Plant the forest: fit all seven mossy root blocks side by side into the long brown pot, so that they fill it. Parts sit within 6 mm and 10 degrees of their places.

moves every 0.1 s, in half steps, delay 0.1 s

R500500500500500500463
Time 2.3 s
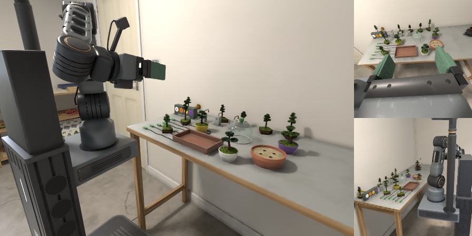C517 R482506386570520569571489431094e419463424

R504502507
R509508519498502504500
R520516541498506510500
R530524564496510514500
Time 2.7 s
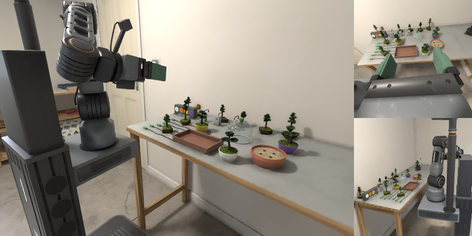C517 R483508389570522568571491430082e418463426

R536530580496512517500
R538534589497514518500
R539536593496514520500
R539536596495514518500
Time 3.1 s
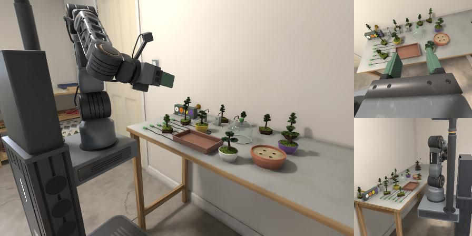C517 R491515407572533561565498424057e413462439

R536536596496514517500
R535538594496514517500
R532538594496514517500
R529536591496514517500
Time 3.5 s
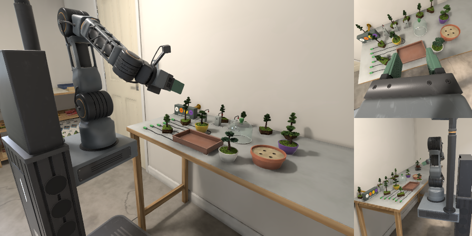C517 R499523428573544552557503418057e402463447

R527534591496512514500
R523534587496512514500
R520532584496512514500
R516532585498514513500
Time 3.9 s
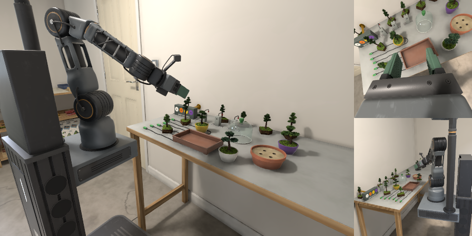C517 R504531448572554543548506412057e395465443

R510532581498514510500
R503532577498514510500
R497530569497514508500
R492528560497512508500
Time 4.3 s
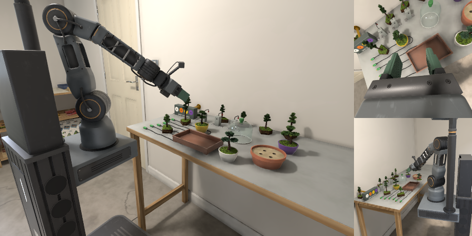C517 R505538465572561534537507408057e398464436

R487526554497512508500
R482526553498512507500
R477528555497514508500
R468530560497514508500
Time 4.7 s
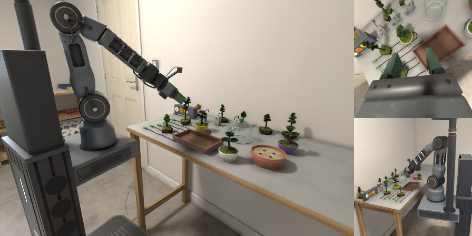C517 R502544477571565525528506404057e403463433

R457536567495516510500
R446542572495518510500
R443546566494518508500
R448544556492518507500
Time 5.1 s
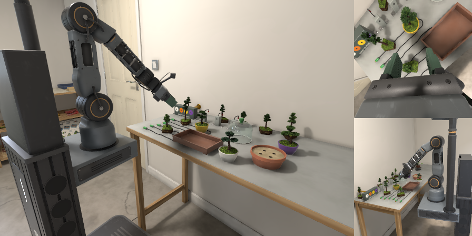C517 R491552491569571513514504401057e412462436

R464536537495514504500
R480524520497508500500
R492510507
hold
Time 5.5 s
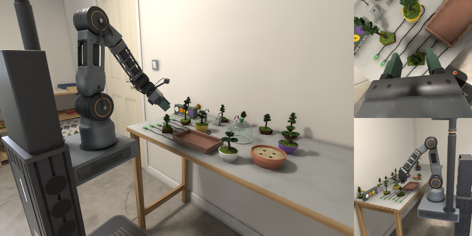C517 R484559498569572503505500400057e419463445

R500500500
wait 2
R503506500
R506516500
R510534502498502501500
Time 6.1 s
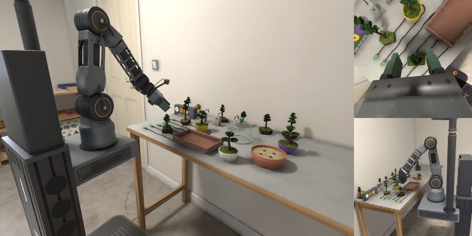C517 R485560498569572504505500400057e419463446

R513552502
R511566501
R504568499
R499558498
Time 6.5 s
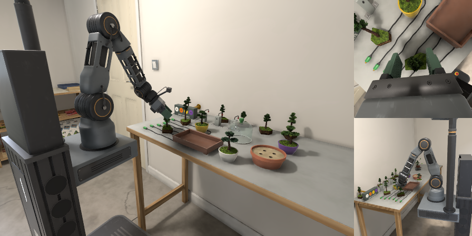C517 R487572499569572503504500400057e426465456

R500540500500498500497
R500524500
R500512500
R500506500500500500497
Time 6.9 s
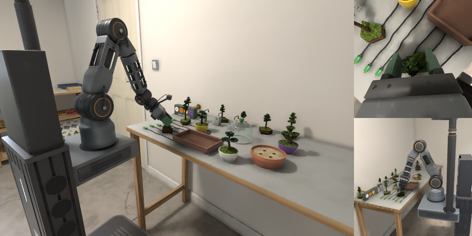C517 R487580499569572503505500400054e431468464

hold
R500500500500500500497
hold
R500500500500500500497
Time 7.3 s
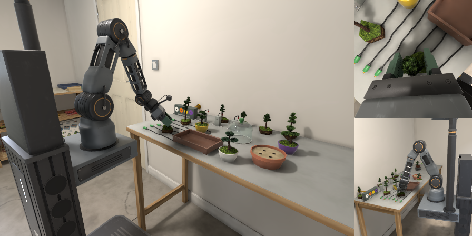C517 R487580499569572504505500400048e432469464

R500500500
R500500500500500500497
hold
R500500500500500500497
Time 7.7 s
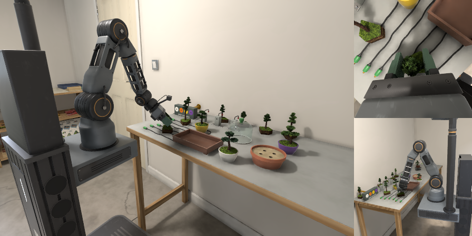C517 R487580499569572504505500400043e432469464

R500498500
R500494500
R500484500
R500472500
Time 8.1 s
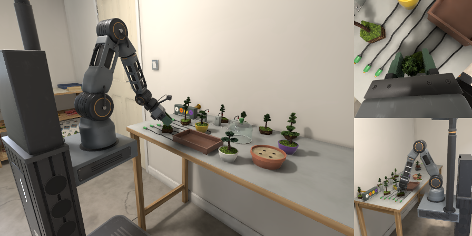C517 R487579499569572503505500400042e431469464

R505458490500490503500
R513444481501478507500
R520444469501470510500
R528454456498466510500
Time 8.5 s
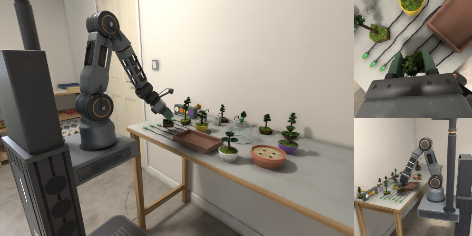C517 R489569496566575511516500401042e426465453

R533468453497468508500
R531480454497472505500
R527488458500474503500
R525494459498474501500
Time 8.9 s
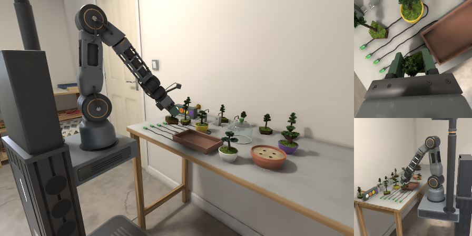C517 R496563486557579524539501408042e420462442

R525498459498474501500
R528502459502474499500
R531506454503472495500
R536510447505468490500
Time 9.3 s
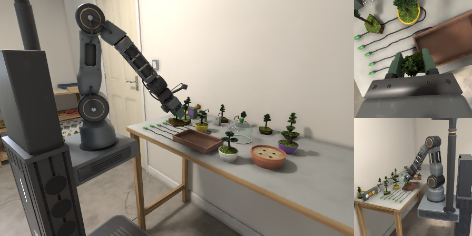C517 R501563477550579536556501417042e421462440

R536518447506468489500
R532524451506472489500
R523520466505480490500
R513514481502490496500
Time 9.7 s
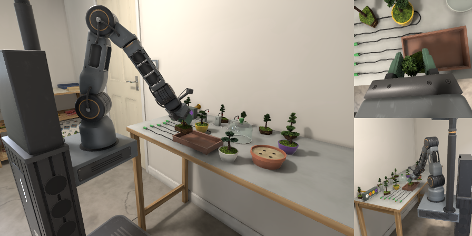C517 R509568466546573550573500432042e432464439

R505508490
hold
hold
hold
R498504501
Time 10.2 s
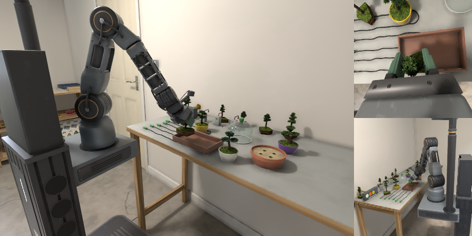C517 R510569465546572552575500434042e436465438

R500506503499498498500
R500510503496498498500
R500512503495498497500
R498514504
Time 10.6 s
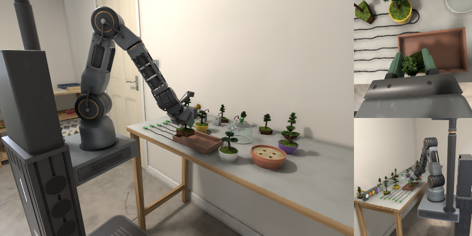C517 R510570465546573551576498435042e437466438

R498516501
R497516500
R494516500
R492514499
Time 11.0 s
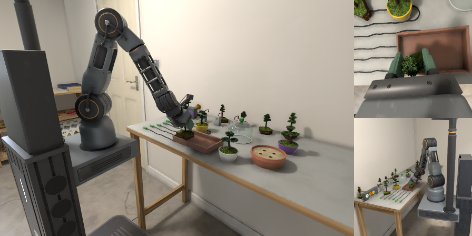C517 R509574465546573551576497435042e440467438

R490514501
R493514501
R497512500
R500508500
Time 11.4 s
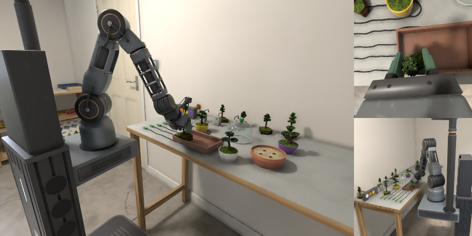C517 R508578465546573551576497435042e443468438

R500506500
hold
hold
hold
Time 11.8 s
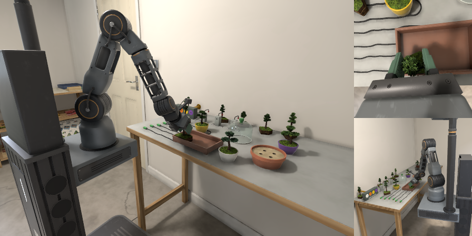C517 R508578465546573551576497436042e444468438

R500502500500500500509
hold
hold
hold
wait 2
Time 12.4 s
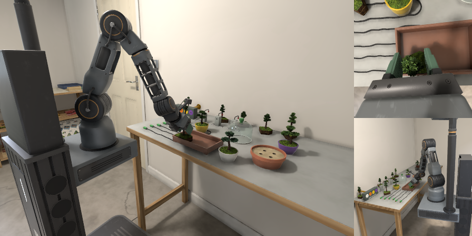C517 R508579465546573551576497436051e444468438

R500498500
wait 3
R500494500
R500486500
R497470500
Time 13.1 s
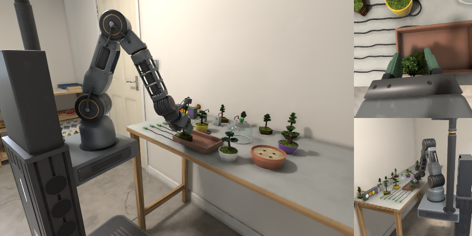C517 R508578465546573551576497436051e443468438

R500450500500500500503
R500430500
R500416500
R500406500
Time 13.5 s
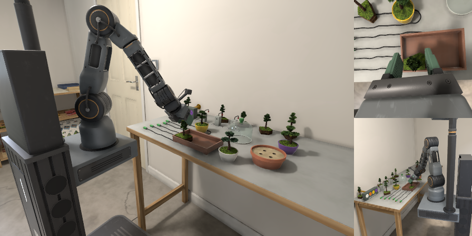C517 R508565465546573551576496435054e433464438

R500404500
R500412500
R500428500
R500456500
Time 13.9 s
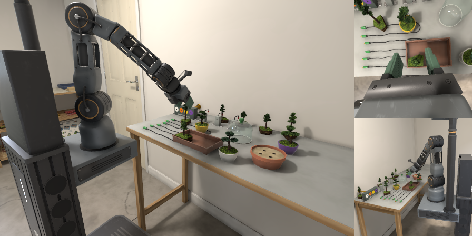C517 R508544465547572551576496435054e413462438

R501484502
R503498500
hold
R500500500
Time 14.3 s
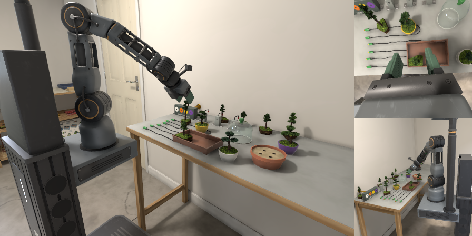C517 R508541465547572551576496435054e412462438

hold
B499500500
B493500500
B481500500
B467500500
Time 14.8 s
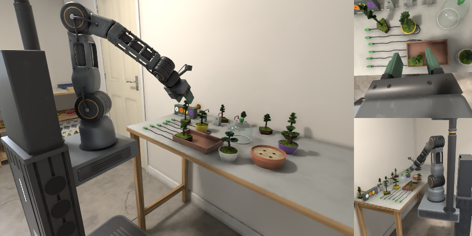C517 R508542465547572551576496435054e411462437

B455500500
B446500501
B441500501
B440500501
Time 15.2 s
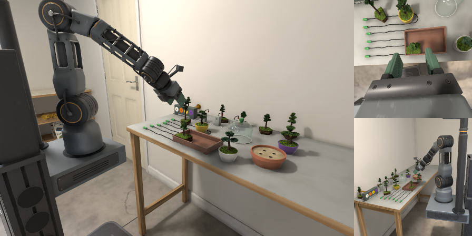C517 R496542450547572551576496435054e400462422

B442500500
B446500500
B454500500
B464500500
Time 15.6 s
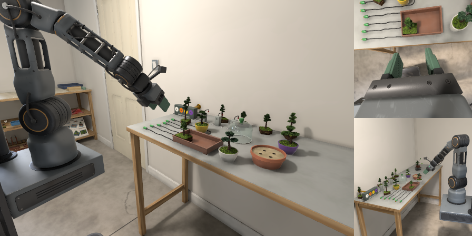C517 R480541429547572551576496436054e385462402

B478500500
B491500500
B499500496
B501500488
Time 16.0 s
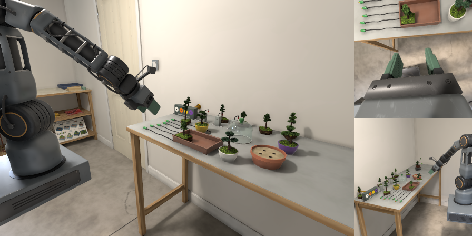C517 R474541421547572551576496436054e378462393

B500500477
B500500468
B500500460
R502500499500502500500 B500500453
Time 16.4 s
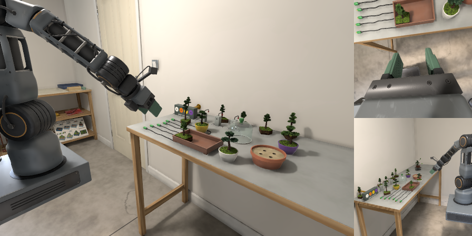C517 R476541415550572548572496431054e379462393

B500500446
B500500440
B500500435
B500500430
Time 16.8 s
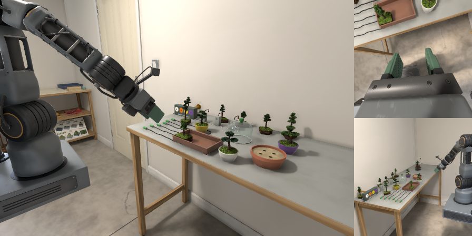C517 R481541395558572538558496418054e381462391

B500500425
B500500422
R499500498 B500500419
B500500419
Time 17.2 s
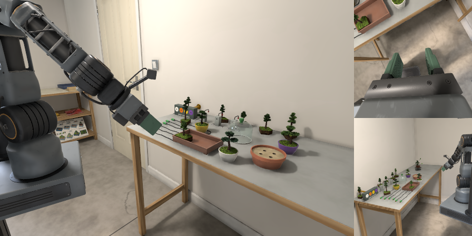C517 R481541372564572525540496409054e383462389

B500500419
B500500420
B500500421
B500500425
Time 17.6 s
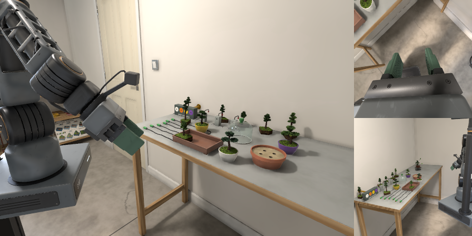C517 R475541345569572509517496401054e384462386

B500500428
B500500433
B500500439
B500500447
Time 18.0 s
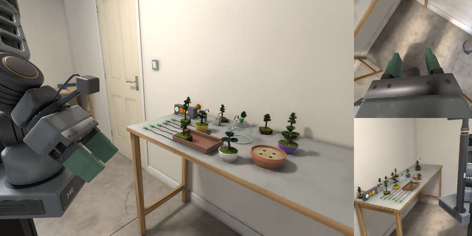C517 R465541323569572494494496400054e385462383

R501500502 B500500454
B500500462
B500500469
B500500478
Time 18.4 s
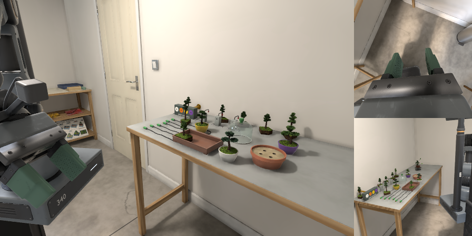C517 R456541310567572484480496402054e385462381

B500500487
R501500502
B504500506
B511500516
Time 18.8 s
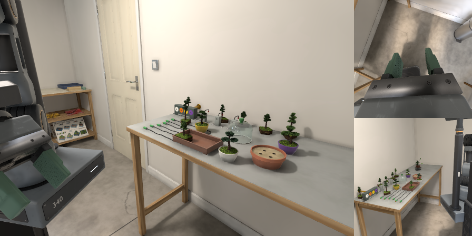C517 R452541307566572481475496403054e385462380

B518501527
B524501537
R503500500500498500500 B529501545
B535502552
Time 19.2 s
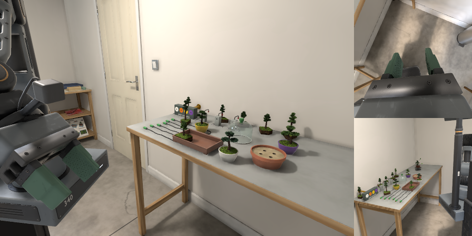C517 R465541312568572485483496402054e392462380

B540503560
R501500502 B545503566
B548503568
R501500502 B550504573
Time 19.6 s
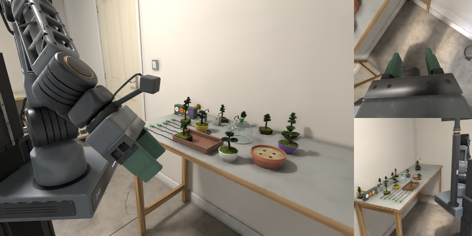C517 R493541328569572499502496400054e409462382

B551504577
B552504577
B552504575
B552504576
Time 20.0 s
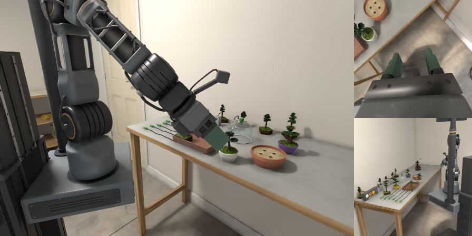C517 R525541357568572515525496403054e430462389

B550504572
B547503568
B543503562
B539503557
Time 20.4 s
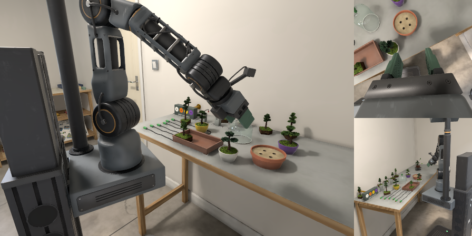C517 R549542391562572530546496411054e449462401

B534502550
B528502540
B522502531
B515501522
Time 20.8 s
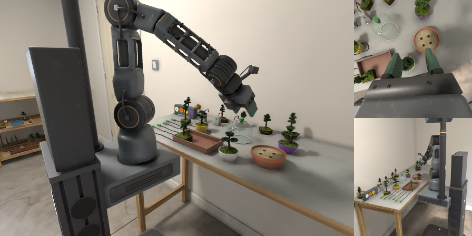C517 R560542418557572539560496420054e460462412

R500500497 B508501512
R499500496
hold
hold
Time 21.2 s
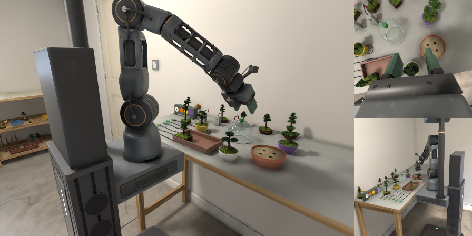C517 R563542424555572541563496422054e464462415

hold
hold
hold
hold
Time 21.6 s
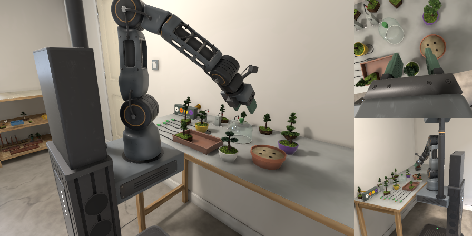C517 R563542424555572542563496423054e463462415

hold
R503494503500500500496 B500500500
R511486506
R534476521502504493500
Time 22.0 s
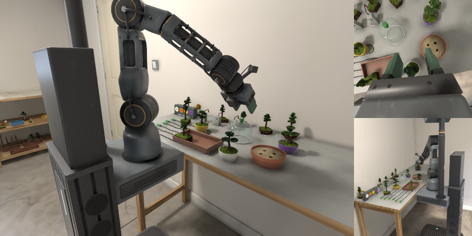C517 R563541425555572542563496423054e463462415

R560472538502508485500
R580474552503512482500
R590482557504516480500
R595492557503522482500
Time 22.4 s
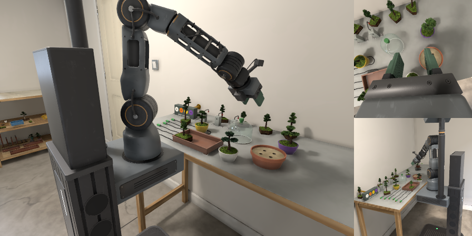C517 R577535434565565539557492418050e472462415

R595498557502526485500
R593502557501526489500
R593506557499528493500
R587508554499530496500
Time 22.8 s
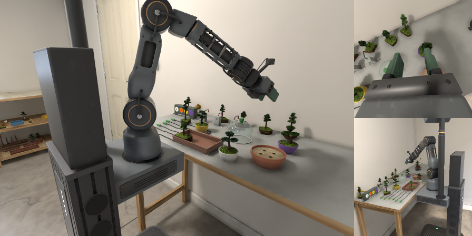C517 R595535445576558528542488410050e485465418

R582510551500530497500
R582514548501530502500
R583522549501530504500
R580528549504530507500
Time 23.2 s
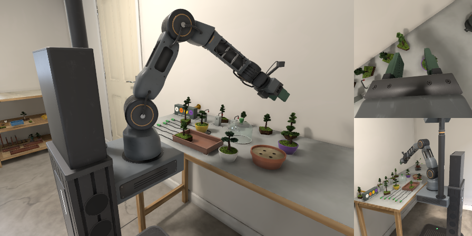C517 R616539458581558508518488402050e506475429

R576532547505532509500
R571536544508528509500
R565540541509524508500
R557542535509520508500
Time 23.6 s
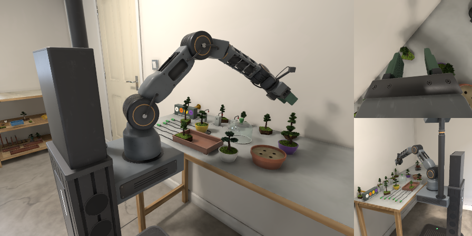C517 R632546469577564493497493400050e522492439

R550542533511514506500
R535532525508508503500
R519520513504504502500
R508508503
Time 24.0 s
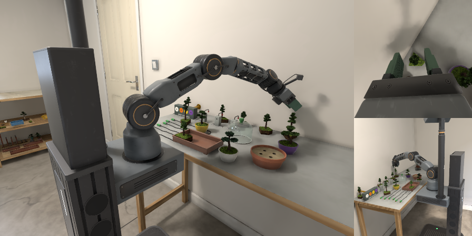C517 R641554475573568490488498401050e529505443

hold
hold
hold
R506514500
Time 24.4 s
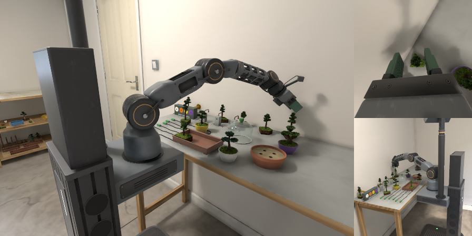C517 R642555475573568490488499401050e530507444

R513530499
R516552500
R513566499
R507564499
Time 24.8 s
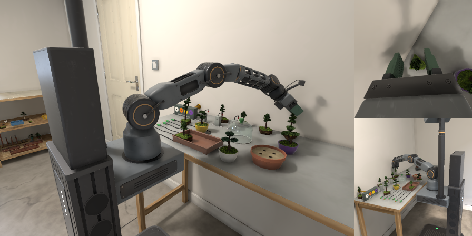C517 R644561475573568490488499401050e532513444

R502550499500500500497
R500530500
R500516500
R500506500502500499497
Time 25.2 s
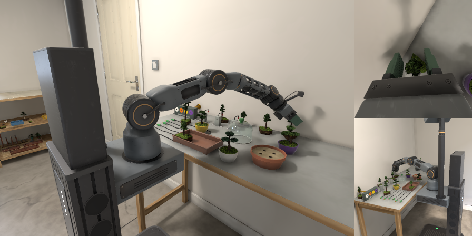C517 R645573475573568490487499401047e534518445

hold
R500500500500500500497
hold
R500500500500500500497
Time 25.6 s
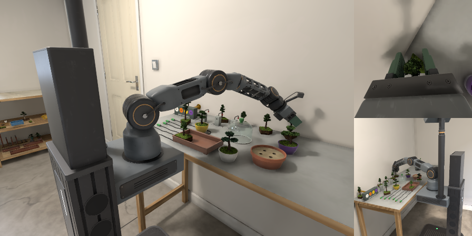C517 R645574475573567490488499401041e534519445

hold
R500500500500500500497
hold
R500498500500500500497
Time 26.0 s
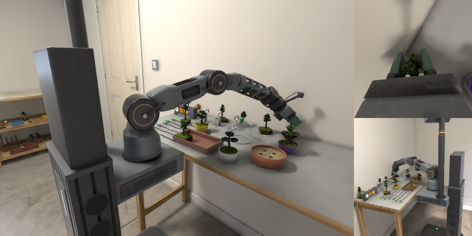C517 R645573475573567491488500401037e534519445

R500496500
R500492500
R500482500
R497468500
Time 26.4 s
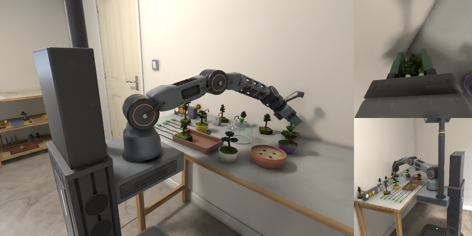C517 R645572475573567490488500401036e534518445

R485442498500502500500
R469420498
R446414496500502500500
R428424494498504501500
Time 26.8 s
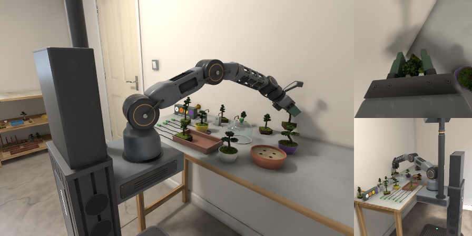C517 R640558474573567490487500401036e530508444

R414436493498506501500
R404448494500506500500
R398458493500504500500
R397466492500504500500
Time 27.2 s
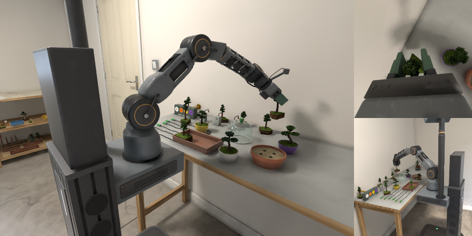C517 R618544473573567487483499401036e512483440

R394474492501506502500
R391478491500506503500
R391484491498506501500
R393490493500506500500
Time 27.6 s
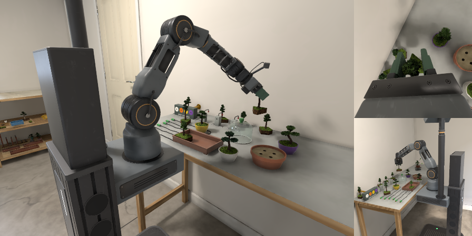C517 R594539470573567484479499402036e495471434

R390496493501506502500
R389498491500506503500
R391502491498506501500
R390508493500506500500
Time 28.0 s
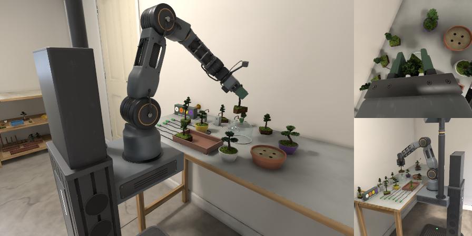C517 R573538469572567482476499403036e483465429

R390514493500506500500
R393520493
R396528493500506503500
R398536493500506503500
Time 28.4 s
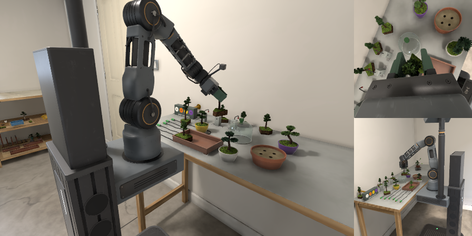C517 R549541466572566479473500404036e471462421

R405552495
R418566495500504500500
R449572497
R477570499
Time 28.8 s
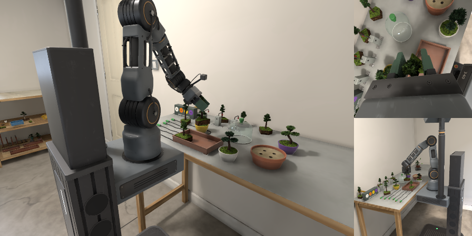C517 R530553465572566477470500405036e467462419

R492550499500500503500
R497526500
R500510500
hold
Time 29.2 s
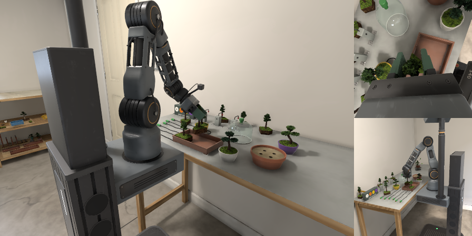C517 R528562465571566477470499405036e471463427

hold
hold
R499502498
R500504497
R502508496501500502500
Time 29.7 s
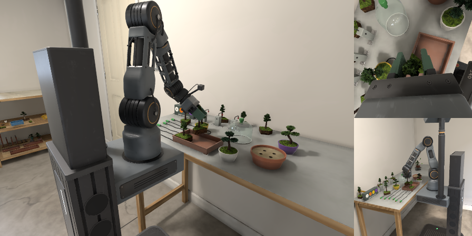C517 R528562465571567477470499405036e471463428

R503512495
R502516496
R499516498
R495514504
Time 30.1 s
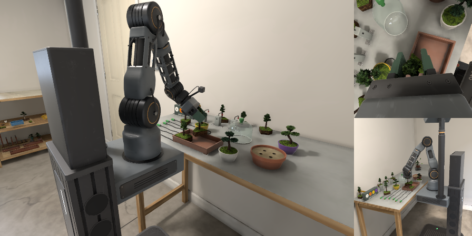C517 R529565464571567477470500405036e472464430

R495512510
R494512511
R494512511
R495512507
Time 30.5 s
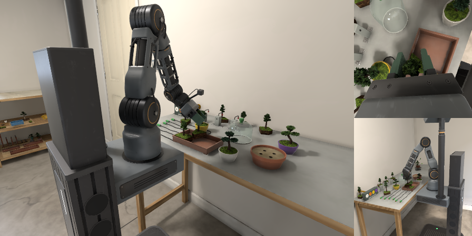C517 R528568465571567477470500405036e473465433

R498512504
R498510501
R500506500
R500502500
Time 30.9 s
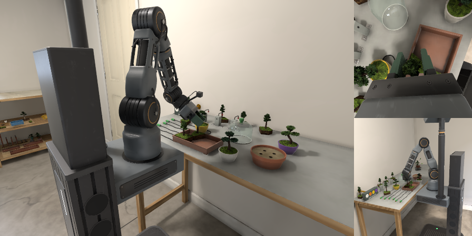C517 R527570466571567477470500405036e474465436

hold
hold
R502502499501500502509
hold
hold
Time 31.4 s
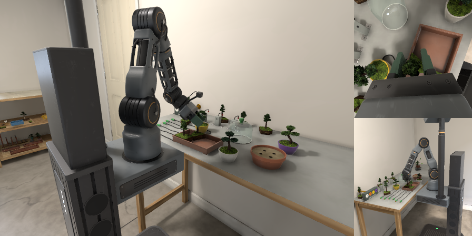C517 R527570466570567478470500405036e474465436

R500502500
hold
hold
hold
R500494500
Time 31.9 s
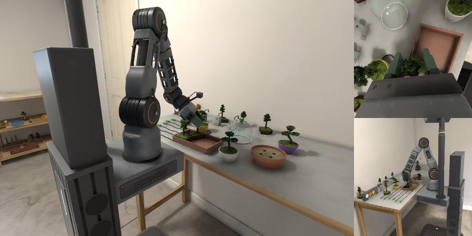C517 R527571466570568478470500405045e474466436

R500484500
R500466500
R504446502500498500508
R519428513500496500500
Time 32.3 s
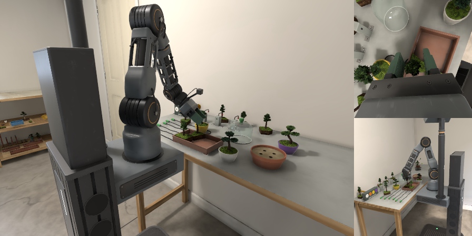C517 R527564467570568478470500404045e471464429

R538422528501494502500
R562436547500490503500
R577460557500488503500
R586478565501486504500
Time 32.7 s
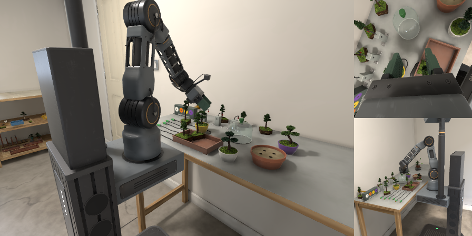C517 R537551474570569482476500403053e470463424

R589488565501486504500
R591496567501486504500
R589504568500486506500
R588512567501486504500
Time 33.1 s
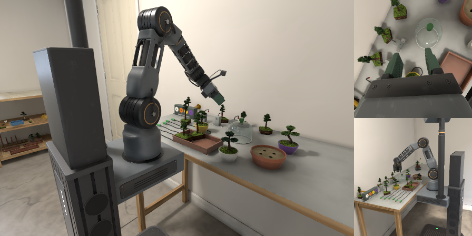C517 R556549489568572489485499401053e479466434

R586518565501486504500
R588524567501486504500
R586530565501486504500
R585538564501486504500
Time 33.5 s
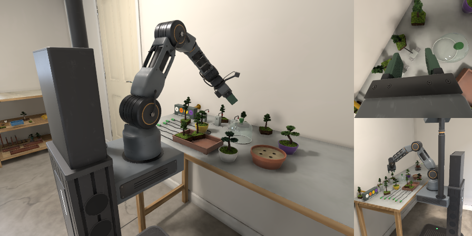C517 R575553503566575496496499400053e492474446

R578544559500486503500
R565546550500490503500
R550544539501494502500
R530532525
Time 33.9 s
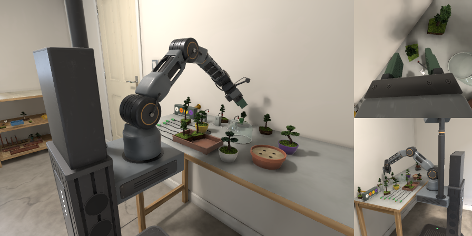C517 R591561515563577501504499400053e505488457

R513518512
R504508505
hold
hold
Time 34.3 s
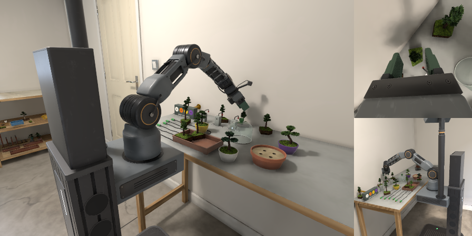C517 R594565518563577502505499400053e509494460

hold
R504512502
R508524501
R513544499
R511560501
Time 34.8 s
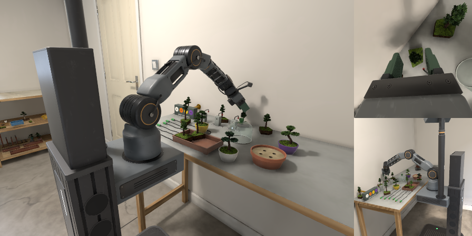C517 R595567518563577502505499400053e510495460

R506556500
R502544499500500500497
R500526500
R500514500
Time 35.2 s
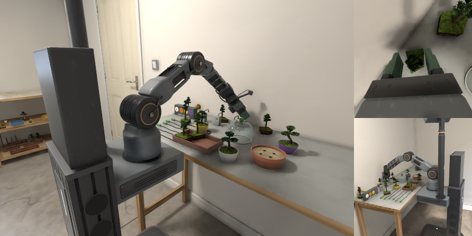C517 R597579518564577502505499400053e513501462

R500504500
hold
R500500500500500500497
hold
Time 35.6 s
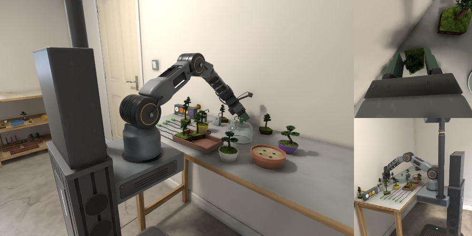C517 R597581518564577502504499400047e513502463

R500500500500500500497
hold
R500500500500500500497
hold
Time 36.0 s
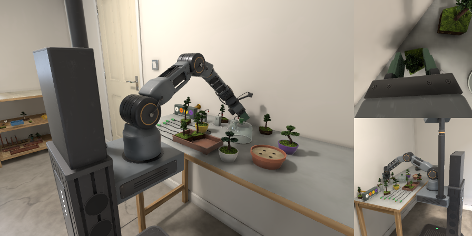C517 R597581518564577502504499400044e513502463

R500498500500500500497
hold
hold
R500496500
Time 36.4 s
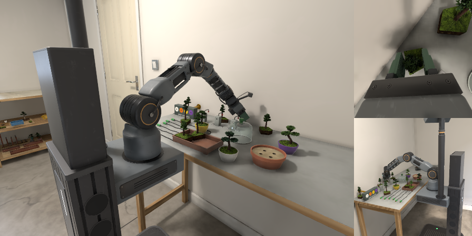C517 R597581518563577502504499400040e513502463

R500492500
R500482500
R500468500500498500500
R500440500500496500500
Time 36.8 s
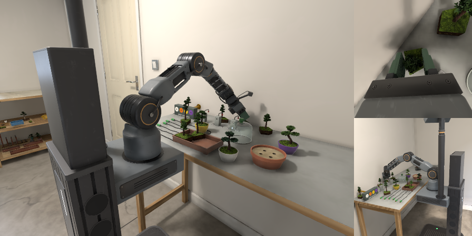C517 R597578518564577503505499400040e513500462

R499416498500492497500
R493414495501482489500
R489426491501474483500
R483436483501470480500
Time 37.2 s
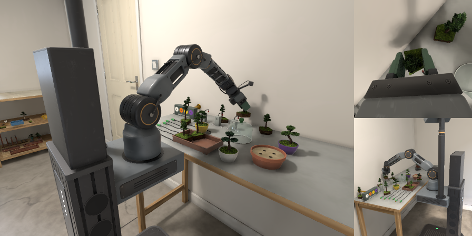C517 R596561517567574510515499401040e507489456

R473446476503468482500
R465456472502466485500
R461462471501466489500
R457468466501464492500
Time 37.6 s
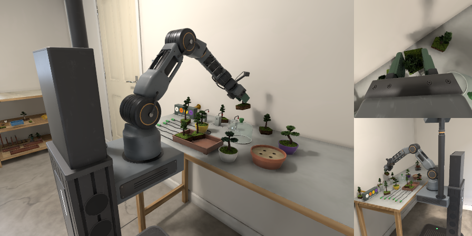C517 R589550512571564528539497408040e499477445

R454472463502462493500
R450478461500462497500
R450480461500464500500
R449482460498464501500
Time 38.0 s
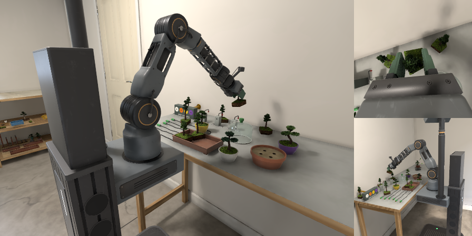C517 R581544505565561546560496420040e492470436

R447486458497464505500
R446490457494464508500
R446492454489464509500
R446492454488466511500
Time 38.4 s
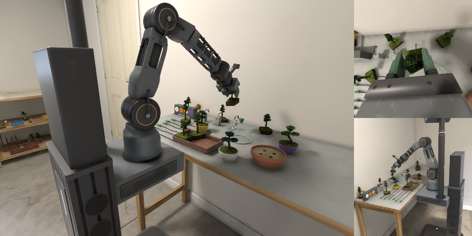C517 R569541496548564561580497440040e484465426

R448494455485466510500
R446494454484466509500
R449494454485468508500
R448496453490466506500
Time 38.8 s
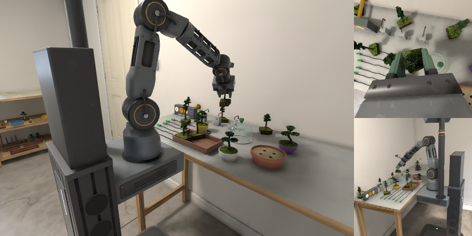C517 R556539485526573563593498464040e477463420

R446496454494462502500
R448498455498462501500
R446498454498462501500
R448498453500462500500
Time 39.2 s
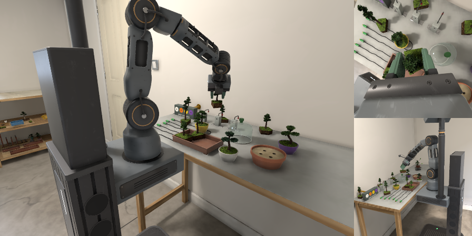C517 R544539475507577563600499490040e470462416

R448500453500462500500
R448504453500462500500
R448506455502462499500
R448510453500462497500
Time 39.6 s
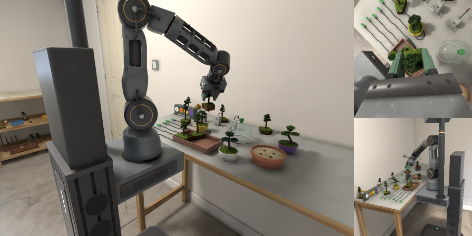C517 R530540463486577562597500522040e464462414

R449516451500462497500
R457534460500462500500
R472554474501462502500
R487578488500466503500
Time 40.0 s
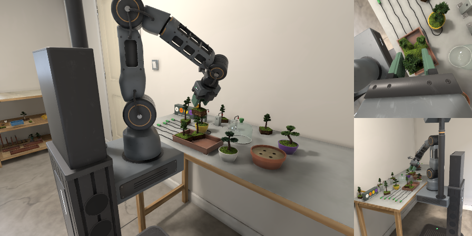C517 R519546453470578555587499549040e466462415

R496594495500472503500
R499590498500482500500
R502574499
R500546500
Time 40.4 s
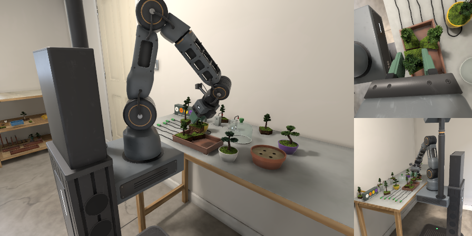C517 R518563452459577549577500564040e480464417

R500524500
R500508500
hold
hold
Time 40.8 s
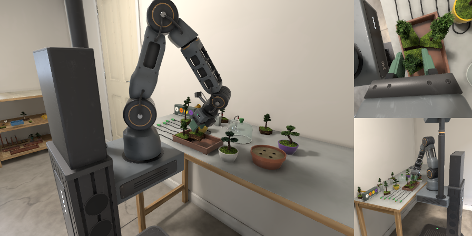C517 R518570452459577549577500564040e486465418

hold
R500502500
R500504500501500502500
R498508501
R497512500503502503500
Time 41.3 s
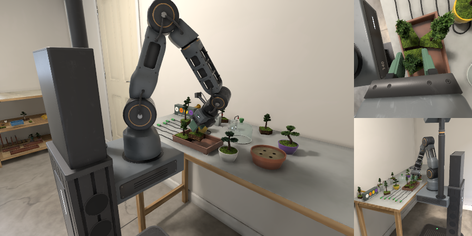C517 R518570452459577549577500564040e487465418

R497514500
R500516500
R496516501
R490514504
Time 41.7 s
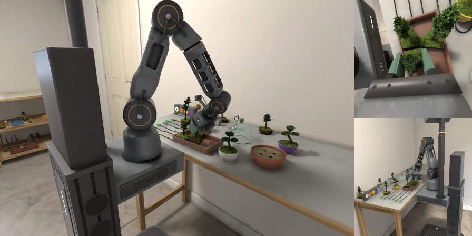C517 R517574452459576550577500563040e491466418

R488512505
R490512504
R493512501
R497510500
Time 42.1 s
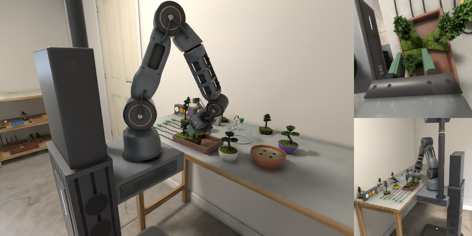C517 R515577453459576550577500563040e492467419

R500508500
hold
R500502500
hold
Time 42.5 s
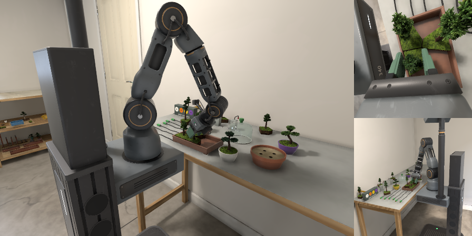C517 R515578453459576550577500563040e493467419

hold
R500502500500500500509
hold
hold
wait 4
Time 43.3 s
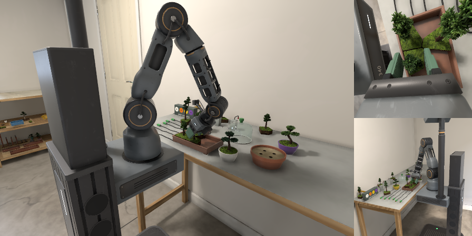C517 R515578453459576550577500563049e494468419

hold
R500494500
R500486500500500500505
R500470500
R504452502
R521430508500504500500
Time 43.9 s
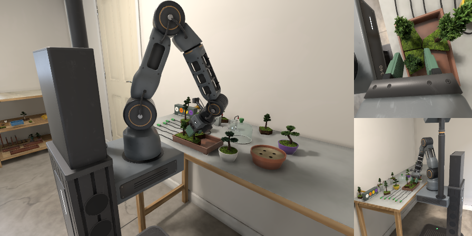C517 R515574453459576550578500563049e487465418

R541416517500510500500
R565424525500518500500
R584440532500524500500
R597456537500528500500
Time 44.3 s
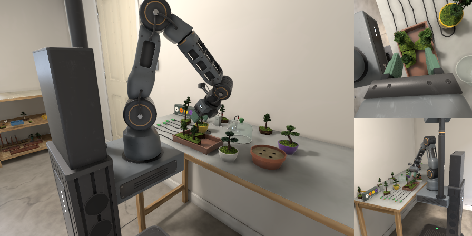C517 R524559456463576553582500557054e481464417

R601468539500528500500
R604478539500528500500
R605486541500528500500
R607492540500530500500
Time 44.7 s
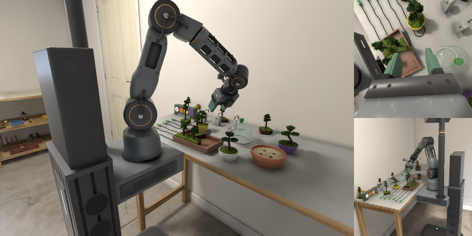C517 R545551465475576559592500539054e489466419

R607496540500530497500
R608500541500530497500
R607506540500530500500
R607510540500530500500
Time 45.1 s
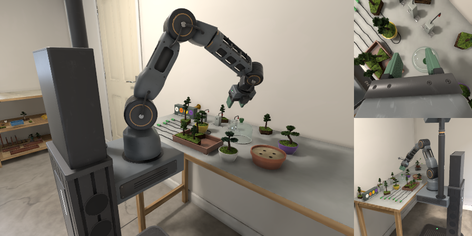C517 R569549474488577563598500518054e502472423

R608514538499530498500
R608520538500530497500
R607526540500528497500
R602532538499526498500
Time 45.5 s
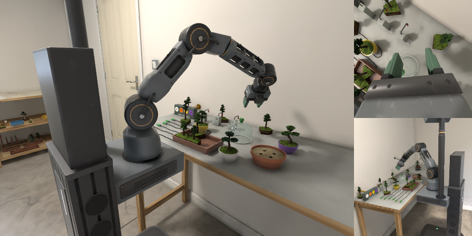C517 R592552483502577564600500496054e516482428

R597536535500524500500
R579534526502516499500
R557530519500508497500
R535520512
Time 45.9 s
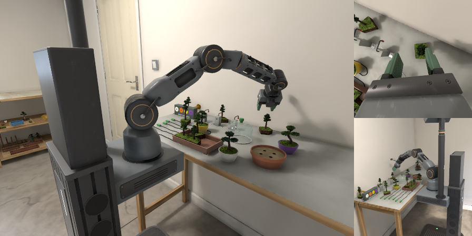C517 R612558490512577563598501480054e528498433

R519514507
R508506503
hold
hold
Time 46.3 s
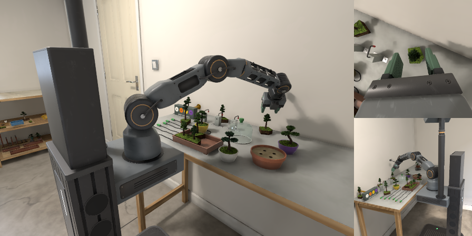C517 R617561492514577562598500479054e532505435

hold
R501512504
R502526509
R503548513
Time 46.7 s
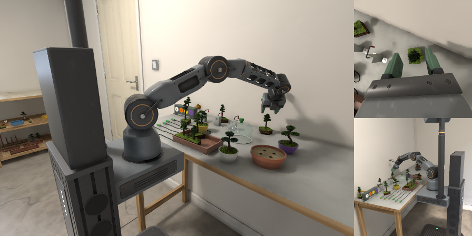C517 R617563493514577562598499479054e532505435

R502560511
R500558506
R500546500500500500497
R500528500
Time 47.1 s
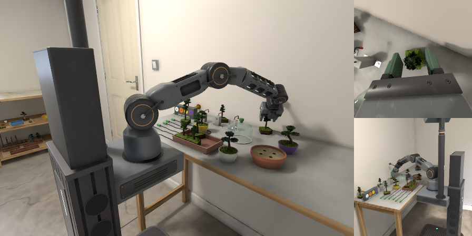C517 R618575495514577562598500479054e534511437

R500514500
R500504500
hold
R502500499500500500497
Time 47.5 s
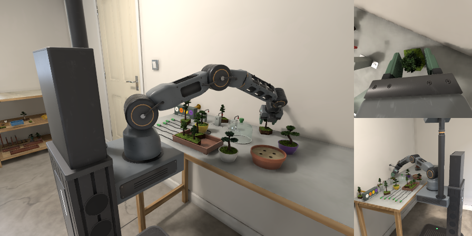C517 R618578495514577562598500479051e535513437

hold
R500500500500500500497
hold
R500498500500500500497
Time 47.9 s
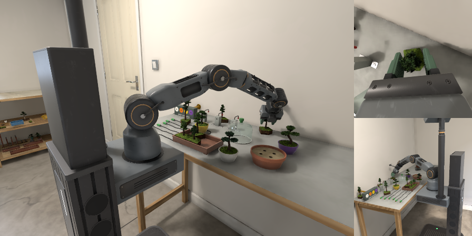C517 R618578495514577562598500479045e535513437

hold
R500500500500500500497
hold
R500500500500500500497
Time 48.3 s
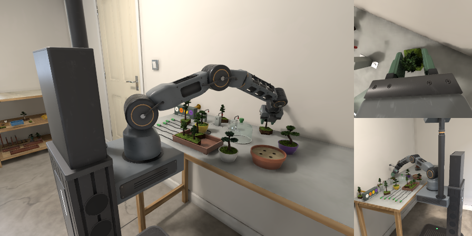C517 R618578495514577562598500479040e535513437

hold
R500498500
R500492500
R500482500
R497470500
R493446498500492500500
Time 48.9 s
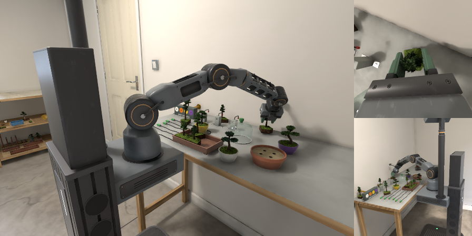C517 R618575495514577562598500479040e535512437

R488424495500482500500
R481420490500472500500
R474432488500466500500
R471444488500462500500
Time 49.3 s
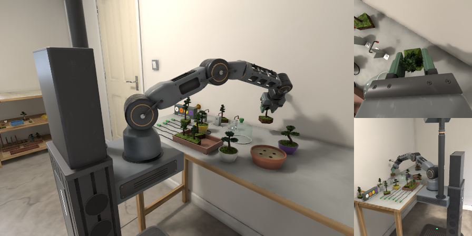C517 R614558493502577564600499498040e533507435

R468452485500462500500
R464458483501462502500
R461460483501462502500
R459466480500462500500
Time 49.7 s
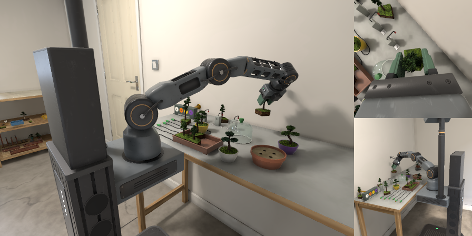C517 R607549490486577563597499523040e533507434

R456468477500462500500
R453470477500462500500
R452474476500462500500
R451480474498462501500
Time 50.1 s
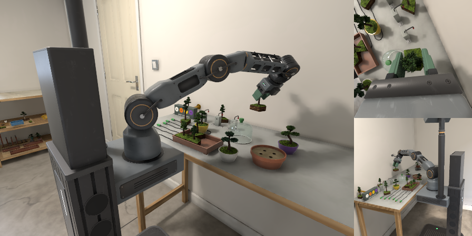C517 R598542485469577556587499550040e532504433

R449482473498462501500
R449486473500462500500
R448490471500460500500
R448494471498462501500
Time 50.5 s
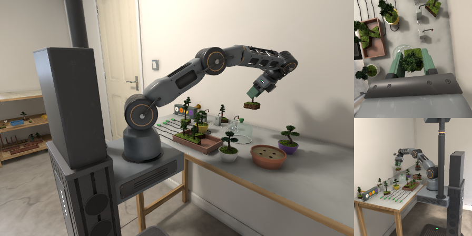C517 R586539479454577544569499573040e529498432

R449496473498462501500
R448496471501462502500
R448500471501462502500
R448502471500462500500
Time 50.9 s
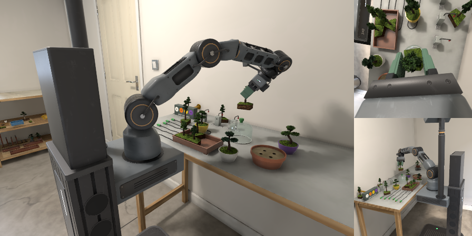C517 R574538471442577527541499591040e522490432

R451506471499462498500
R451508471500462500500
R452510470498462501500
R452512470498462501500
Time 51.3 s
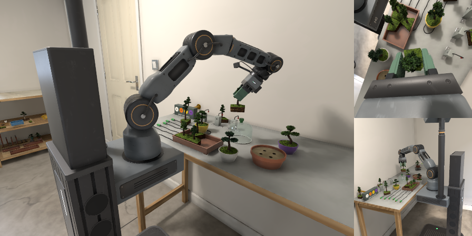C517 R563540465437577509514499599040e516484432

R452514473500462500500
R455516473500462500500
R456520472499462498500
R458522473499462498500
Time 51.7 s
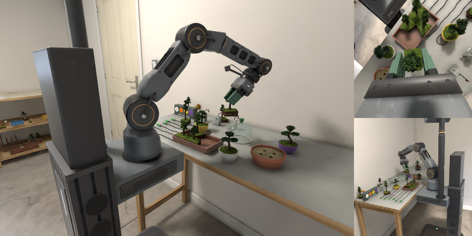C517 R554543459437577493488499599040e511480432

R458522473500462500500
R459526475500462500500
R461528473500464500500
R462530475498464501500
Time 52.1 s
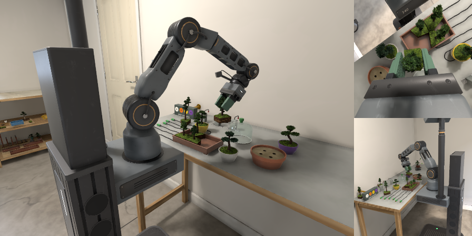C517 R544549453442578475460499592040e505475432

R465534475498462501500
R462542475500462500500
R455550473500464500500
R458552476500474500500
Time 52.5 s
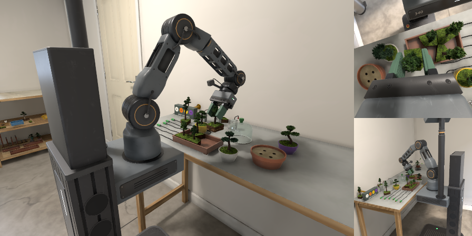C517 R534559446453577458433500574040e498472433

R467550481500486500500
R479534489500494500500
R489518494
hold
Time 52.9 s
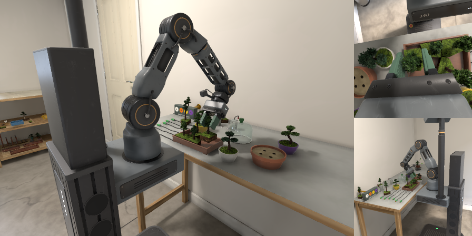C517 R529567443456577454428500569040e497472433

hold
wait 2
R500502500
R498506501498500501500
R498510501496500501500
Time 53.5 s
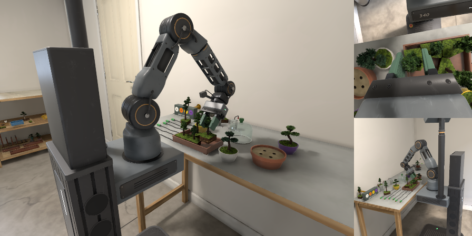C517 R529568443455577454428500569040e498472434

R498512501496500501500
R500514500
R499516498
R496514495
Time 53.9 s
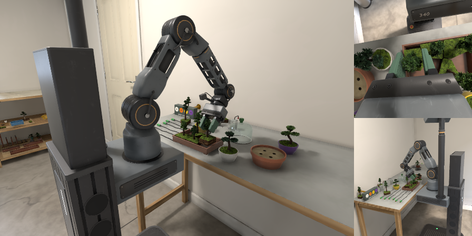C517 R529570443455576453428501569040e500473435

R494510490
R492510488
R492510488
R495512494
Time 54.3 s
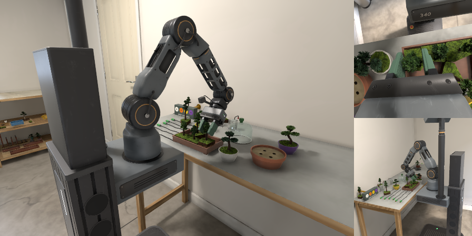C517 R527573441455576453428501569040e500473435

R497512497
R499510498
R500506500
hold
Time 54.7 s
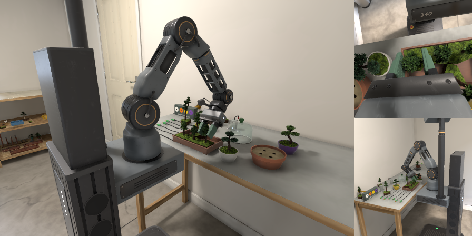C517 R527575440455576453428501569040e501474435

hold
R501504502500500500509
hold
hold
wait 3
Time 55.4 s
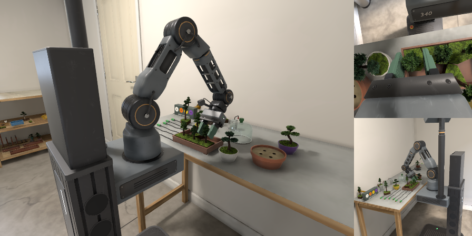C517 R527576440455576453428501569049e502474435

hold
hold
R500494500
R500486500
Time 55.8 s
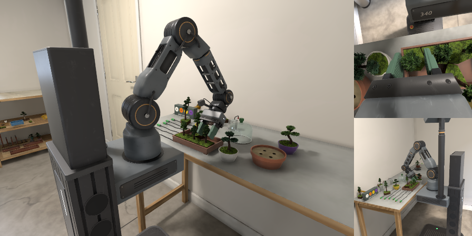C517 R527575440455576453428501569049e501474435

R500472500
R500456503500502500500
R505436517498510501500
R513422533498520501500
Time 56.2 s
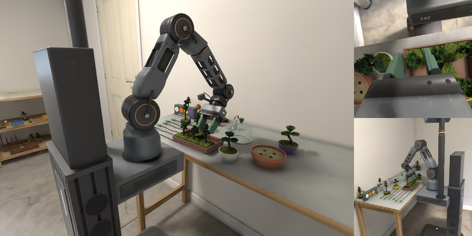C517 R527566442453575454430501572049e497471433

R517434544498528501500
R517454549498534501500
R518468554500538503500
R521474554500540503500
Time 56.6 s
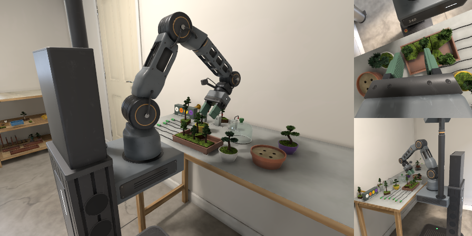C517 R530555451444575464446501584049e497471433

R521480554500538503500
R519484555500538503500
R519486555500538503500
R520488557500538503500
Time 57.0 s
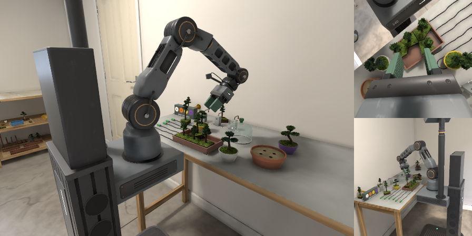C517 R535550463435574482474500596049e502474435

R522490558500538503500
R525492558501538502500
R523494557501538502500
R523496557501538502500
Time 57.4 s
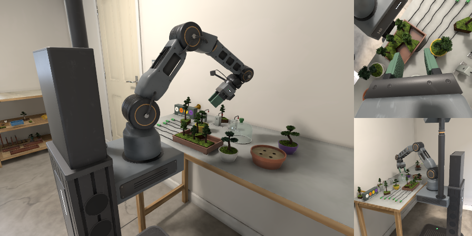C517 R540548476431572501502500600049e506478437

R523498557501538502500
R523500557501538502500
R525500558501538502500
R525500558501538502500
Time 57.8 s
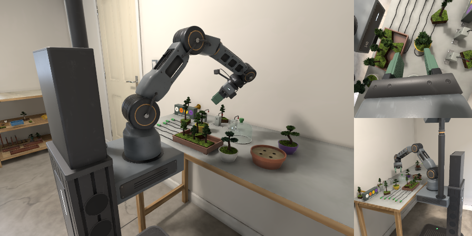C517 R545548489433571521531500595049e510481439

R525502558501538502500
R525504558501538502500
R525506558503538500500
R526506557503538500500
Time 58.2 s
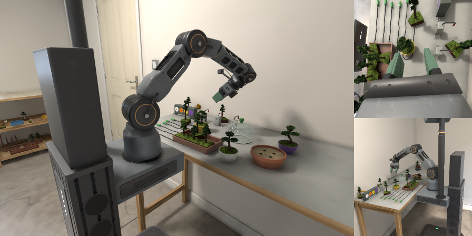C517 R550548502441570541557500582049e512483441

R526508557500538500500
R526510557500538500500
R526510557503538500500
R526512554503538500500
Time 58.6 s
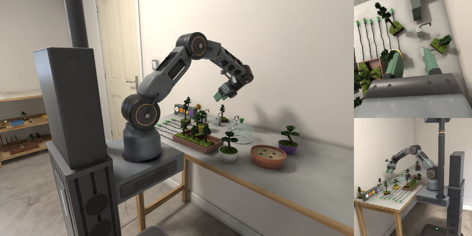C517 R556550515455569556578501562049e512485443

R528514553502538499500
R528516556502538499500
R529522560503536500500
R531528563503534500500
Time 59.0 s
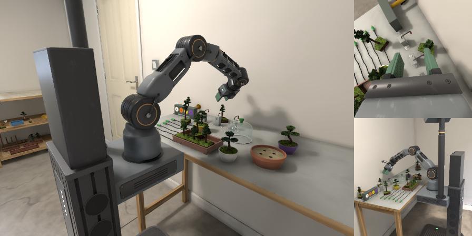C517 R562553527472568568593500538049e512487447

R529528560502526499500
R521526548500514497500
R514520531500506497500
R509512516
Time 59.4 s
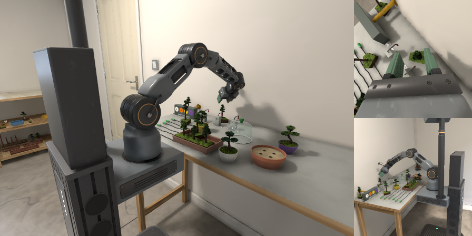C517 R567559539483567572597500523049e514493453

hold
hold
hold
R500512506
R498526513
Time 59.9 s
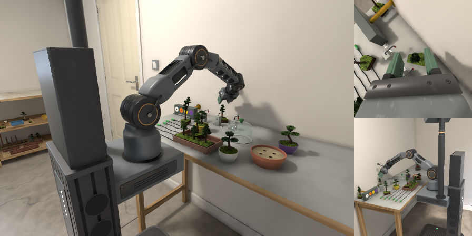C517 R568559540484567572598500522049e515495454

R498548515
R496564514
R498562507
R498548501500502500497
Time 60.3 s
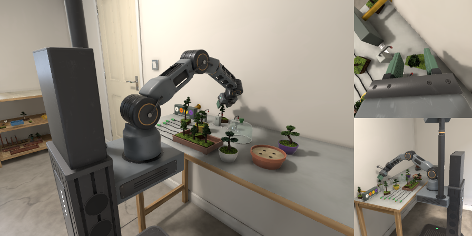C517 R567569543484567572597500522049e517500457

R499528498
R500514500500500500500
hold
hold
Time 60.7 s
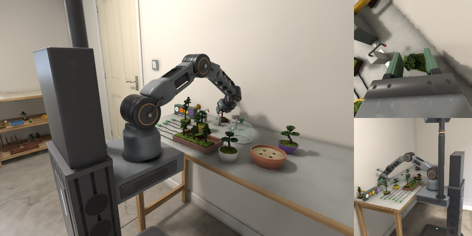C517 R567576543484567572598500522049e518503458

R500500500500500500497
R500500500
R500500500500500500497
hold
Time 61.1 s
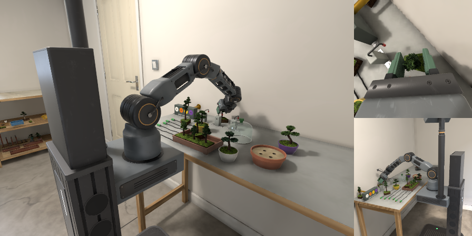C517 R567577543484567572598500522043e518503458

R500500500500500500497
hold
R500500500500500500497
hold
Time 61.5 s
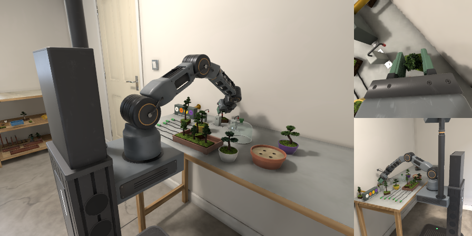C517 R567577543484567572598500522037e518503458

hold
R502496499
R502492499
R500484500
R500474500
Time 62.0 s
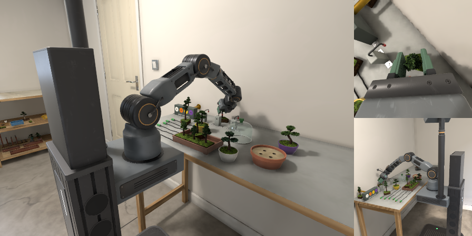C517 R567575543484567572598500522036e518503458

R500450500500502500500
R500424500500508500500
R497412497500518500500
R498408494500530500500
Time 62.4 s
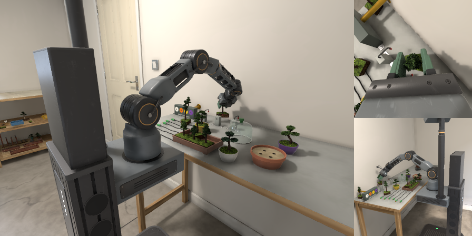C517 R567565543486567573598500519036e516498456

R492418488502536499500
R487432482504536499500
R484442479507536499500
R482448476510534499500
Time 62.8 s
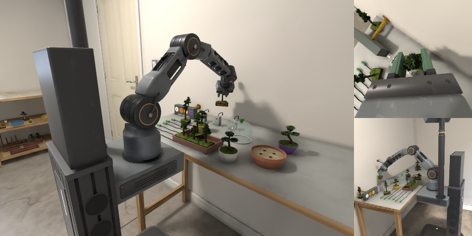C517 R566547541505566575600499494036e505483450

R476454473511534498500
R476460470513536497500
R474464467511536498500
R471466464509536498500
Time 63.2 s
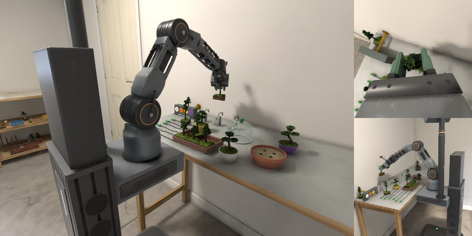C517 R561536533530558576593500463036e490471440

R469470461507536496500
R466474458506536498500
R465478457504536499500
R462482454503538500500
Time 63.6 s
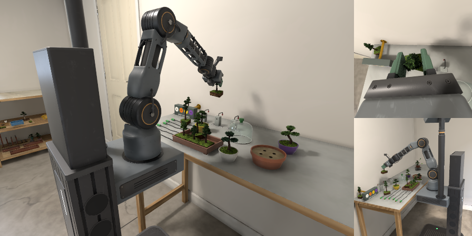C517 R554530526549554569581500442036e481466433

R461486452500538503500
R459488451497536505500
R457494448495536507500
R457496448494536508500
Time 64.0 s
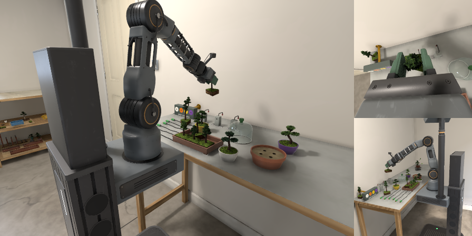C517 R546527514565555552562502421036e471463424

R455500449494536511500
R455502449493534514500
R455506449493534514500
R455508449492536512500
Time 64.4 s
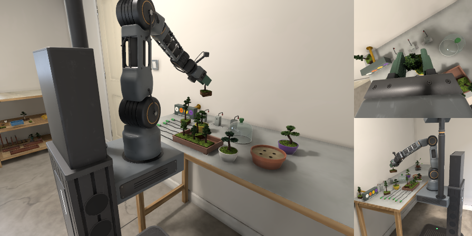C517 R536526502572562531538502408036e466462417

R455510452495536510500
R456514453498536504500
R458518452500538503500
R459524453501538502500
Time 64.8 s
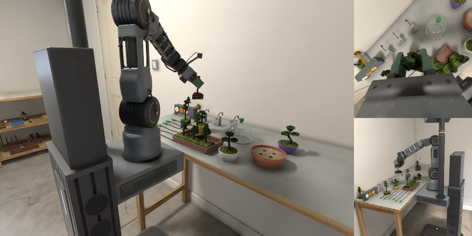C517 R525529490573568508511500401036e464462412

R459532456500538500500
R462538459500538500500
R470552465499538498500
R476566473497538500500
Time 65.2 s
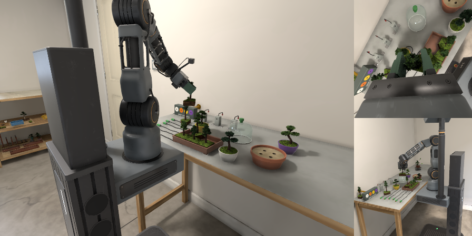C517 R516535480573568487483500402036e465462413

R485582483498532501500
R493592492500526500500
R500584497500514500500
R500564500500504500500
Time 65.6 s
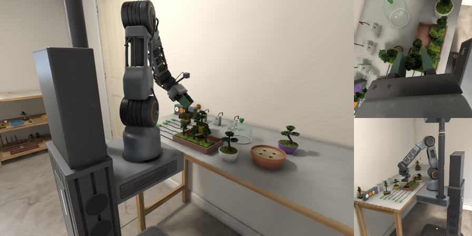C517 R513553475568567469459499409036e468463429

R499540498
R498520501
hold
hold
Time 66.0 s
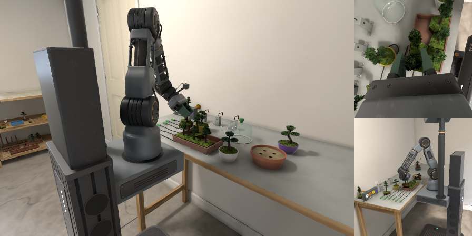C517 R513562475567566468457499410036e469465437

hold
hold
R502504499
R503510497499500498500
R506514492500502494500
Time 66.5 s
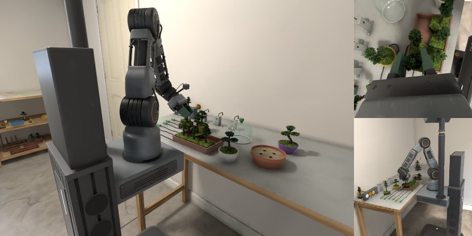C517 R513563475567567468457499410036e469465437

R506516489501502492500
R504516489499502493500
R502516493499500496500
R502518499
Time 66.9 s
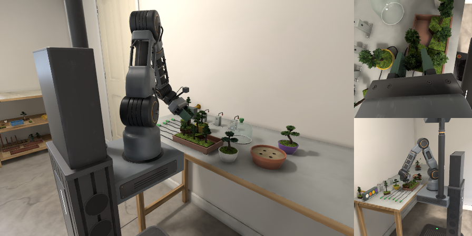C517 R514566473570563467456501410036e470467441

R500518500
R500516500
R500518500
R500516500
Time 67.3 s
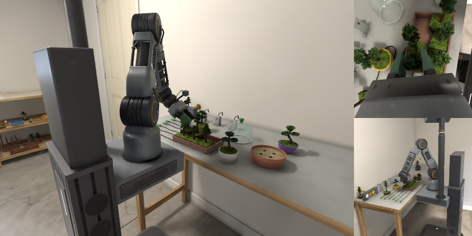C517 R514570473571562467457502410036e471468444

R500514500
R500510500
R500506500
hold
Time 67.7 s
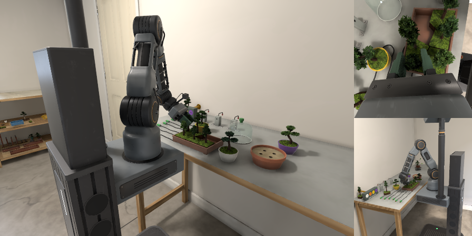C517 R514573473571562467457502410036e471469447

R500502500
hold
hold
R500502500500500500509
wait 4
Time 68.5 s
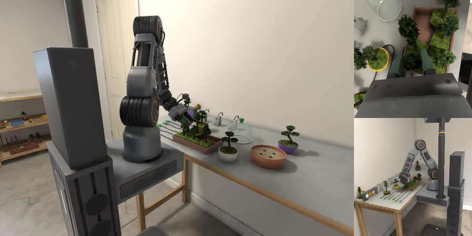C517 R514573473571562467457502410036e471469447

hold
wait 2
R500494500
R500486500
R500468500
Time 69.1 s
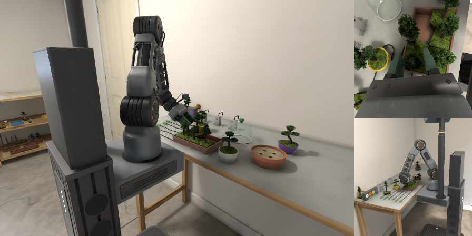C517 R514573473571562467457502410045e471469447

R500446503500500500511
R499422511501498502500
R500406524500494503500
R498412549500490503500
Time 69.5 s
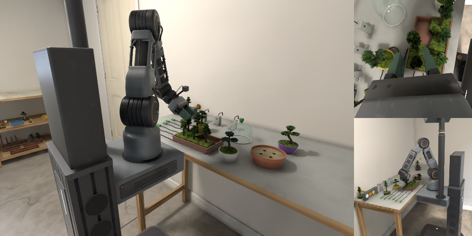C517 R514559475571563468458502409045e469464433

R495428576501488504500
R494450596500488506500
R495470603500488506500
R496484610501486504500
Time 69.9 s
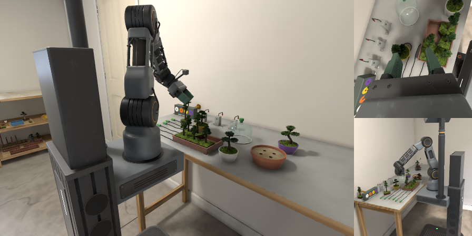C517 R513546490570566474465500407056e468465434

R494496612501486504500
R494510609500488503500
R495520606500488503500
R496526589501490504500
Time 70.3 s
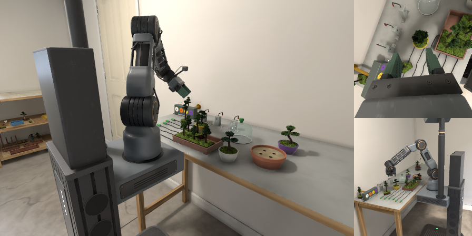C517 R511544514570568480473499404056e469470450

R497526566
R497520540500496500500
R499512520
R499506508
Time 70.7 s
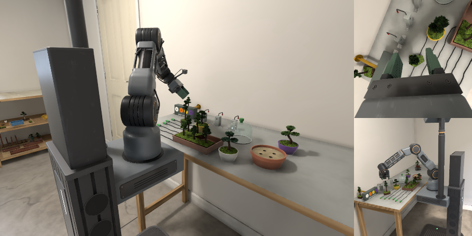C517 R510549529570570483478498402056e469478461

hold
hold
hold
hold
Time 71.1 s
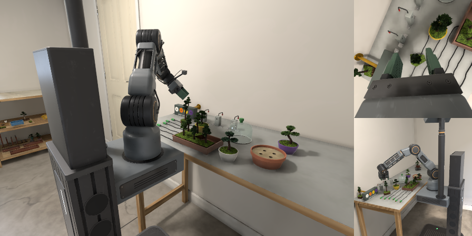C517 R510550530570570484479498402056e469479462

hold
R504508499
R509520498
R513542497
R516560497
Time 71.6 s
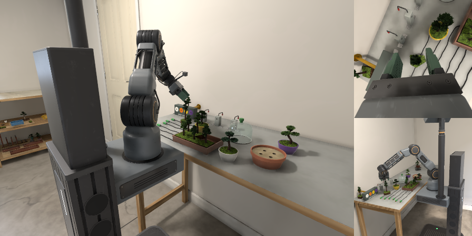C517 R511553530570570484479498402056e470479463

R511566498
R504564499
R499550498
R499534498501500502497
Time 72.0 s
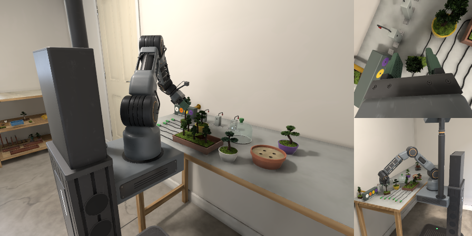C517 R513567529570569483479498402056e471484468

R500518500
R500510500
hold
R500502500500500500497
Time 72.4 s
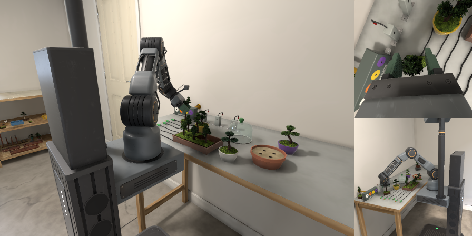C517 R513571529570570484479499402053e472485470

hold
R500500500500500500497
R500498500
R500498500500500500497
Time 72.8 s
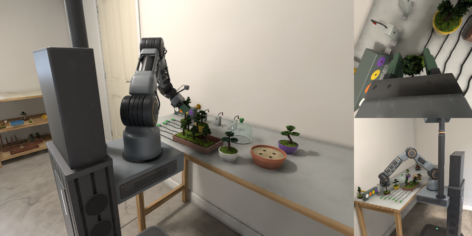C517 R513571529570570484478499402047e472486470

hold
R500500500500500500497
hold
R500500500500500500497
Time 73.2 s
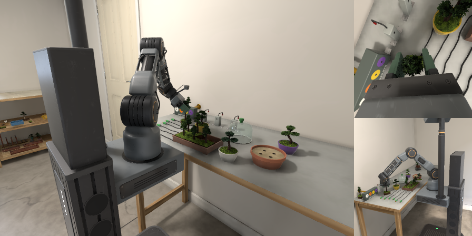C517 R513571529570570484478499402042e472486470

R500498500
R500496500
R500488500
R500478500
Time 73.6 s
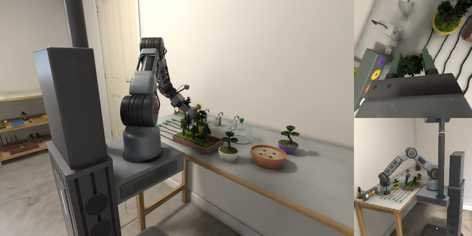C517 R513570529570570484479499402041e472485470

R500458497500494500500
R502432493500484500500
R505422488500476500500
R508430485500468500500
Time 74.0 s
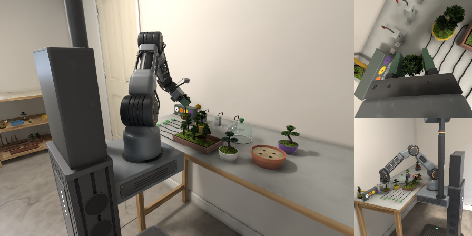C517 R513559529571570490487499401041e471480465

R508440482500464500500
R507446478500464500500
R507452475500462500500
R509456471500462500500
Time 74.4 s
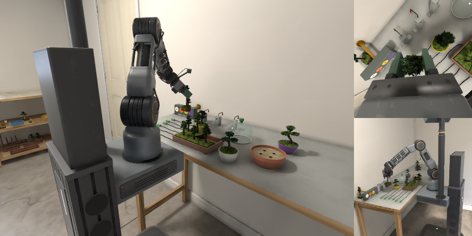C517 R515545524570570512518499402041e470468445

R509460468502464499500
R509464468503464497500
R509466468505464496500
R509470468506464495500
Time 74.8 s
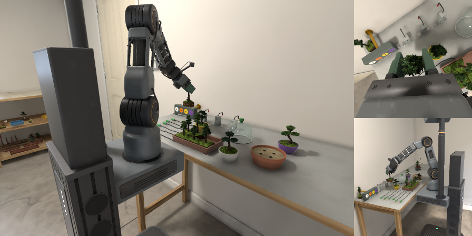C517 R518537517565569533545500411041e468463427

R509474468509466492500
R509474468512466489500
R509476468513466491500
R509478465511466491500
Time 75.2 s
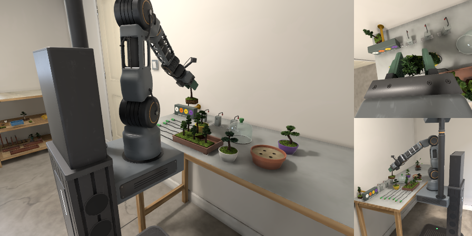C517 R520532510557561555567504426041e464462412

R509480465511468491500
R510480462509468492500
R510482460505468493500
R510486457499468493500
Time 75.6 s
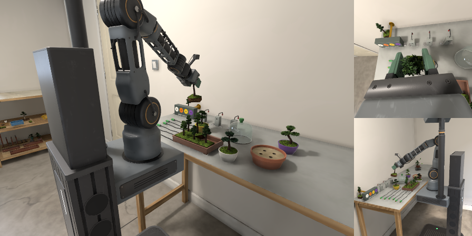C517 R522528502547554570582504443041e459463404

R509488452493466495500
R509490447490466498500
R509492447487466501500
R510496451483468502500
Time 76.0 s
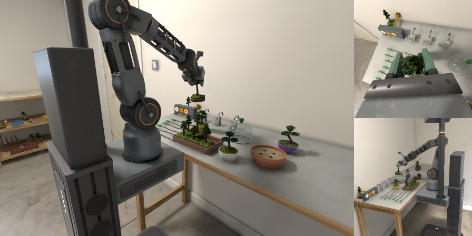C517 R524525491529556577594499466041e451464402

R510498451480468502500
R509500450481466503500
R509500450484466503500
R510502451489464502500
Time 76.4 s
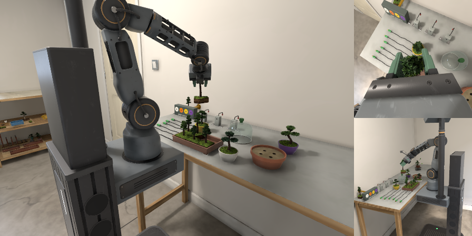C517 R526525480508567574600498491041e450464406

R512504450493462501500
R510508448497464500500
R510516448499462498500
R510524451499462498500
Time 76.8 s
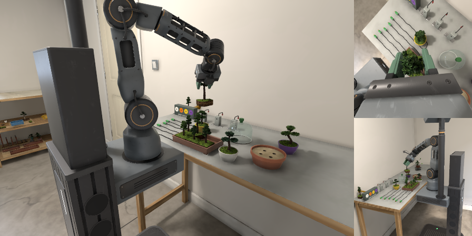C517 R528527467486571569598498522041e458462413

R509536465500462500500
R502548485501462502500
R497564497501462504500
R497578500500466503500
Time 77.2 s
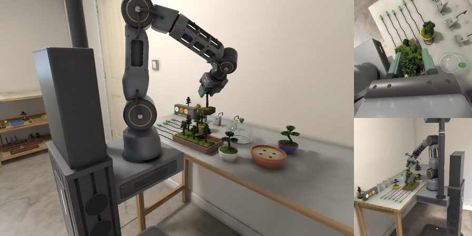C517 R528538462466570562587499549041e473462416

R497582500500474500500
R497574500500488500500
R499558498
R500534500500500500500
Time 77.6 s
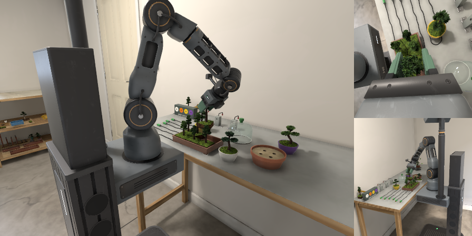C517 R528552462458570557581500559041e483464418

R500514500
R500504500
hold
hold
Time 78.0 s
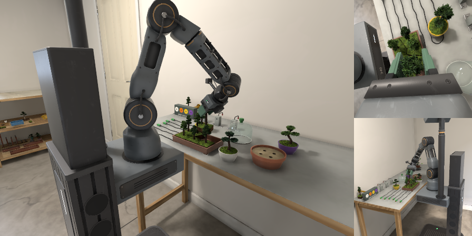C517 R528556461458570557581500559041e486465419

hold
R500506500
R497514500
R494522500500502503500
R492526499
R494524500498502501500
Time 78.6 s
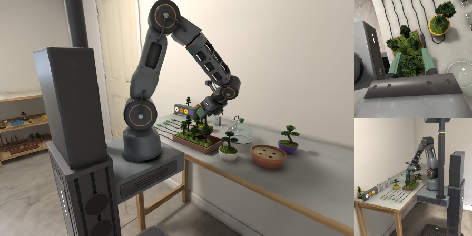C517 R527559461458570558581501559041e488466419

R497520500
R500518500
R500518500
R498518501
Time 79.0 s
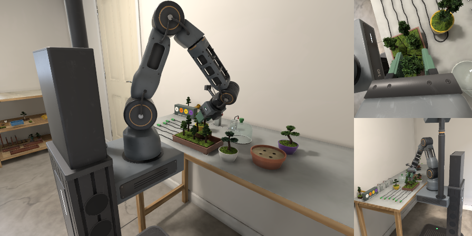C517 R526563461458570557582501558041e491467420

R498516501
R500518503
R500520503
R501516502
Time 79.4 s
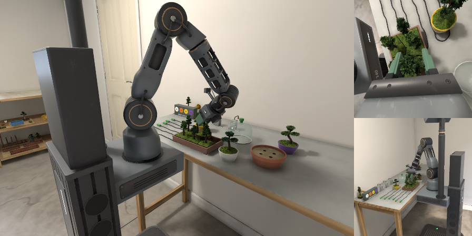C517 R526567462458570558582501558041e493467420

R503512500
R503508500
hold
hold
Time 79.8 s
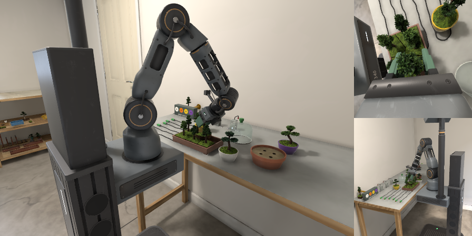C517 R526569462458570558582501558041e495468421

hold
R503500503498498504500
R505498503495500507500
R507500505494500508500
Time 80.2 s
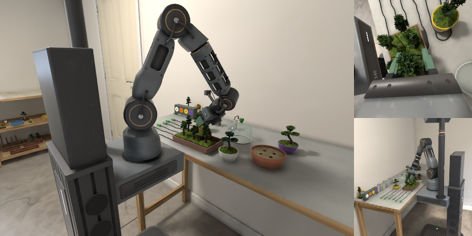C517 R526569462457570557582503558040e495468421

R505500506494500508497
R505500506497502505500
R505500503
R503502500
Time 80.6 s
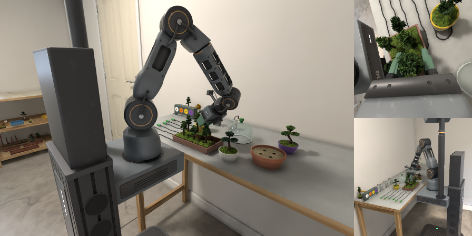C517 R527569463454570555582509556039e497469422

R501504502
R500508500500500500500
R500510500
hold
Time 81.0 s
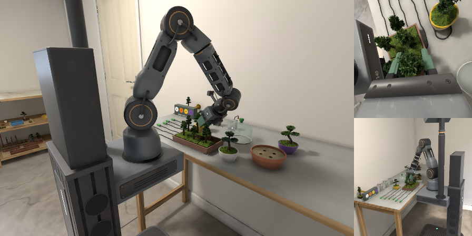C517 R528570463455570556582509556039e498470422

hold
hold
R498498501500502500500
R500494500500504500500
R500490500500506497500
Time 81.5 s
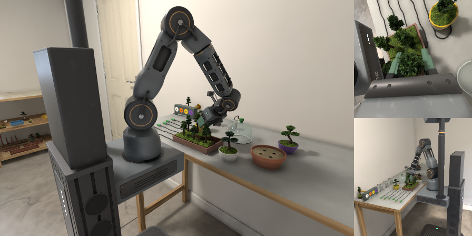C517 R528570463456570556583509555039e498470422

R499492498500508494500
R499496498502506496500
R500500500
R501504502
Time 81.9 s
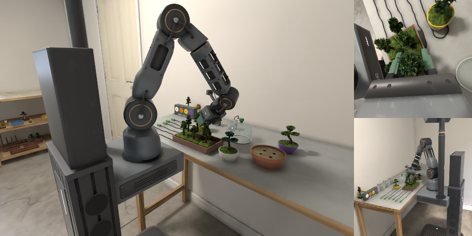C517 R528568463460570559586506551039e495468421

R500506500
R500508500
R500510500
hold
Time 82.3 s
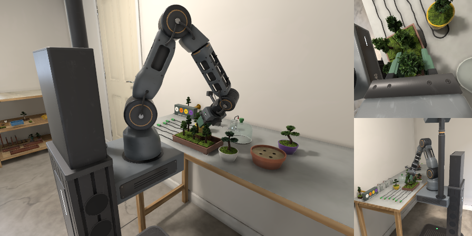C517 R528570463460570559586506551039e496469421

hold
hold
R502504499
R502510499500500503500
R502510499501500504500
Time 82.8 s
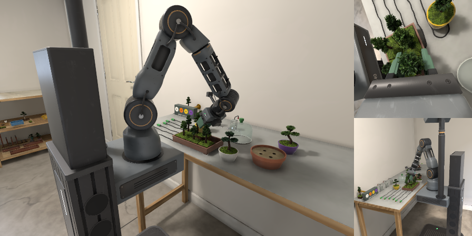C517 R528571463460570559586506551039e498470422

R500508500501500504500
R500510500
hold
R501510502
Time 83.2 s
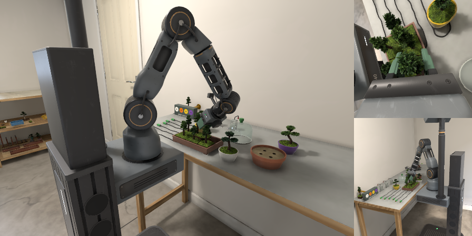C517 R528572463458569559586509551039e499470422

R501510502
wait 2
R498506501505498496500
R498502501506498495514
R497502500
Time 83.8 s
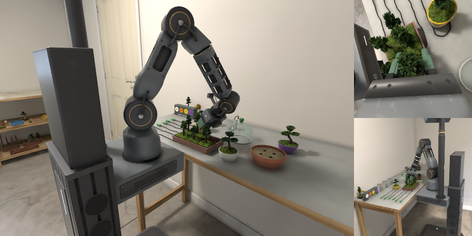C517 R528572463459570558586507551039e498470422

hold
hold
R500502500
hold
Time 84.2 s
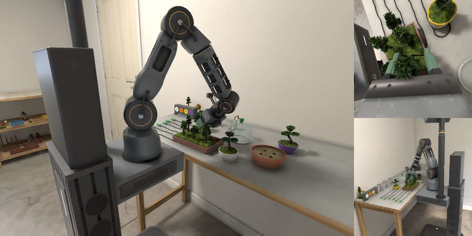C517 R528572463459570559586507551053e498470422

hold
hold
R500490494
R499474490
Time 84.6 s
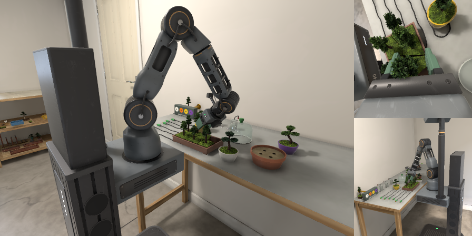C517 R528571462459569559585507551053e497469421

R499452493
R498434501
R500424527502504499500
R496424556502508499500
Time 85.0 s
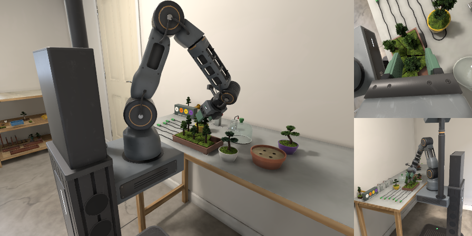C517 R528560462460569560586506551053e491466419

R493440583500510500500
R494460599500514500500
R496472607503516500500
R493478610504518499503
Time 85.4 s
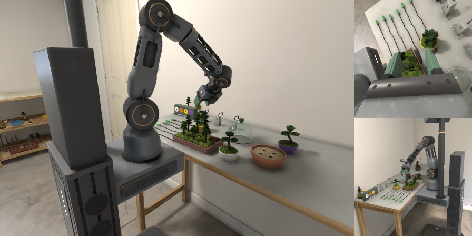C517 R526547484467569564591505542053e481464422

R493484610503518497500
R493490610502518499500
R494494612502518499500
R494496612502518499500
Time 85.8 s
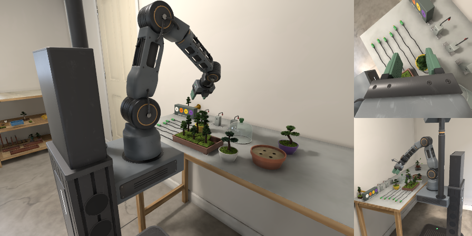C517 R524545505475569568595504531056e481464426

R494500609502518499500
R496502610502518499500
R494506612503518497500
R494508612503518497500
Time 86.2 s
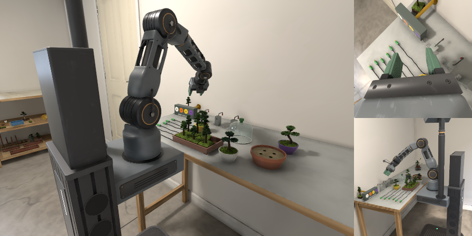C517 R522544533486568572599502517056e484468439

R494510612502518499500
R496512610502518499500
R496514610502518499500
R494516609502518499500
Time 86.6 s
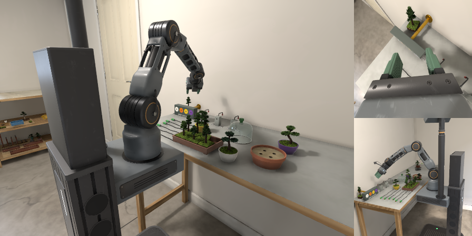C517 R521546557496568573600502504056e487476453

R495520606502518496500
R495522603502518496500
R495526600502516499500
R495530597502512499500
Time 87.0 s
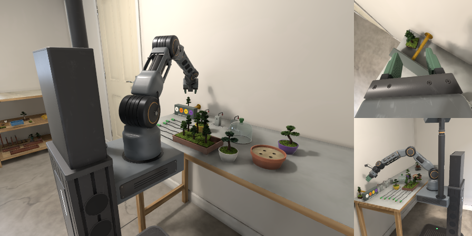C517 R519550577505567574600500493056e487484465

R496532586502508499500
R497530572
R498522547
R500514524502502499500
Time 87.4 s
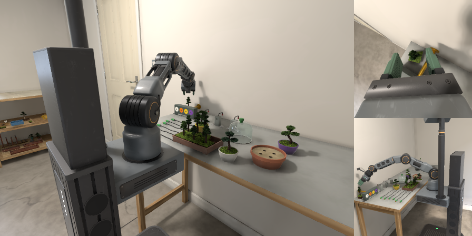C517 R517556595509567574599500488056e488501478

hold
R501504502
R503502500
hold
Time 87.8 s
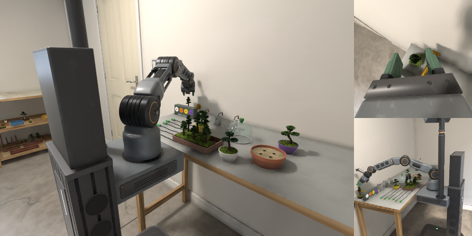C517 R517557597510566574599500487056e488505481

R501504502
R501514507
R502528511
R502552514
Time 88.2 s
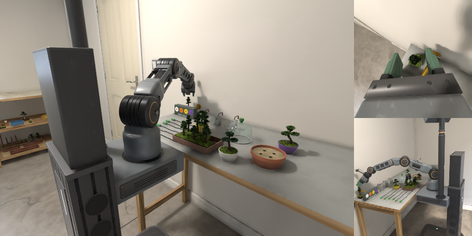C517 R517559598510566574599500487056e488507481

R502570511
R501566507
R501550502500500500497
R500530500
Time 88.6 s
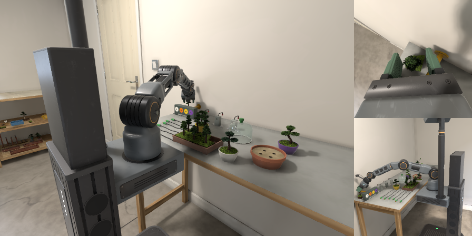C517 R518572600510566574599500487056e489515485

R500516500
R500506500
R502502499500500500497
hold
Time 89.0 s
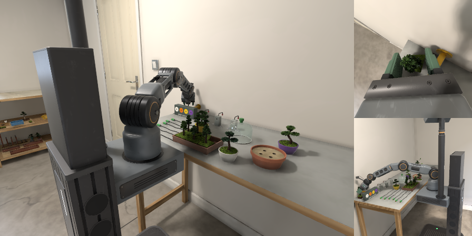C517 R518576600510566574599500487050e489517486

R500498500500500500497
hold
R500500500500500500497
R500500500
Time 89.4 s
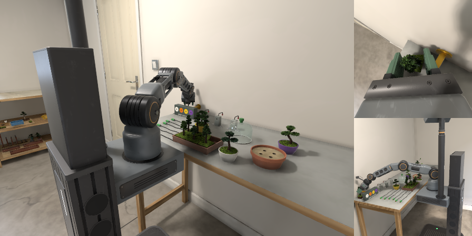C517 R518575600510566574599500487044e489517486

R500500500500500500497
hold
R500500500500500500497
hold
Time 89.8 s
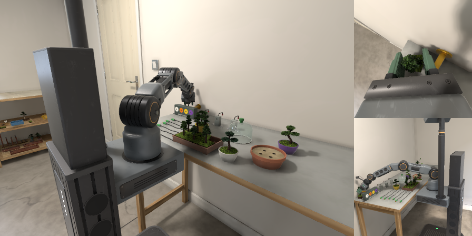C517 R518575600510566574599500487042e489517486

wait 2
R500498500
R500494500
R500488500
R500480497
R500458497
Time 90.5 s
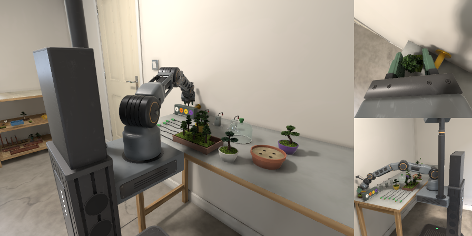C517 R518574600510566574599500487042e489517485

R502434499
R502410496500496500500
R502398487500492500500
R504398468500486500500
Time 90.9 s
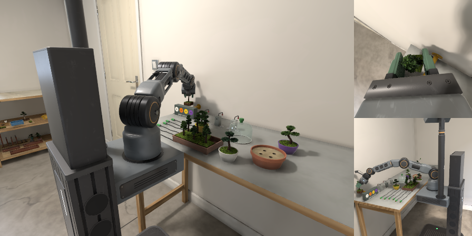C517 R518558599508566574599500489042e489511483

R505406448500482500500
R507420430500480500500
R510432417500476500500
R513444409498474501500
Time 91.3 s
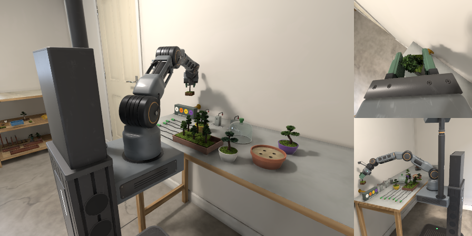C517 R519539586498566575600499503042e489494473

R513450403498474501500
R512460399500474500500
R514466395500474500500
R514472395498476501500
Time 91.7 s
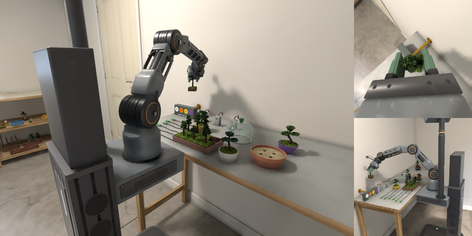C517 R522528565484566573598499522042e490480458

R514478392497476500500
R514482392499474498500
R516484390500474500500
R516488390498474501500
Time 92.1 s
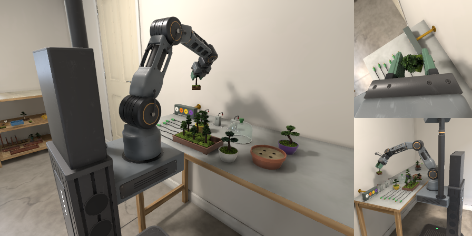C517 R526523541471567569592499540042e489472444

R514492389498474501500
R514496389498474501500
R516498388497474500500
R516502388499474498500
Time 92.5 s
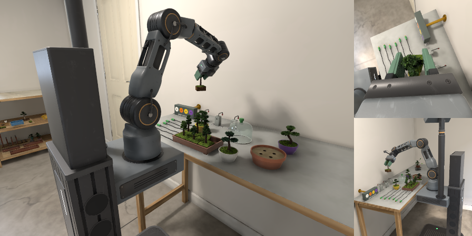C517 R529521517458567562583499556042e488468434

R516504388500474500500
R516508388498474501500
R517512389498474501500
R516516388497474500500
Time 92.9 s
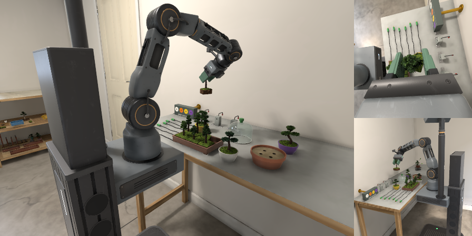C517 R532522493447567553570499571042e487466427

R516520388497474500500
R516528390498474501500
R517536392498474501500
R516548400500476500500
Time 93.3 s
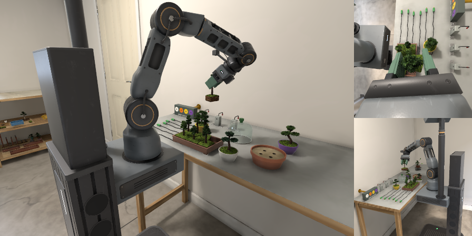C517 R536527469439567542555499583042e490467423

R513564412499476498500
R508584442497478500500
R503602470498484501500
R501610489498490501500
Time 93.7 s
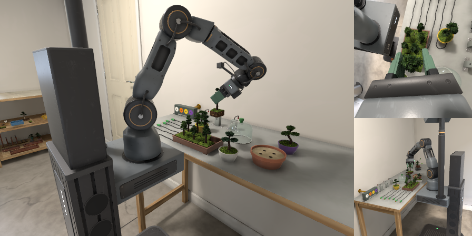C517 R538542453433567531541499591042e497469421

R500602494499492498500
R500578500499496498500
R500554500
R500532500
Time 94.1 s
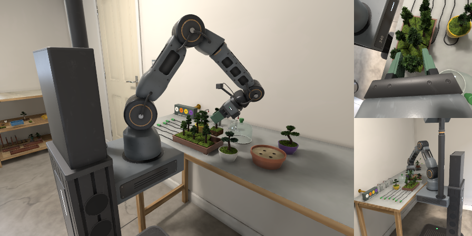C517 R538562452431567527537500593042e507475423

R500516500
hold
hold
hold
R497504503499502496500
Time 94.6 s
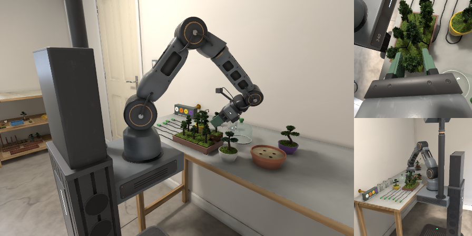C517 R538565452432568527537500593042e510477424

R494510505496504493500
R491512505495502491500
R491514505495500491500
R494510505498500494500
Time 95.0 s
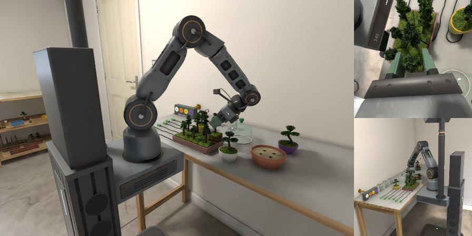C517 R537567453436572527538500592042e507475424

R497506503
R497502503
R494500505
R497500505
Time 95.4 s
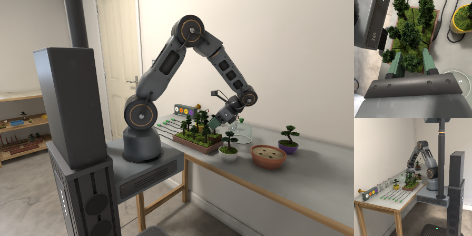C517 R536568454437573526538500592042e507475425

R500500503503500503500
R504502499502500506500
R506502498504500507500
R506504498504500507500
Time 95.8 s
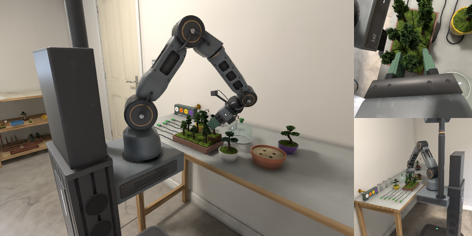C517 R536569454435572527538500592042e508476425

R503506497
R500504500500500503500
hold
hold
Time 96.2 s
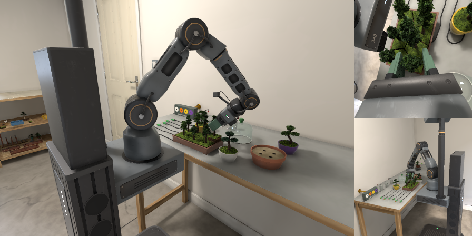C517 R537569454433569528538500592042e510477425

hold
R503502497503500503500
R506504498505500509500
R506510498504500510500
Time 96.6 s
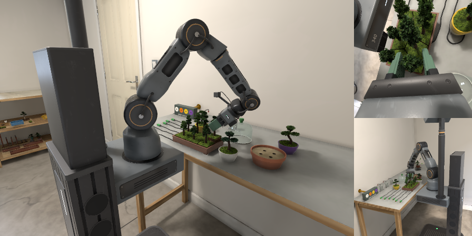C517 R537570454431566529538500592042e512479425

R505514496504500507500
R503514497
R502512499500500503500
R501508502
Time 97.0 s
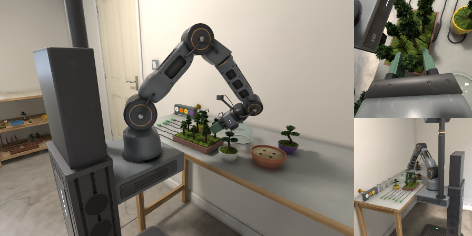C517 R538573453428563530538500592042e515481425

R501504502500500500500
hold
hold
R500504500500500500509
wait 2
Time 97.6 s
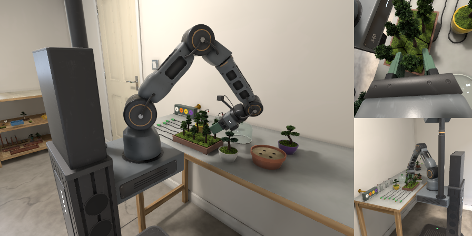C517 R538573453428562530538500592042e516482425

hold
hold
hold
R500496500
R500488500
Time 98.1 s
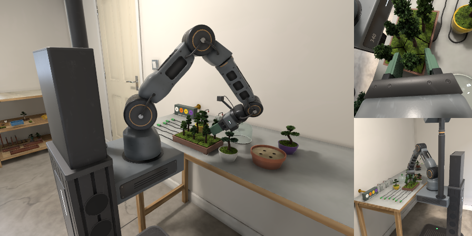C517 R538573453428562530538500592051e516482425

R500474500
R500456500
R503428500
R507408496
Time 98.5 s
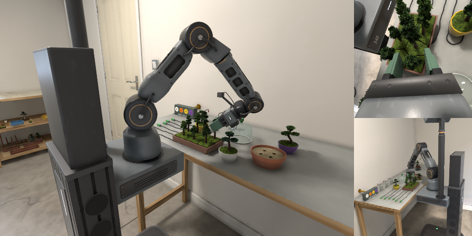C517 R538568453428562530538500592051e513479424

R523406490
R541414483
R551436479
R551456479
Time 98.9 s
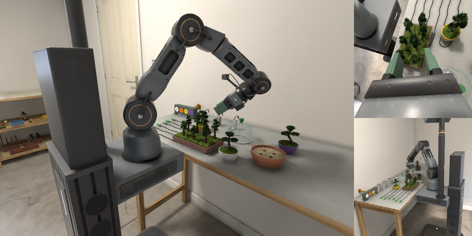C517 R543548451428563530538500592051e507475422

R539474484
R523488490
R509494495
R503498497
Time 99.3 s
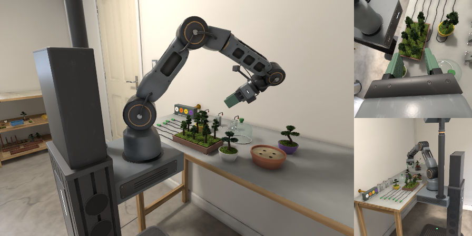C517 R551541448428562530538500592051e511477421

hold
hold
hold
hold
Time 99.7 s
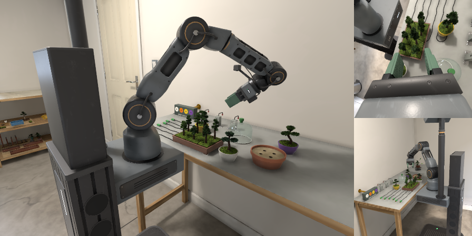C517 R552541448428562530538500592051e511477421

hold
hold
hold
hold
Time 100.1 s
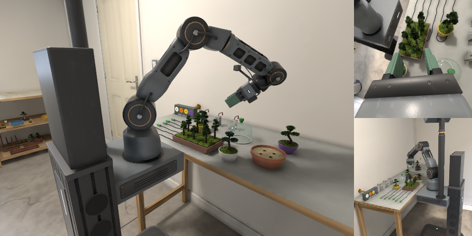C517 R552541448428562530538500592051e511477421

done
